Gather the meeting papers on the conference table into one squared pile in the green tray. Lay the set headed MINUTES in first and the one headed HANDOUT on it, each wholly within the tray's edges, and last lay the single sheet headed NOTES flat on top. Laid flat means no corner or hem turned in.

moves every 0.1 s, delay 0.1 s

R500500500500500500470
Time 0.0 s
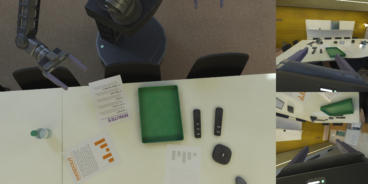C577 R438712312580507441554534577110e412669422 L592729410493507401403523509110e588648511

R502503499501499501500
R505509498502497503500
R510518497504495506500
R514527495506493509500
R516533494507491512500
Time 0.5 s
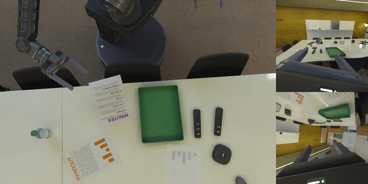C577 R441718311583515446547534582083e411668419 L592729410493507401403523509110e588648511

R518535493508490513500
R518536494509490513500
R517537494509490513500
R517537494509489513500
R517536494508489513500
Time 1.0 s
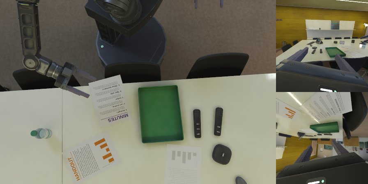C577 R451738308585541468522528593080e408664401 L592729410493507401403523509110e588648511

R517535494508490513500
R516535494509490513500
R516535494508490513500
R516535494508490514500
R515534495508490513500
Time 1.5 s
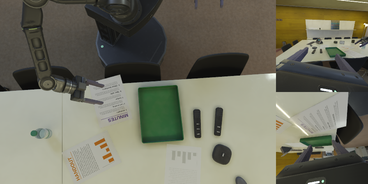C577 R460758304577564493497514599080e410663378 L592729410493507401403523509110e588648511

R514532495507491512500
R511526496506493510500
R507517498504495508500
R504509499502497505500
hold
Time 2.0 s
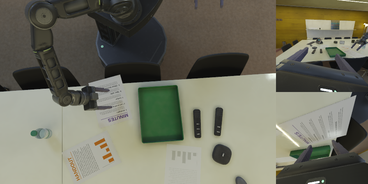C577 R466772302564576511482501598080e417665358 L592729410493507401403523509110e588648511

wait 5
R500499501
hold
hold
R501504501
R501511502
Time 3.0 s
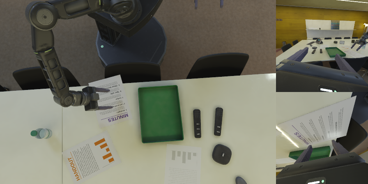C577 R466773302563577512481500598080e417665357 L592729410493507401403523509110e588648511

R500519501
R500524501
R500524502
R500521502
R500516501500500500500
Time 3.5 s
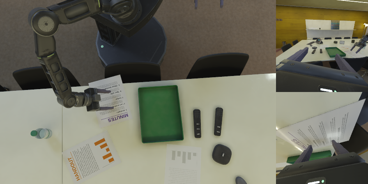C577 R466783302563576512481500598080e416673355 L592729410493507401403523509110e588648511

R500510500
R500505500
R500503500
hold
hold
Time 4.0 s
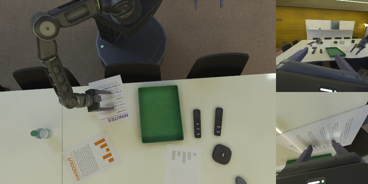C577 R466788302564576512481500598080e416677354 L592729410493507401403523509110e588648511

hold
R496503500500502501500
R490503499500505501500
R479503498500510501500
R472503497500513501500
R467503496500516501500
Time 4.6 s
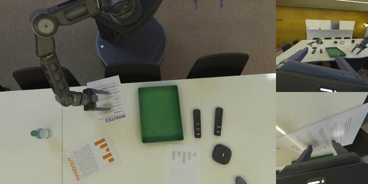C577 R461788301565576506491500600080e414677357 L592729410493507401403522509110e588648511

R465503495500518501500
R466503496500518501500
R470503496500518501500
R477503497501519502500
R484503498501519502500
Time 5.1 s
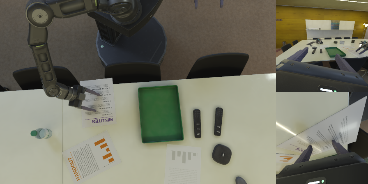C577 R445788299564576485523500597080e410677367 L592729410493507401403523509110e588648511

R490503499500518501500
R493503500501518501500
R496503499501519501500
R496503500501519501500
R495503501501518501500
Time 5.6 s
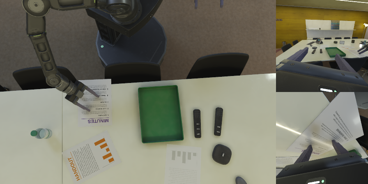C577 R441788298554576465554500584080e408672376 L592729410493507401403523509110e588648511

R496503500500518500500
R497503500500519500500
R497503499501519501500
R497503499501519500500
R496503500500519500500
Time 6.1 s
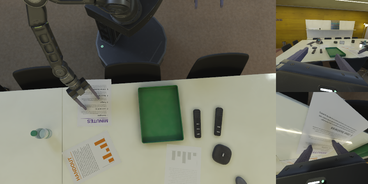C577 R439788298540577449579500562080e407670384 L592729410493507401403523509110e588648511

R495503501500519500500
R496503500501518500500
R496503500501518500500
R496503502501519500500
R496503508501519500500
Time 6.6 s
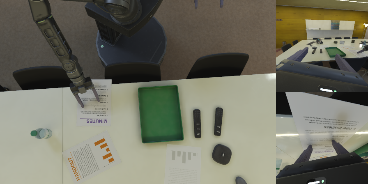C577 R437788298521576439595500532080e406672392 L592729410493507401403523509110e588648511

R496504513501518500500
R496503519501517500500e499512521
R496503522501515500500
R497503518501512500500
R499503513501508500500
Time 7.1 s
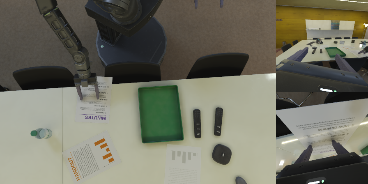C577 R436788306502576435600500503080e405679404 L592729410493507401403523509110e588648511

R499503508
hold
R499503502502501500500
hold
hold
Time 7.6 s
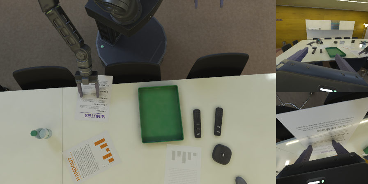C577 R436788308499576435600500498080e405681408 L592729410493507401403523509110e588648511

R502503507
R504503513501500500500e501497506
R507503520e502494508
R508503524e503494511
R508503522
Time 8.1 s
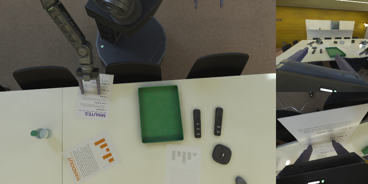C577 R438788314499576435600500498080e406680411 L592729410493507401403523509110e588648511

R506503516502499500500
R503503509
hold
hold
hold
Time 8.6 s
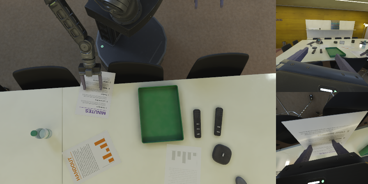C577 R440788319499576435600500499080e407679416 L592729410493507401403523509110e588648511

R500500502
R500497501
R499492496
R496489490
R492491479
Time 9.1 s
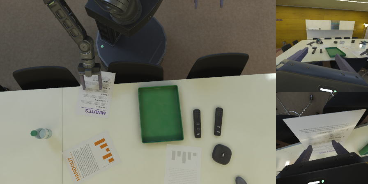C577 R439786318499577436600500499080e407676414 L592729410493507401403523509110e588648511

R489495470
R487497465
R487498466
R490499473
R494499482
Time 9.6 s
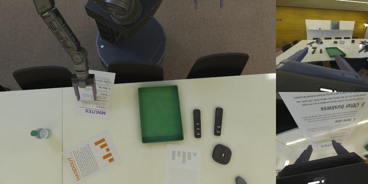C577 R433784302499577436600500499080e406672400 L592729410493507401403523509110e588648511

R497499492
hold
hold
hold
R501503500
R501506500
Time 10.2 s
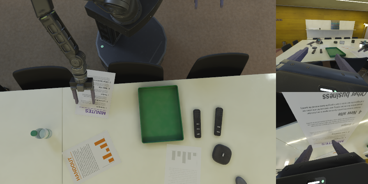C577 R431784298499577436600500499080e406672396 L592729410493507401403523509110e588648511

R500509500
R499510501
R501509503
R503506506
R506503515500499500500
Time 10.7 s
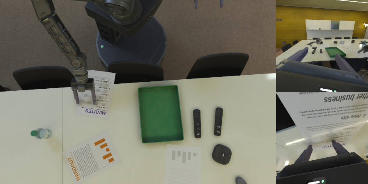C577 R431788299499577436600500499080e405677396 L592729410493507401403523509110e588648511

R509504525e501502518
R512504532501498500500
R513504535
R511504529501498500500
R507504519
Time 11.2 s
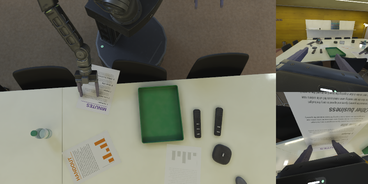C577 R436788311500576435600500500080e406678409 L592729410493507401403523509110e588648511

R504504511
hold
R501504503502499500500
hold
R501504503
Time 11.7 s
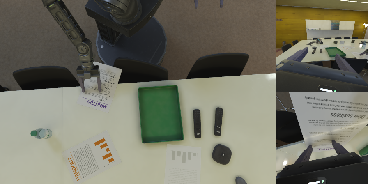C577 R438788316501576435600500502080e407679413 L592729410493507401403523509110e588648511

R503504507
R505504512
R509504520502501500500
R512504526
R513504528e506500519
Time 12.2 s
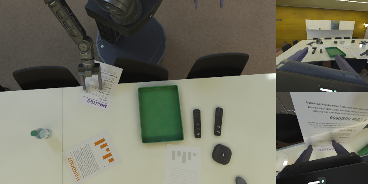C577 R440788320501576435600500501080e408679417 L592729410493507401403523509110e588648511

R509505521501500500500e504499510
Re500497501
R501504503502500500500
hold
hold
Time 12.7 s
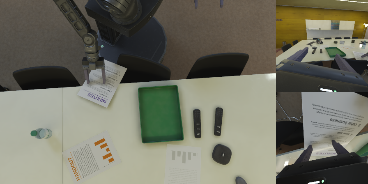C577 R444789328500576435600499500080e410679423 L592729410493507401403523509110e588648511

R500500498501499501500
R501498495501498501500
R502495490500497501500
R502493487500497501500
R503493485501496500500
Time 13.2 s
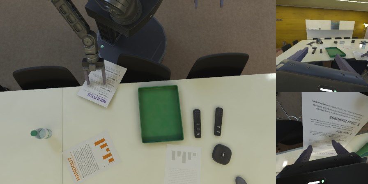C577 R445788326502577436600500502080e409677419 L592729410493507401403523509110e588648511

R503494483501495500528
R504495481500495500500
R504496481500494500500
R503497484500495500500
R502498488500496500500
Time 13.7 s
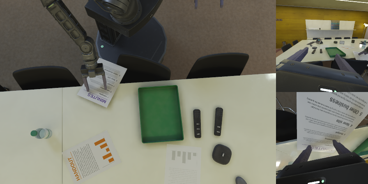C577 R446785316507577437599500512091e407672407 L592729410493507401403523509110e588648511

R501499493
R501500497
R501502499499499500500
R500505500
R499508500
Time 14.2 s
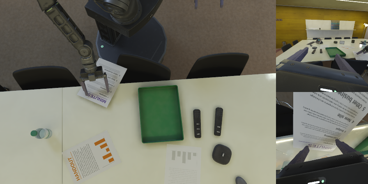C577 R447785313510577437599500516108e406672403 L592729410493507401403523509110e588648511

R500509500
R500508501
R500506500
R500505500
hold
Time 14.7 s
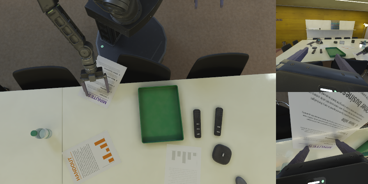C577 R447788313511576436599500516108e405676404 L592729410493507401403523509110e588648511

hold
R497505497501502501500
R494505494501504501500
R487506488501506501500
R482506482501509501500
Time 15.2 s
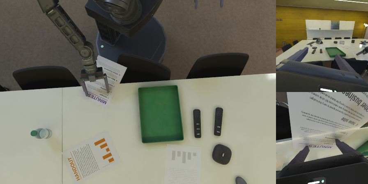C577 R446788312509577436599500514108e405676403 L592729410493507400403522509110e588648511

R478505479501511501500
R476505478500512501500
R475505478500513501500
R475505478500513501500
R475506478501513501500e499506480
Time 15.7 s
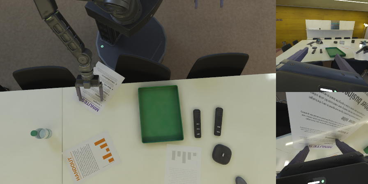C577 R437788302498577436600500496107e404678397 L592729410493507401403522509110e588648511

R476506478501513501500e500507478
R477506479500512501500e500508482
R479506482500511501500e500509485
R483506487500509501500
R488506491501507501500
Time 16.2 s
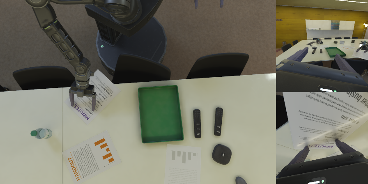C577 R426788292485577438597500476107e404680388 L592729410493507400403522509110e588648511

R492506495 L500500499
hold
hold
R492506501500503501500
R489505504500505501500
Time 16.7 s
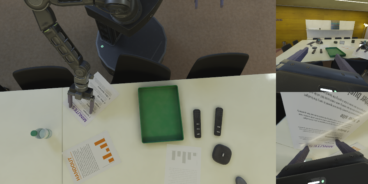C577 R424788290482577439596500471108e404681386 L592729410493507400403522509110e588648511

R484506508501508501500
R481506512501510500500e500499502
R483505516501512500500e501496499
R488505518502513500500e501498497
R498505519502513500500e501502494
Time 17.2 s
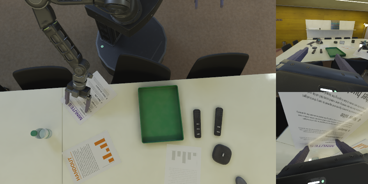C577 R418788294473576441591500459108e404680389 L592729410493507401403522509110e588648511

R506505518501513500500e501502489
R512505517501512500500e501507487
R515505515502510500500e500510489
R514505512502507500500e501507487
R510505508502505499500e502502487
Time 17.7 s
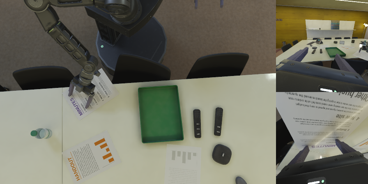C577 R421788302461576447581500441108e404682386 L592729410493507401403523509110e588648511

R505505505e502500491
hold
hold
R503502503
R503497503
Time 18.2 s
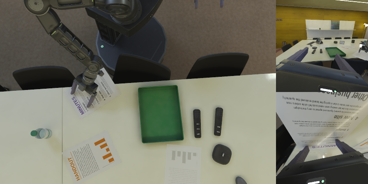C577 R423788303459576449578500437108e405682383 L592729410493507401403523509110e588648511

R502491503502497500500
R501487504502493500460
R501488506502489500460
R503490508503486500460
R503492510503483500500
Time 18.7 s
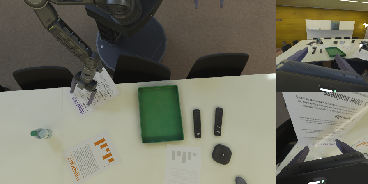C577 R424784306465578448584501445108e406674386 L592729410493507401403523509110e588648511

R503494512503482499460
R503495512503482499460
R504494511503481499460
R504494512503481499464
R503494512503482499500
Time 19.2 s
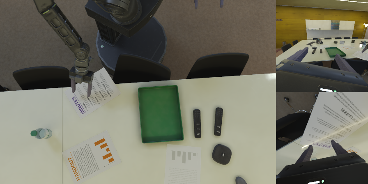C577 R426780312484581444597503477070e410659395 L592729410493507401403523509110e588648511

R503495512503482499500
R503495512503482500500
R503494512503482500500
R503494512504481499500
R503495513504481499500
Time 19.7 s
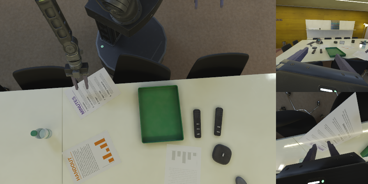C577 R428777318504584446599503512043e416648399 L592729410493507401403523509110e588648511

R503495513502482500500
R502495513500484503500
R501496513498485505500
R501498512494486507500
R500499512492487509500
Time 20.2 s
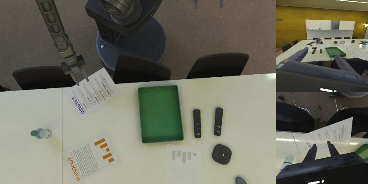C577 R429774326517586452590506544043e419644403 L592729410493507401403523509110e588648511

R500499512491488510500
R501499512490489510500
R500499512490489511500
R500499512491488511500
R501500513491488510500
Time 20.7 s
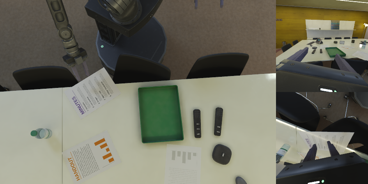C577 R429774333513580442574532560043e420651423 L592729410493507401403523509110e588648511

R500500511492490509500
R500499506495494505500
hold
Re499497496
hold
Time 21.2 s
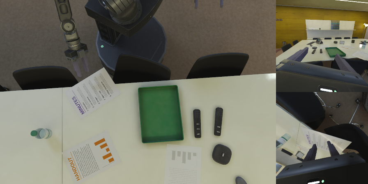C577 R429773337512575435559547565043e424659437 L592729410493507401403523509110e588648511

hold
Re499496495
hold
hold
Re499497495
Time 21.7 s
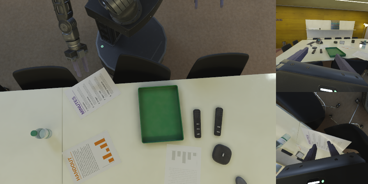C577 R429773337512575435559547565043e424657434 L592729410493507401403523509110e588648511

hold
Re499496495
hold
Re499496494
Re498494492
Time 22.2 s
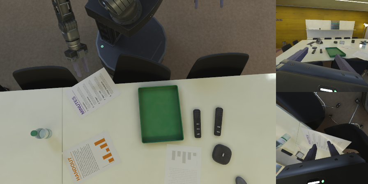C577 R429773337513575435559547565043e423655432 L592729410493507401403523509110e588648511

Re498493491
Re498492488
R501500500e498489482
R500500501500499501500e498487478
R500500505496495505500e501494492
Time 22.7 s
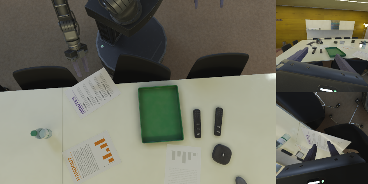C577 R429773337513575435559547565043e422651426 L592729410493507401403523509110e588648511

R500499509492490509500e503503509
R501499511490488510500
R501502509490488510500
R501505505491488510500
R501507502491488511500
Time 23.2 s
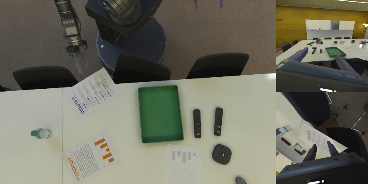C577 R430774341513567427539564566043e423652429 L592729410493507401403523509110e588648511

R501509501491488511500
R501510500491488510500
R501510499491488510500
R501510498491488511500
R501510499491488511500
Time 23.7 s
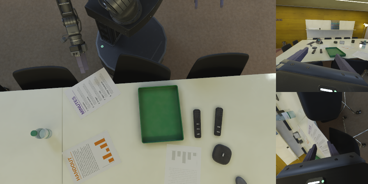C577 R430778342518557420509580559043e420665435 L592729410493507401403523509110e588648511

R501510499491489510500
R501510500491489510500
R502509500492489509500
R502506499494492507500e495511496
R501504499496495504500
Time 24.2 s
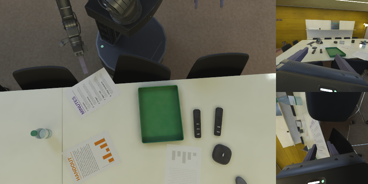C577 R431784342526547416481588543043e417676436 L592729410493507401403523509110e588648511

R500502499498498502500
hold
R500500500
hold
hold
hold
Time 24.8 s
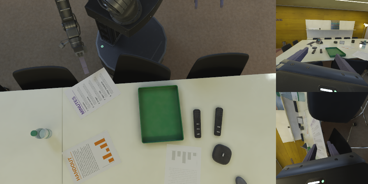C577 R431785342528545415475589539043e416678436 L592729410493507401403523509110e588648511

hold
R499500499
hold
R500500499
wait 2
R501501497
R503503493
R505506488
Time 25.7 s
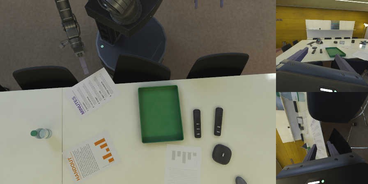C577 R431785341528545415475589539043e416679435 L592729410493507401403523509110e588648511

R506508485
R506509484
R506508485501500500500
R505503488
R503497492500500500460
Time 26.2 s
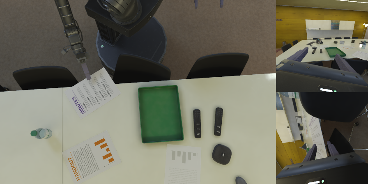C577 R434790333528545415475589539043e414686434 L592729410493507401403523509110e588648511

R502489496500500500460
R501483498500500500460
R501481498
R502482497500500500466
R502483497
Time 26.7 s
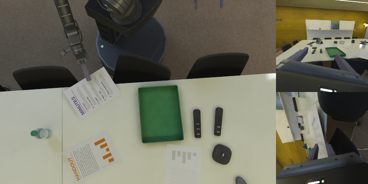C577 R435783331528545415475589539025e415681434 L592729410493507401403523509110e588648511

R502484496
R503484495
R503486496
R502490497
R501493497
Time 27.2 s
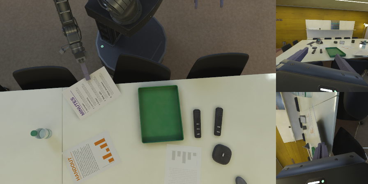C577 R436774329528545415476589539002e417674435 L592729410493507401403523509110e588648511

R500494498
R500493498
R502485497e503484497
R503478495e505479497
R504479496e506482498
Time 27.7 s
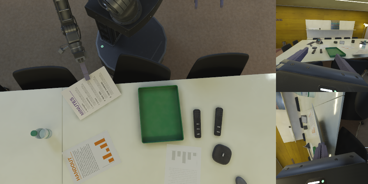C577 R437769327528545415475589539001e418669434 L592729410493507401403523509110e588648511

R503485497e505487499
R501492498
R500497499
hold
hold
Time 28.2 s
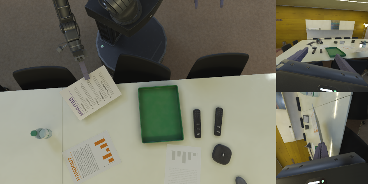C577 R438762326528546416475588540001e420663433 L592729410493507401403523509110e588648511

R506495497499498500500
R514491494499495500500
R526487489500490501500
R536484485501487501500
R542486482500485501500
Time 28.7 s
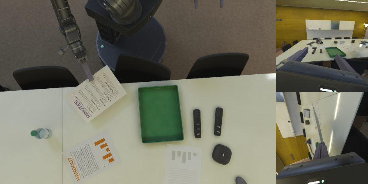C577 R446757322537546419470588537001e419660429 L592729410493507401403523509110e588648511

R545489481500484502500
R547491481500484502500
R548492481500484501500e490496459
R547492481500484501500
R546494481500484502500
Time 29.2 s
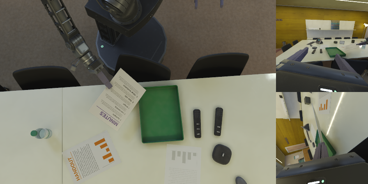C577 R471752311558548434458587527001e414655410 L592729410493507401403523509110e588648511

R546496481500484501500
R546498482500484501500
R546501482500484502500
R546502482500485502500
R546502482500485501500
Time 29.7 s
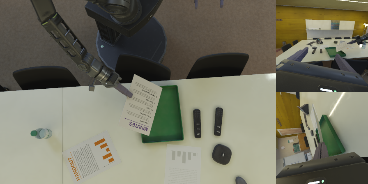C577 R497751300573551456448585513001e413655381 L592729410493507401403523509110e588648511

R545502482500484501500
R544501483500484502500
R540501485500486502500e534496454
R531500489500490501500e527499467
R520499493500494500500
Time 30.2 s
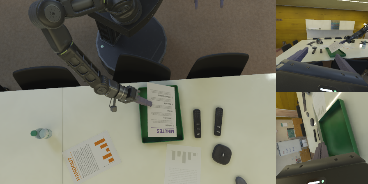C577 R521753290582554479445583498001e427655351 L592729409493507401403522509110e588648511

R509499497500497500500
hold
hold
hold
hold
hold
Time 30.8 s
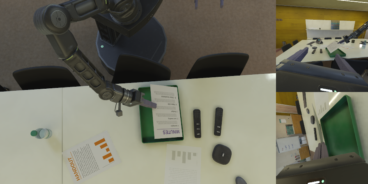C577 R524753289582554482444583496001e431655346 L592729410493507401403522509110e588648511

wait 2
R500503501
R500509501
R501516500
R502521499500501500500
R503521499499501501500
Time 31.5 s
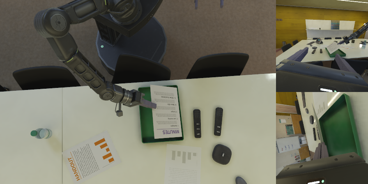C577 R524757289582554482444583496001e430659345 L592729410493507401403522509110e588648511

R503519501499501502533
R501515501500500505500
R498513500500500507500
R495516500499500508500
R493519500499499507500
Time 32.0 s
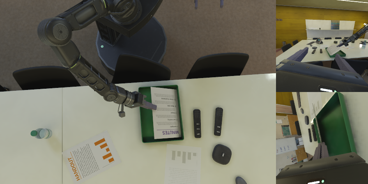C577 R525767288579559481439580496004e431665341 L592729410493507401403523509110e588648511

R492518501501498507500
R492518502503497509500
R493516502504495512500
R494514502505494514500
R495511502505495516500e540481487
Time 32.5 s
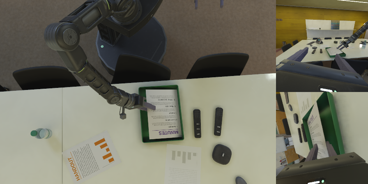C577 R521778289569572488428569495034e440662335 L592729410493507401403523509110e588648511

R495510502504496517500e528488492
R495509501504497517500e520494494
R495508501504497516500e517500493
R495506500503498514500e514499495
R496503500502499511500e511500496
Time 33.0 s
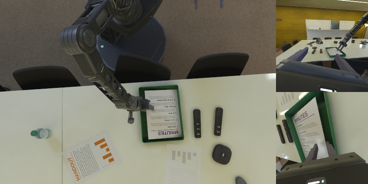C577 R519784289545589500411545494034e454657330 L592729409493507401403522509110e588648511

R495495500501499507500e503497501
R494487501e495494505
R492479501e488491509
R491476501e484490512
R492479500e485493511
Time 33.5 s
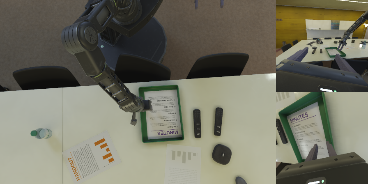C577 R516780289535594502406535494034e454654331 L592729409493507401403522509110e588648511

R494484500e488497508
R497491500e493499504
Re498500501
hold
hold
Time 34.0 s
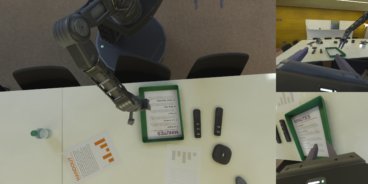C577 R514773289535594502406535494034e449652335 L592729409493507401403522509110e588648511

R505501499e499505497
R512504497e501511493
R521507495e507516488
R529510493e510521484
R533512492e511525483
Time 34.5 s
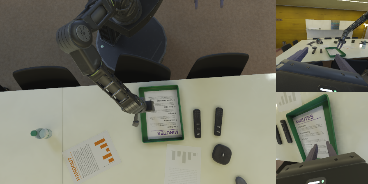C577 R521776287535594502406535494034e450656332 L592729410493507401403522509110e588648511

R532514492e515526483
R527515495e514524486
R520516497e508523490
R511514499e506517493
R504511500e504510496
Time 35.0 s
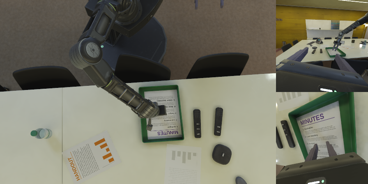C577 R535784283535594503406535494034e456670323 L592729409493507401403522509110e588648511

R498506500
R495502501
R493497500
R492491500
R494481500
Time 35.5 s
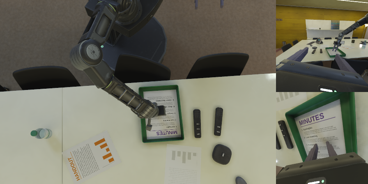C577 R534786283535594502406535494034e456672323 L592729409493507401403522509110e588648511

R496476501
R498478501
R498485501
R499492501
hold
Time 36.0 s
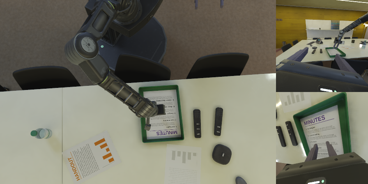C577 R532776283535594502406535494034e454666326 L592729409493507401403522509110e588648511

hold
hold
R497498498501503500540
R494498495501506499540
R489497492502510497540
R486497489503514495540
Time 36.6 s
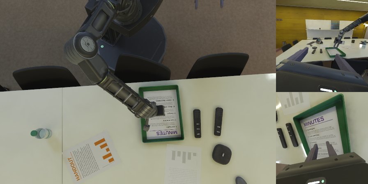C577 R531776282535594501406535498034e453665326 L592729409493507401403522509110e588648511

R484496487503517494540
R483496487503518495540
R483496486504518495540
R484496486504517494533
R483496486503517494500
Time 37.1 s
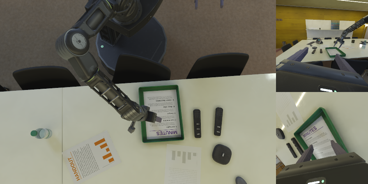C577 R523774275544590495415543529074e445666330 L592729410493507401403522509110e588648511

R482496485503518495500
R482496485504518495500
R483496485503517494500
R483496486503517494500
R482496486504518495500
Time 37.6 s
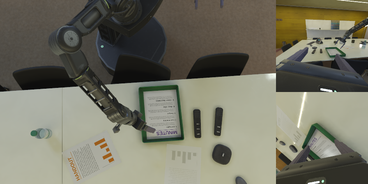C577 R513772266550585485435548558100e439666334 L592729409493507401403522509110e588648511

R482496486504518495500
R483496485503517495500
R482496485503517495500
R482496486503518494500
R482496486503518494500
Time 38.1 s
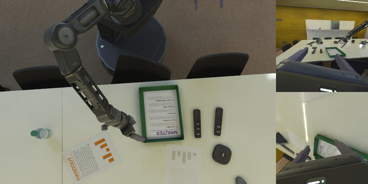C577 R503771258551582474463549579100e435666337 L592729409493507401403522509110e588648511

R482496485504517495500
R481497485504517495500
R481498486503518495500
R482499486503518495500
R482500485503517495500
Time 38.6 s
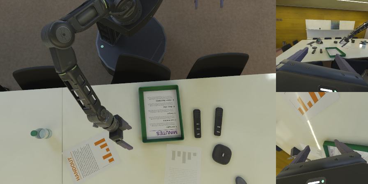C577 R492770250549579462498545589100e433666339 L592729409493507401403522509110e588648511

R481501486503517495500
R481502486503518495500
R481501486503518495500
R481501486504517495500
R481502486504517495500
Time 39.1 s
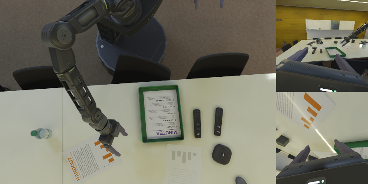C577 R482771242542577451533537587100e433666338 L592729409493507401403522509110e588648511

R482502486503518495500
R480502486503518495500
R481502487503517495500
R481502486503518495500
R481501486503518495500
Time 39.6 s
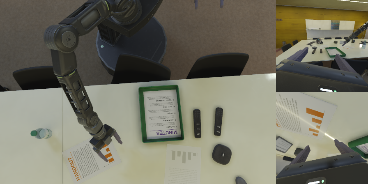C577 R471772234532577444563526573100e436666335 L592729409493507401403522509110e588648511

R480502487504518495500
R480502487504518495500
R481502487503517495500
R480502487503517495500
R480502488504518495500
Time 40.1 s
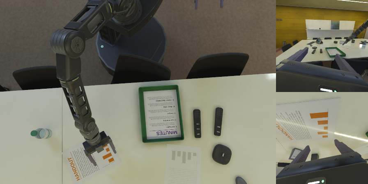C577 R460774226520578441586514548100e442667331 L592729409493507401403522509110e588648511

R481502488504518495500
R482502488503517495500
R483502489503516495500
R487501492502512496500
R492500495501508498500
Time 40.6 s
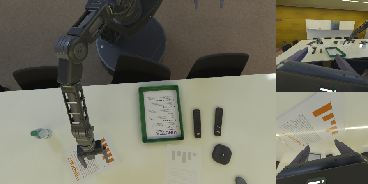C577 R450776219509581442598502519100e443673329 L592729409493507401403522509110e588648511

R496499498
hold
R499498501500500500500
hold
hold
R500499501
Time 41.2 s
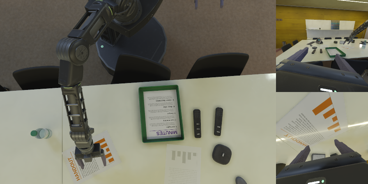C577 R447776217507581442599500512100e444675328 L592729409493507401403522509110e588648511

hold
hold
R501499501
hold
R500498501
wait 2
R503504499500498500500
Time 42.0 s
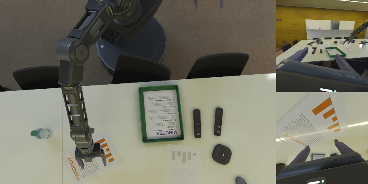C577 R448776217507581442599500512100e444675328 L592729409493507401403522509110e588648511

R505509497500495500500
R508515495499491500500
R509520494499488500500
R507520494500490499500
R504517497500494499500
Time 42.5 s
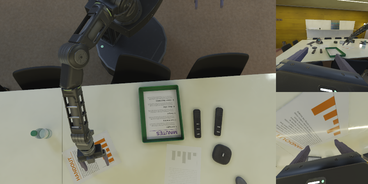C577 R451783215514581443597500524100e442686327 L592729409493507401403522509110e588648511

R502511503499497500500
R500505510
R498502521
R498502531
R496502537
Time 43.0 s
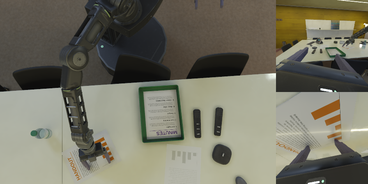C577 R452788218518580443595500530100e439689329 L592729409493507401403522509110e588648511

R496502540
R497502542
R497502542
R497502540
R496502537
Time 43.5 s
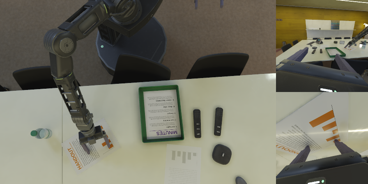C577 R451788238518580443595500530100e431674337 L592729410493507401403523509110e588648511

R497502529
R498502519
R499502511
hold
hold
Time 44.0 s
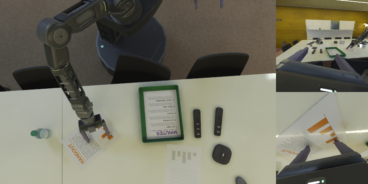C577 R450788251518580443595500530100e428668342 L592729410493507401403522509110e588648511

hold
hold
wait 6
Re497503501
Re497503502
Re497503501
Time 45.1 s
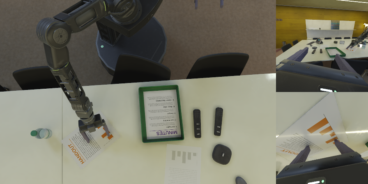C577 R450788251518580443595500530100e428668342 L592729410493507401403523509110e588648511

Re497503501
Re497504502
Re496504502
Re495505503
Re494505503
Re493506504
Re491508506
Re487512509
R499502502501500500508e481517514
R499499502e479517516
R499495501e501495501
R500491497501498501500e503494500
R503488490501495501500e505496497
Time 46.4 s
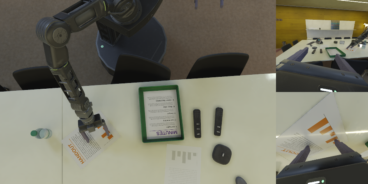C577 R450787251518581444595500530105e428667342 L592729409493507401403523509110e588648511

R505489481501492501500e511500490
R507492471501488501500e511511486
R508496464502485501500e520519477
R507499462502483501500e526526473
R509500466501485501500e519533479
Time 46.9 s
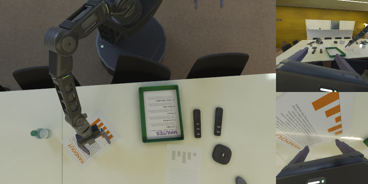C577 R453784236528583451586500550108e434671335 L592729410493507401403523509110e588648511

R505504475501489501500e515536484
R501507485500493501500e511529489
R501510494e506519495
R498509500500500500500e488522507 Le500500500
R497506503500500500500e489512506
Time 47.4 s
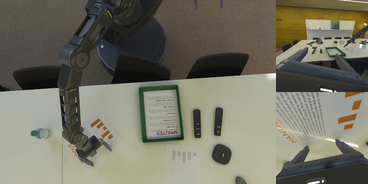C577 R455788227535584458577500564108e442687327 L592729409493507401403522509110e588648511

R490501505499502500500e462570537 Le501500499
R488501509500505500500e459554537
R475501510500512500500
R460501510500519501500
R458501514501520500500 L500499500
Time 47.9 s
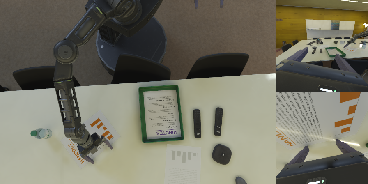C577 R452789230531583454582501557110e429700338 L592730410493507400403522508110e588648511

R473501516501517500500 L499499500
R475501519501517500500 L499499500
R478501520501516500500 L500500501
R481501521501516501500e516441487
R482501523501517501500e537428473
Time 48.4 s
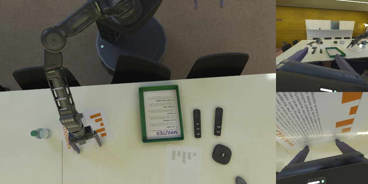C577 R438789238516583447596500528108e420690347 L592729409493507401403523509110e588648511

R476501528501519500500e539443478
R478502530501518500500e483493520
R484502533501515501500e485491518 Le499500501
R489504539503513503500e463509536
R493507545503513506500e449527553
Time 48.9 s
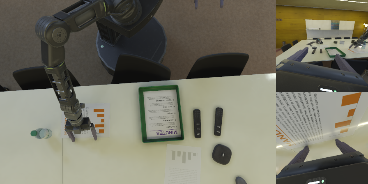C577 R433786248509581442600494507108e427668344 L592729409493507401403523509110e587648511

R489517570e446530564
R491518590
R501514594515502505500 L499499501
R511505572509494501500
R512504544502491500500
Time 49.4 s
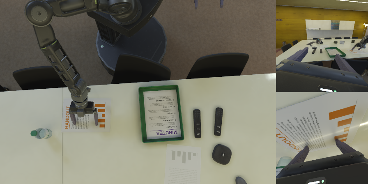C577 R433788274498583445600500497108e410675366 L592729410493507401403523509110e588648511

R512503529501491500500
R509503523501493500500
R506503513501495500500
R503503506
hold
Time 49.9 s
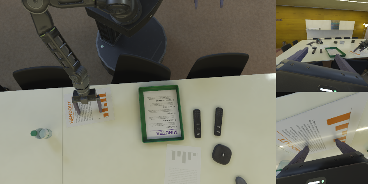C577 R437788286505583445600500509108e407673379 L592729410493507401403523509110e588648511

hold
hold
R501503505
R501503511
R501503520
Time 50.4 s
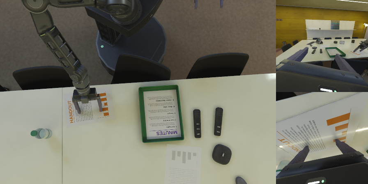C577 R437788288505583445600500509108e407673379 L592729410493507401403523509110e588648511

R502503527
R503503532
R503504533
R502504532
R502504530
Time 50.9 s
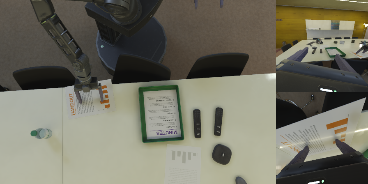C577 R439788303505583445600500509108e405674393 L592729410493507401403523509110e588648511

R502504524
R502504515
R501504507
hold
hold
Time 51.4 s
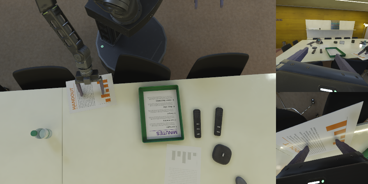C577 R439788312505583445600500509108e406674403 L592729410493507401403523509110e588648511

R500500501
R500496502501499500500
R499490502501496501500
R498487503500495501500
R498492502500497501500e503492505
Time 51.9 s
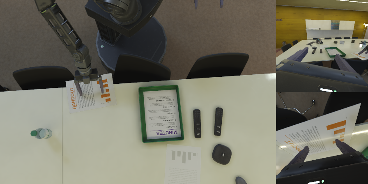C577 R439785313506584446599501513108e407669402 L592729410493507401403523509110e588648511

Re499510511
Re497518517
Re497520520
Re498522521 L501500500
Re499524521
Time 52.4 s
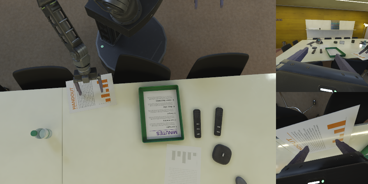C577 R439784313507584446599501514108e407673409 L592729410493507401403523509110e588648511

Re501528522
R500500500500500500460e503531522
R498498503500495501460e503508511
R494495507500488503460e502469493
R491495511499484504460e504442477 L500500500
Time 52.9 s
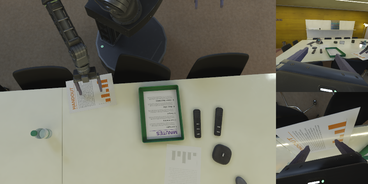C577 R438783314509584446598502520097e408684419 L592729410493507401403523509110e588648511

R490496512499483504460e508436467
R490496513500482504460e514440459
R489496513500482504500e519446452
R488496512500482504500
R489495512500482504500
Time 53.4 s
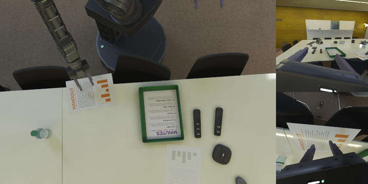C577 R432781321519585450585511551052e413653400 L592729410493507401403523509110e588648511

R490495512499482505500
R490496514499483505500
R492496514497484505500
R495495514494485506500
R497495516491488507500
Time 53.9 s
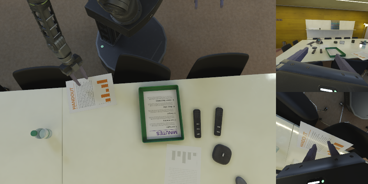C577 R427779328526585455563521575044e420642387 L592729410493507401403523509110e588648511

R500495517489489507500
R502494517487490507500
R502493516486491508500
R502493515486491508500
R502495514486490508500
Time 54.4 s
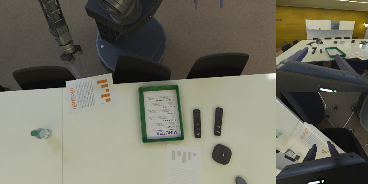C577 R427776338524577441542547578044e419647412 L592729410493507401403523509110e588648511

R503499512486490507500
R503503508486490507500
R503507504487490508500e499528525
R504511501487490508500e497531519
R505514499486490507500e496536518
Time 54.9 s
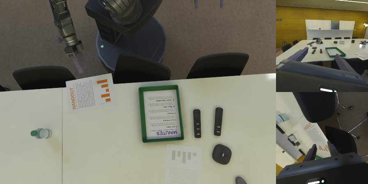C577 R429777342526563427518571568044e421659433 L592729410493507401403523509110e588648511

R505514498486491507500
R504513498487491508500
R504512499488491507500
R503509499490493506500e497521501
R502507500494495504500
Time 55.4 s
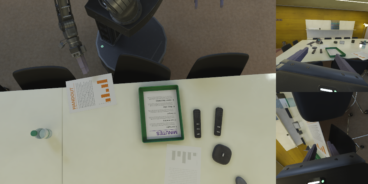C577 R431784342532547418496587549044e420679442 L592729410493507401403523509110e588648511

R502504500497497502500
hold
hold
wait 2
R500500499
R499501498
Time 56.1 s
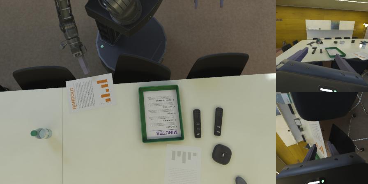C577 R432785342533545417492589545044e420683441 L592729410493507401403523509110e588648511

R499501497
hold
hold
hold
R501501497
R503503493e496503495
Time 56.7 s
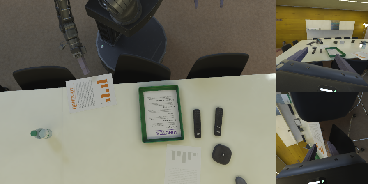C577 R431786341533545417492589545044e419683441 L592729410493507401403523509110e588648511

R505506488e492505489
R507509485e490506486
R507509484e490507485
R506506486500500500460e492506487
R504500490500500500460e495501491
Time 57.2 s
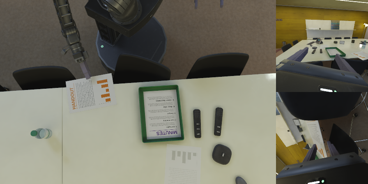C577 R434789335533545417492589545044e415687435 L592729410493507401403523509110e588648511

R502493494500500501460
R502486496
R501481497500500500460
R501480497
R501481497
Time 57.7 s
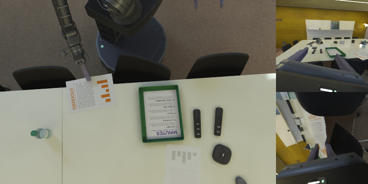C577 R435784331533545417492589545022e414683433 L592729410493507401403523509110e588648511

R501482496
R501483495
R501485495
R501486495
R501489496
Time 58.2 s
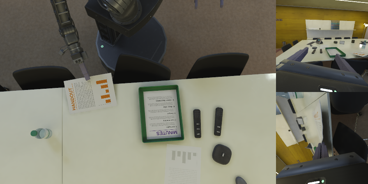C577 R436775329533545417492589545001e416674433 L592729410493507401403523509110e588648511

R501492497
R500491497
R500486497
R501476496
R501467494e509470496
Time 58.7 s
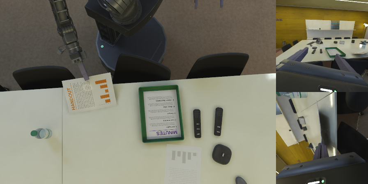C577 R436769327533545417492589545001e417669433 L592729410493507401403523509110e588648511

R502461492e513465496
R502459491e516464495
R502460492e518465494
R502463493e519469495
R501473495e515479497
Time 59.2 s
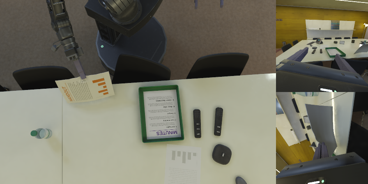C577 R436748323533545417492589545001e425650429 L592729410493507400403523509110e588648511

R501482496e510488499
R501491498e505495500
hold
hold
hold
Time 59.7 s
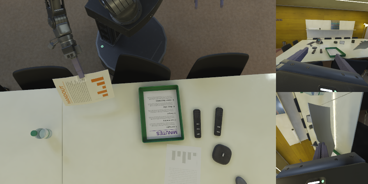C577 R437739322533545417492589545001e430642428 L592729410493507401403523509110e588648511

R506499497499497500500
R515498493500494500500
R526498489500490501500
R535499487500486501500
R539498485501484501500
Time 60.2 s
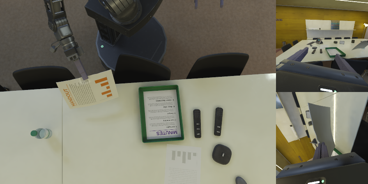C577 R443739319540545420487589544001e428642424 L592729410493507401403523509110e588648511

R542497484501482502500
R543498484501482502500
R542498484501482501500
R542497485501483501500
R542497485500483501500e499497457
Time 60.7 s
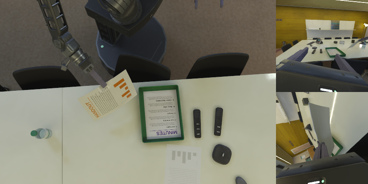C577 R466738310563548439471588539001e422640405 L592729410493507401403523509110e588648511

R541498485500482501500e502498454
R541499485501482501500e504500455
R541499486501483502500
R541500486500483502500
R540501486500482501500
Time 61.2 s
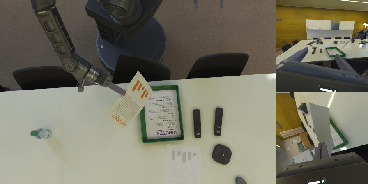C577 R489737301579551465457586528001e424640380 L592729410493507401403523509110e588648511

R540501485501482501500
R540501485501483501500
R540501486500483502500
R540501486500483502500
R540501486500483501500
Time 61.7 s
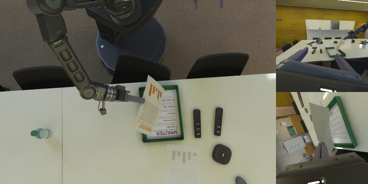C577 R511738292585553494448584513001e430647355 L592729409493507401403523509110e588648511

R538501487500483501500
R535501488500485501500
R526500491500489501500
R517500495500493501500
R508499498
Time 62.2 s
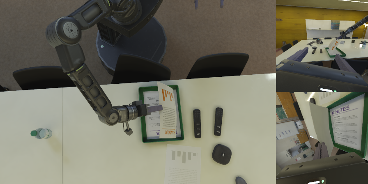C577 R531740285581555520445583498001e441659335 L592729409493507401403522509110e588648511

hold
hold
hold
hold
hold
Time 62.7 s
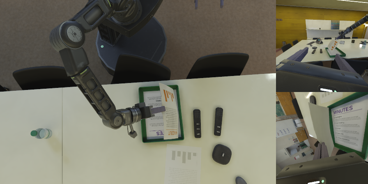C577 R533740284580555522444583496001e443660334 L592729409493507401403522509110e588648511

R499498502500499500500
hold
R500498501
hold
hold
hold
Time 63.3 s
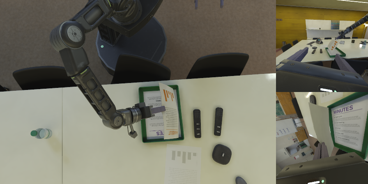C577 R533739284580555523444583496001e443660334 L592729409493507401403522509110e588648511

R499504501e502501498
R499510501500500499500
R499517501
R497522501
R491521501
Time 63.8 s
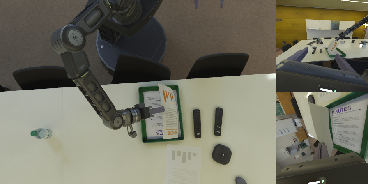C577 R532745284581555523445583496001e443663332 L592729409493507401403522509110e588648511

R483518500
R478515500
R479513500e488514503
R486516499
R493519500
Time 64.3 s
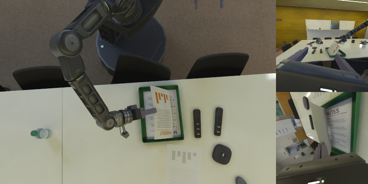C577 R523755284581555523445583496001e439670332 L592729409493507401403522509110e588648511

R501519501
R504517501
R505512502
R503506501
R501502500
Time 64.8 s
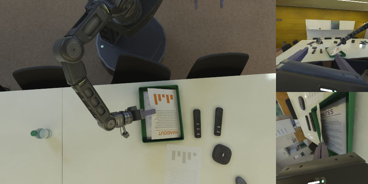C577 R524765284581554523445583496001e439678330 L592729409493507401403522509110e588648511

hold
R500499501
hold
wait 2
R499500501500500502533
R498502501500500505500
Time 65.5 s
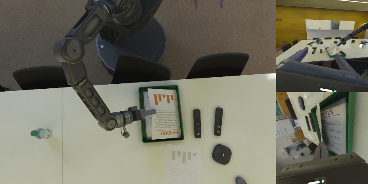C577 R524765284581555523445583496001e439679330 L592729409493507401403522509110e588648511

R497507501500500507500e503496499
R495512501500500508500e502499499
R493516500499501508500e501501499
R492520500498502507500e499503500
R493520500496503509500e499498501
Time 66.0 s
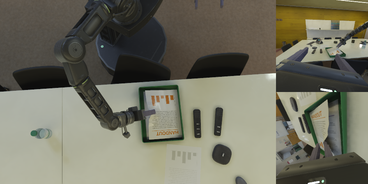C577 R522771284573565522434575496022e440677329 L592729409493507401403522509110e588648511

R493518499495504512500e503490500
R494515499494504514500e508483499
R495513499494503516500e510482499
R495511499494503517500e513482498
R496510500494503517500e518481496
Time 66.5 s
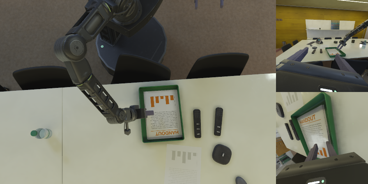C577 R519781283557581512418558495034e443672329 L592729409493507401403522509110e588648511

R496507500494502515500e519482496
R496503500496501512500e517486497
R495496500498501508500e507490501
R494488500499500504500e497493504
R492480500e489493508
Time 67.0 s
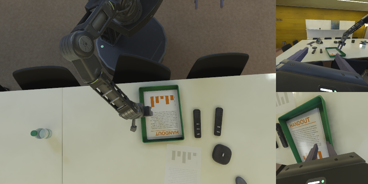C577 R517784283535593503407535494034e450664328 L592729409493507401403522509110e588648511

R491475500e486491511
R491478500500500500500e490490510
R494483500
R497491501
hold
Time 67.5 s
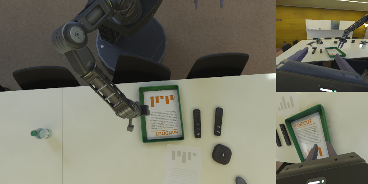C577 R512773282534594503406534494034e445659333 L592729409493507401403522509110e588648511

hold
R500499500
R501499500
R506501501
R512504502
R523507502
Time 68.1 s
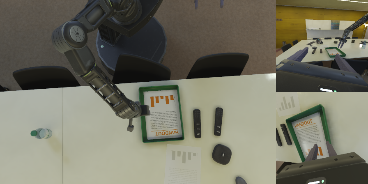C577 R513773282534594503406534494034e446659332 L592729409493507401403522509110e588648511

R531510502
R535513503
R534514503e516517487
R528516503e514519488
R520517503e509519491
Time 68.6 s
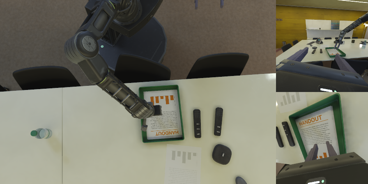C577 R530779283534594503406534494034e455666326 L592729409493507401403522509110e588648511

R511514502e504516494
R503510501e500512497
R497506500e498507499
R494502500e496502501
R492497500e495498502
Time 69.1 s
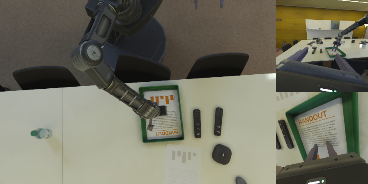C577 R536786284534594503406534494034e457673322 L592729409493507401403522509110e588648511

R491491500
R493482500
R495476500
R498478501
R498483501
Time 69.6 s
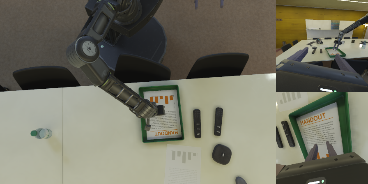C577 R532780283534594503406534494034e454669325 L592729409493507401403522509110e588648511

R499491501
hold
hold
R503498495497499500540
R508497487494498501540
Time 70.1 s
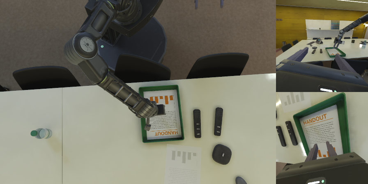C577 R532776283534594503406534494034e453666326 L592729409493507401403522509110e588648511

R514496478491497501540
R519495470488495501540
R521494465486494502540e519505493
R523493463484493502540e518510492
R523494462484493502538e515516492
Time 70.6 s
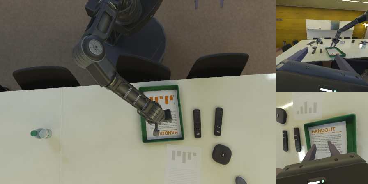C577 R540774269532594488406529481052e461667323 L592729409493507401403522509110e588648511

R524495462484494502500e515520492
R524499462484494502500e514526492
R524502462483494502500e518527492
R523505462483494501500e518528494
R523505463484494501500e520527496
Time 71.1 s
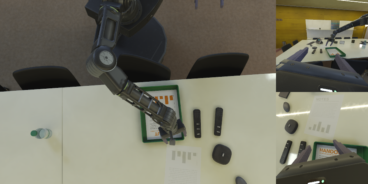C577 R553773248530589465409516462090e470680318 L592729409493507401403522509110e588648511

R522505464484494502500e526522497
R521504467485494502500e526519498
R516503476489496501500
R509501484492498500500
R504499492
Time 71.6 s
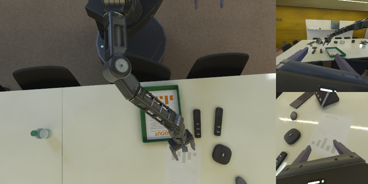C577 R564777230532579447413502450090e482692317 L592729409493507401403522509110e587648511

hold
hold
hold
R500504499
R500510497500499500500
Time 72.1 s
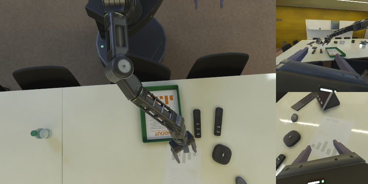C577 R565777227533576444414500449090e484693317 L592729409493507401403522509110e587648511

R500516496
R500520496
R501519496
R499515497
R495510498
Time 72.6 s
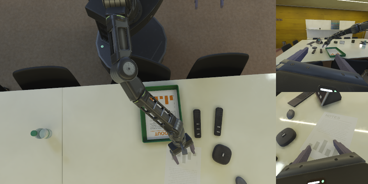C577 R566787225533577445414500448090e488701318 L592729409493507401403522509110e587648511

R490505499
R481503499
R471503498500501500500
R463503497500502501500
R459503497501502501500
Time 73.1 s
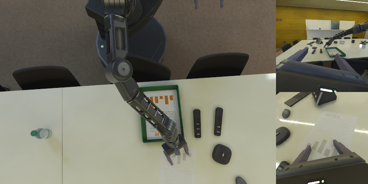C577 R556788224533576444414500449090e483701317 L592729410493507401403522509110e587648511

R457503497
R456503496500501501500
R457503497500502501500
R456503497
R456503496501501501500e478494504
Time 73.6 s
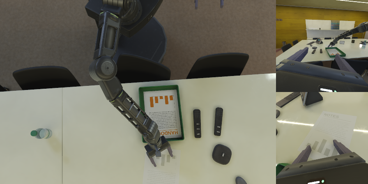C577 R534788222531576443412500452090e467697318 L592729410493507401403522509110e588648511

R456503496501501501500
R457503497500502501500
R457503497
R459503497501501501500
R464503497501501501500
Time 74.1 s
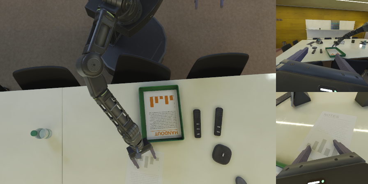C577 R512788219530576442411500454090e455695321 L592729410493507401403522509110e588648511

R473503498
R481503500
R490503501
hold
hold
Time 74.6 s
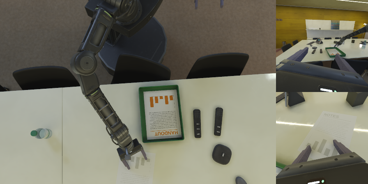C577 R502788218530576442411500454090e448696324 L592729410493507401403522509110e588648511

R493503504500503501500
R487503507500505501500
R478503511501506501500
R471503514501509501500
R465503517501511501500
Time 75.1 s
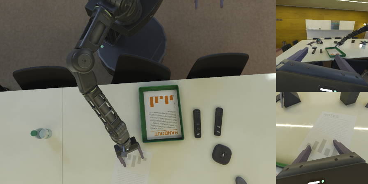C577 R496788221525576440408500461090e446692325 L592729409493507401403522509110e588648511

R462503519501512501500
R462503521501513500500
R465503523500513500500
R470504527500514501500e475504518
R475504530501515500500e479503518
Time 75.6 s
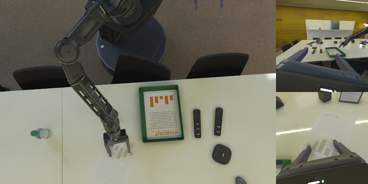C577 R477788232511576436401500484090e432690334 L592729410493507401403522509110e588648511

R480504534501516500500
R483504538501516500500
R484503538501516500500e487502513
R484503537501517500500e493493506
R485503534501516500500e494494506
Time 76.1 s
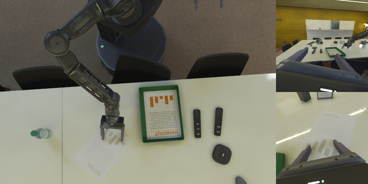C577 R468788251492576435401500513090e422691343 L592729410493507401403522509110e588648511

R486503530501513500500e494500507
R489503523501510500500e496500504
R492503516501507500500e499497501
R496503509501504500500e501497499
hold
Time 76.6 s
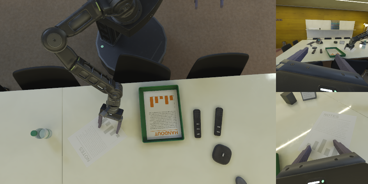C577 R463788263480576438405500531090e420689346 L592729410493507401403523509110e588648511

hold
hold
R499500502
R499496502
R499492499502497500500
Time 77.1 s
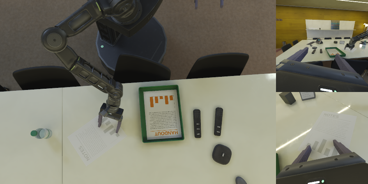C577 R463788263479576439405500532090e420689346 L592729410493507401403522509110e588648511

R499489498503494500500
R498490497504490500500
R498493496505487500500
R497496494506485501500
R497498494507483501500
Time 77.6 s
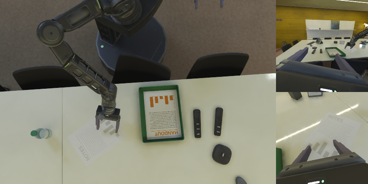C577 R462784261489581442401498515090e420680348 L592729410493507401403523509110e588648511

R497498495508483500500
R497498495508483500500e516472492
R497497495507483501500
R497496494507484501500e514483493
R496497494507484500500e503499497
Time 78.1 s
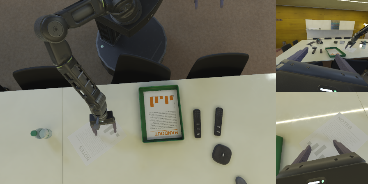C577 R460783258505588453402496482090e426666345 L592729409493507401403522509110e588648511

R496498495506483500500e491516502
R497499495505482500500e485525506
R497500495503482499500
R497501493500482498500
R495502492498483497500
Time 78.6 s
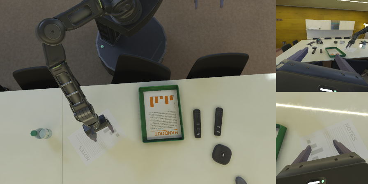C577 R458783254520591465413500451090e422674346 L592729409493507401403522509110e588648511

R495502491496483496500
R495502491495482496500
R495502491495482497500
R496502491496483497500e505520495
R496503492496484497500e509515489
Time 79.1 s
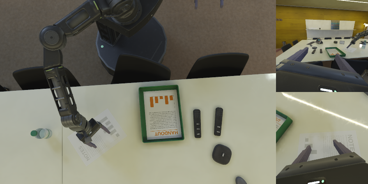C577 R455784249537587468434501425090e418692349 L592729409493507401403523509110e588648511

R496504493496486497500e510513489
R497507496497490498500e509511490
R498508499498494499500
R499507504e500503501
R498506511500501500500e494493507
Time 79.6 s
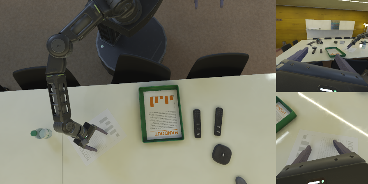C577 R453788246547584472449500414090e423699344 L592729409493507401403523509110e588648511

R495503522500504500500e485484515
R493503532500505500500e478483527
R492503539500506501500e477481532 Le500501500
R492503542500506501500e479479533 Le500500499
R492503544500506500500
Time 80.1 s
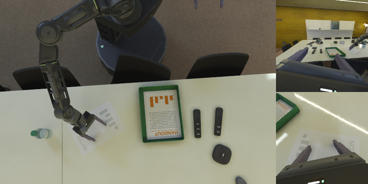C577 R451789261545584468442500418090e415692354 L592729410493507401403523509110e588648511

R491503545500506500500
R491503545500506501500
R492503544500506501500
R492503544500506500500
R491503543500506500500
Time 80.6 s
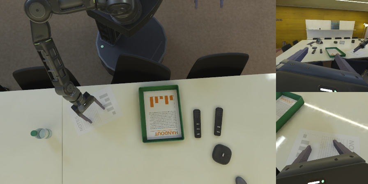C577 R447789284541584463433500426090e407680373 L592729410493507401403523509110e588648511

R492503541500506501500
R494503536500505501500
R495503527500504501500
R497503518
R498503510500501501500
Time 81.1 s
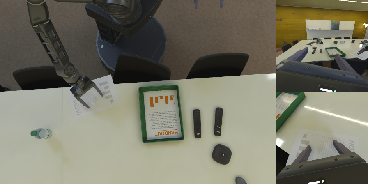C577 R443789302537583459425500433090e406672387 L592729410493507401403523509110e588648511

hold
R500503501
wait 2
R500500501
R500495501
R499488501501501499500
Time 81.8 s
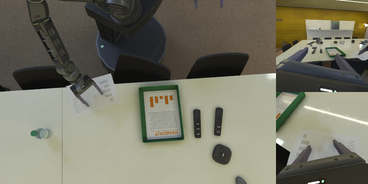C577 R443789304536584459425500434090e406671389 L592729410493507401403523509110e588648511

R498483504501504496460
R498483508501508493460
R497483510502510490460
R496484511503512488500
R495484512503513488460
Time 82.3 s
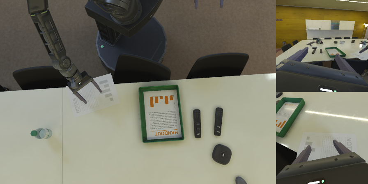C577 R442780307540581457419509442087e407669399 L592729410493507401403523509110e588647511

R495485513503513488466
R495485513503513487500
R495486512503513487500
R495488513503513487500
R496492514502513488500
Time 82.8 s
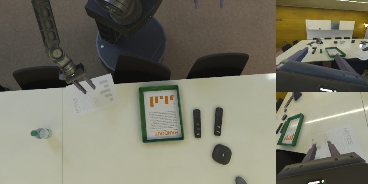C577 R439772314546573450412532466044e409671415 L592729410493507401403523509110e588648511

R495495516502513488500e508500521
R495499517503513487500e507496515
R495502517503513487500e506500514
R495503517503513488500e506501514
R495503518503513488500e507499513
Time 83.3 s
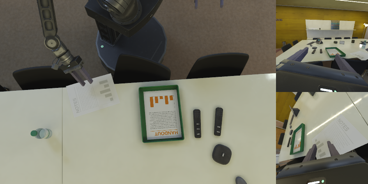C577 R436770323549564441417554490044e413671427 L592729410493507401403523509110e588647511

R495503518503513488500e507499512
R494503518503512488500e507499513
R494503518503513488500e507500512
R494504517503513487500e507501513
R496505513503513487500e504502507
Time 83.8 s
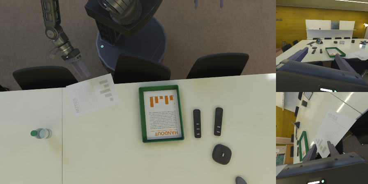C577 R433772333547556432432572513044e417671434 L592729410493507401403523509110e588648511

R496508509503513488500e502505505
R497512505503513488500e500510505
R499514501503513488500e497512500
R499516499504513488500
R499516498504513488500e498514502
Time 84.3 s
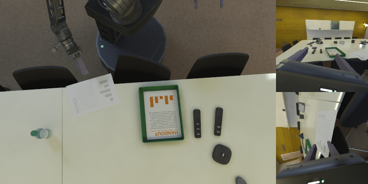C577 R431777338541549423457585531044e418675437 L592729410493507401403523509110e588648511

R500515498503512488500e497513500
R499514499502511489500e497511499
R499511500502509493500e498509498
R500507499502506495500e499503500
Re499501499
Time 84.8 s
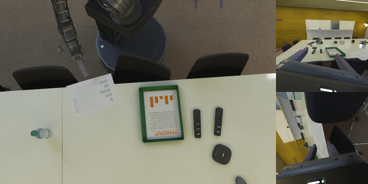C577 R431785337533545417484589542044e417682437 L592729410493507401403523509110e588648511

R500501500
hold
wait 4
R501501499
hold
hold
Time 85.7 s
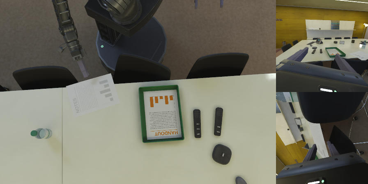C577 R431786337532545417487589543044e416683436 L592729410493507401403523509110e588648511

hold
R501501496
R503503493
R506506488e496508495
R507508484e494512491
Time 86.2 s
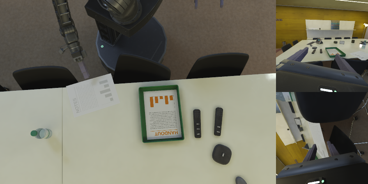C577 R432787335532545417487589543044e416684436 L592729410493507401403523509110e588648511

R507507485e493509488
R506503487500500500460e494503490
R504496492500500500460e497497494
R502489496500500500460e498488495
R501483497e499482495
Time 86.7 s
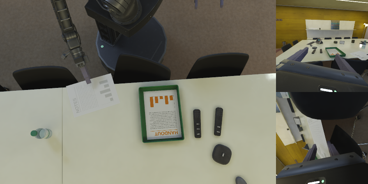C577 R435788328533545417487589543040e413687431 L592729410493507401403523509110e588648511

R501480497500500500465e501481498
R501480497e502482499
R502481496e502483498
R502482495
R502483495
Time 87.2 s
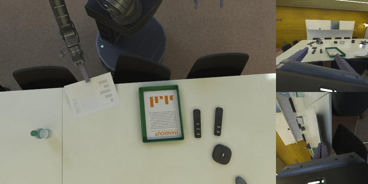C577 R435777327533545417487589543002e413677429 L592729410493507401403523509110e588648511

R502486496
R502489496
R501491497
R500491497
R500485497
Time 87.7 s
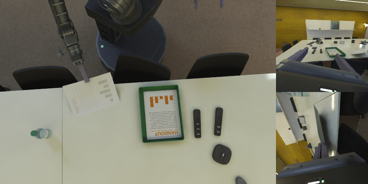C577 R436771325533545417487589543002e414671429 L592729410493507401403523509110e588648511

R501477496
R502467495
R503460494
R503456493
R502457493
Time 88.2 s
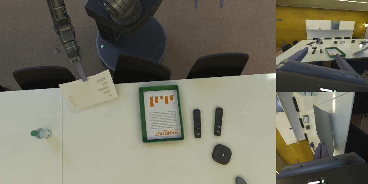C577 R437754322533546417486589544002e420657428 L592729410493507400403523509110e588648511

R502459493
R502462494
R502470495
R501481496
R500490498
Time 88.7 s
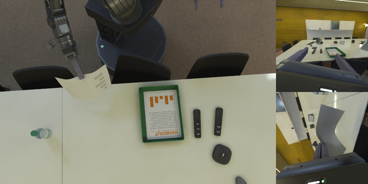C577 R438735319533546417486589544002e433638425 L592729410493507400403522509110e588648511

hold
hold
hold
hold
hold
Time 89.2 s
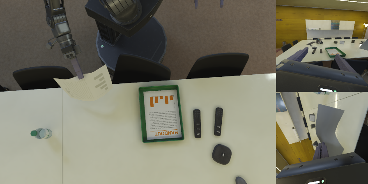C577 R438733319533545417487589543002e434636425 L592729410493507401403523509110e588648511

hold
hold
hold
hold
hold
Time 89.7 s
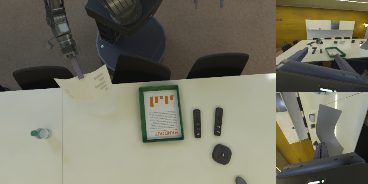C577 R438733319533545417487589543002e434636425 L592729410493507401403523509110e588648511

hold
hold
hold
hold
hold
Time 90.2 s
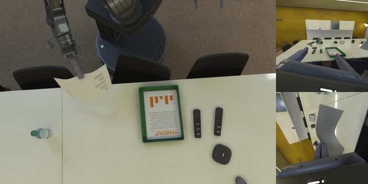C577 R438733319533545417487589543002e434636425 L592729410493507401403523509110e588648511

hold
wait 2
R508499497500498501500
R518499493500494501500
R530499489501489501500
R540498486501485501500
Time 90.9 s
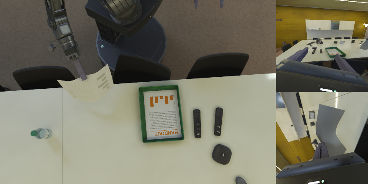C577 R443733317537545419483589542002e433636423 L592729410493507401403523509110e588648511

R547498484501483501500
R549498484501482501500
R549498484501482502500
R549498484501482502500
R549498484501482501500
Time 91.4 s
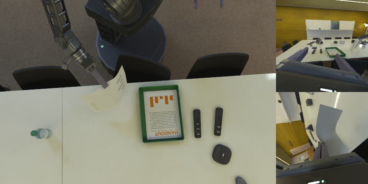C577 R469732308560549437467587536002e428635407 L592729410493507401403523509110e588648511

R549498484501482501500
R548499485500483502500
R547500485500483502500
R547502485501482501500
R548503485501482501500
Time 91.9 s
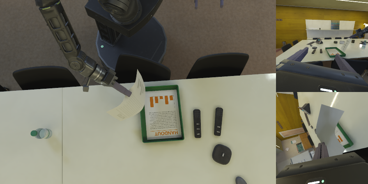C577 R496732298577551462454586524002e428635383 L592729410493507401403523509110e588648511

R548503486501482502500
R548503486501482502500
R548503486500482502500
R547503486500482502500
R545502487501483502500
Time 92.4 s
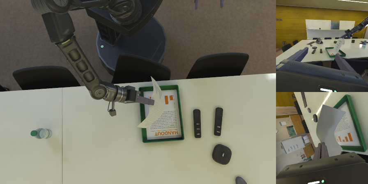C577 R522734289584554492446584508002e435641355 L592729410493507401403522509110e588647511

R541502488501485502500
R531501491500488501500e521516472
R521500495500492500500
R510499498
R502499501499499500500
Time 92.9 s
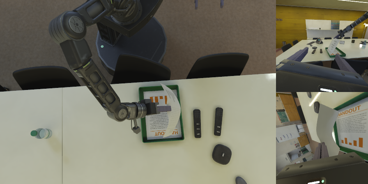C577 R539736283582556512444583497002e446652337 L592729409493507401403522509110e588647511

hold
R500499501
hold
hold
hold
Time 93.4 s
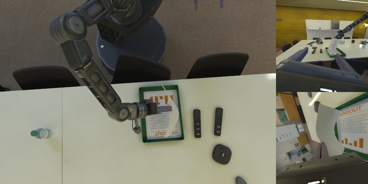C577 R540736283582556512444583496002e446652336 L592729409493507401403522509110e588648511

hold
hold
hold
hold
hold
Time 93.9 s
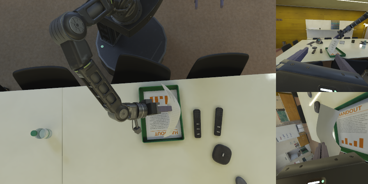C577 R540736283582556511444583496002e446652336 L592729409493507401403522509110e588648511

hold
hold
hold
hold
hold
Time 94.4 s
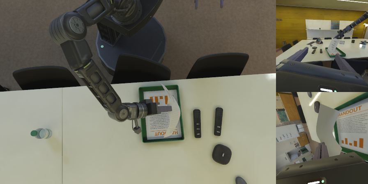C577 R540736283582556511444583496002e446652336 L592729409493507401403522509110e588648511

hold
R500502502
R500507502
R500514503
R499518504
R494519503
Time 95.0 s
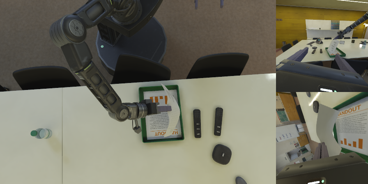C577 R540740284582556512444583496002e445654335 L592729409493507401403522509110e588648511

R489517502
R483514500
R479512500
R477512499
R478512499
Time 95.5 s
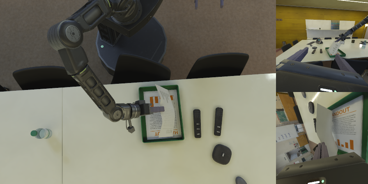C577 R532749285582556511444583496002e441660335 L592729409493507401403522509110e588648511

R482514499501500500500
R487516500e491515500
R492518500
R496518500
R500516501
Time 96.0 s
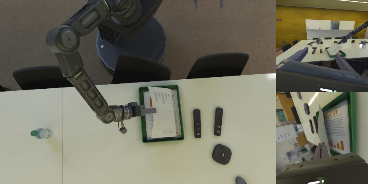C577 R524758284582555512444583497002e437667335 L592729409493507401403522509110e588648511

R501514501
R501510501
R501506501
hold
hold
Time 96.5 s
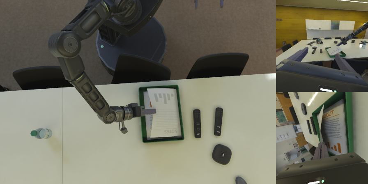C577 R525765284582556512444583497002e437673333 L592729409493507401403522509110e588647511

hold
hold
hold
R499499501
hold
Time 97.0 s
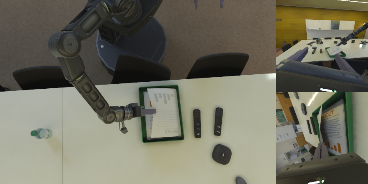C577 R525765284582556512444583497002e437673333 L592729409493507401403522509110e588648511

hold
R500498501
hold
R500499501
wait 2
R500500500
R500500498499500501500
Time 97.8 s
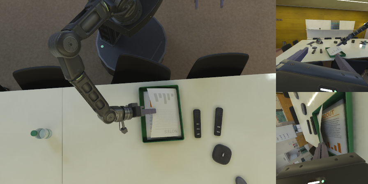C577 R525764284582556512444583497002e437672333 L592729409493507401403522509110e588648511

R499501497499500503500
R498504497499500505532e503497499
R496509498499500507500e502499499
R493514499499500508500e502500499
R492518500499501507500e502502498
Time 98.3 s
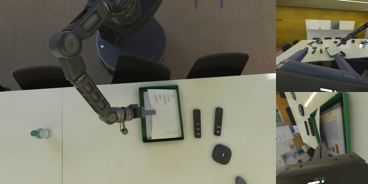C577 R524767283578562511438579496007e438672332 L592729409493507401403522509110e588648511

R492520500498501508500e503500498
R492520500498501511500e507495497
R493518500497502514500e511490496
R494515500497502516500e517484495
R494513500497501518500e522481494
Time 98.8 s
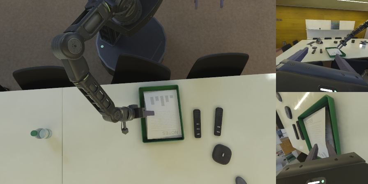C577 R520778282565576508424565495034e441671331 L592729409493507401403522509110e588648511

R495511500496501518500e526480494
R495508500497501516500e527481495
R496505500498501514500e523486496
R496499499498500510500e514490499
R495492500499500506500e503491503
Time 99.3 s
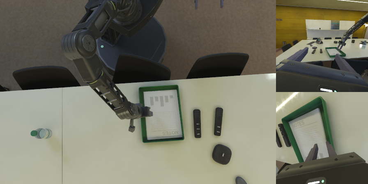C577 R517784282539592503408539494034e453662328 L592729409493507401403522509110e588648511

R493484501e493492506
R491476501e485491510
R491476500e484493511
R492481500e488494509
R495488501e494496505
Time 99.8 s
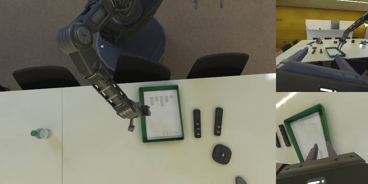C577 R513775282534594502406534494034e450657332 L592729409493507401403522509110e588648511

R498494501
hold
hold
R497493500500500499540
R494486500500500497540
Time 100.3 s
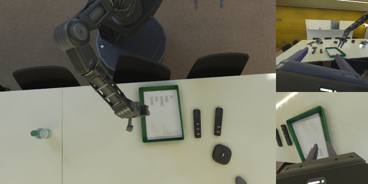C577 R512772282534594502406534494034e448656333 L592729409493507401403522509110e588648511

R488478500500500494540
R482471499501500492540
R477469499501499491536
R472469499501499490500
R469471498501500490500
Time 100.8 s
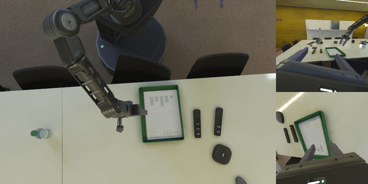C577 R504760281544590502411544494062e439652341 L592729409493507401403522509110e588648511

R470474498501500491500
R477481499501500493500
R485488499501500495500
R493494500
hold
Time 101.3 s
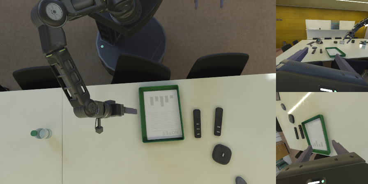C577 R491748280557582503418557495080e429654350 L592729410493507401403523509110e588648511

hold
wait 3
R499500500
hold
hold
hold
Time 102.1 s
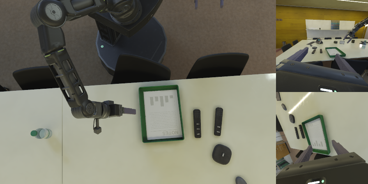C577 R490748280557582504418557495080e428654350 L592729409493507401403522509110e588648511

hold
R500499501
hold
hold
hold
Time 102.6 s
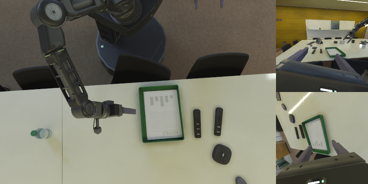C577 R490748280557582504418557495080e428654350 L592729409493507401403522509110e588648511

hold
hold
hold
hold
hold
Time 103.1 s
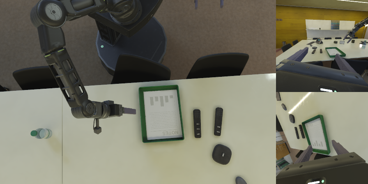C577 R490748280557582504418557495080e428654350 L592729409493507401403522509110e588648511

hold
hold
hold
hold
hold
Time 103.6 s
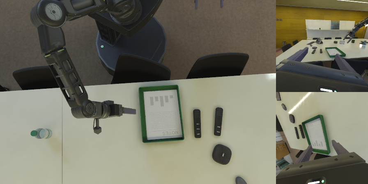C577 R490748280557582504418557495080e428654350 L592729409493507401403522509110e588648511

done
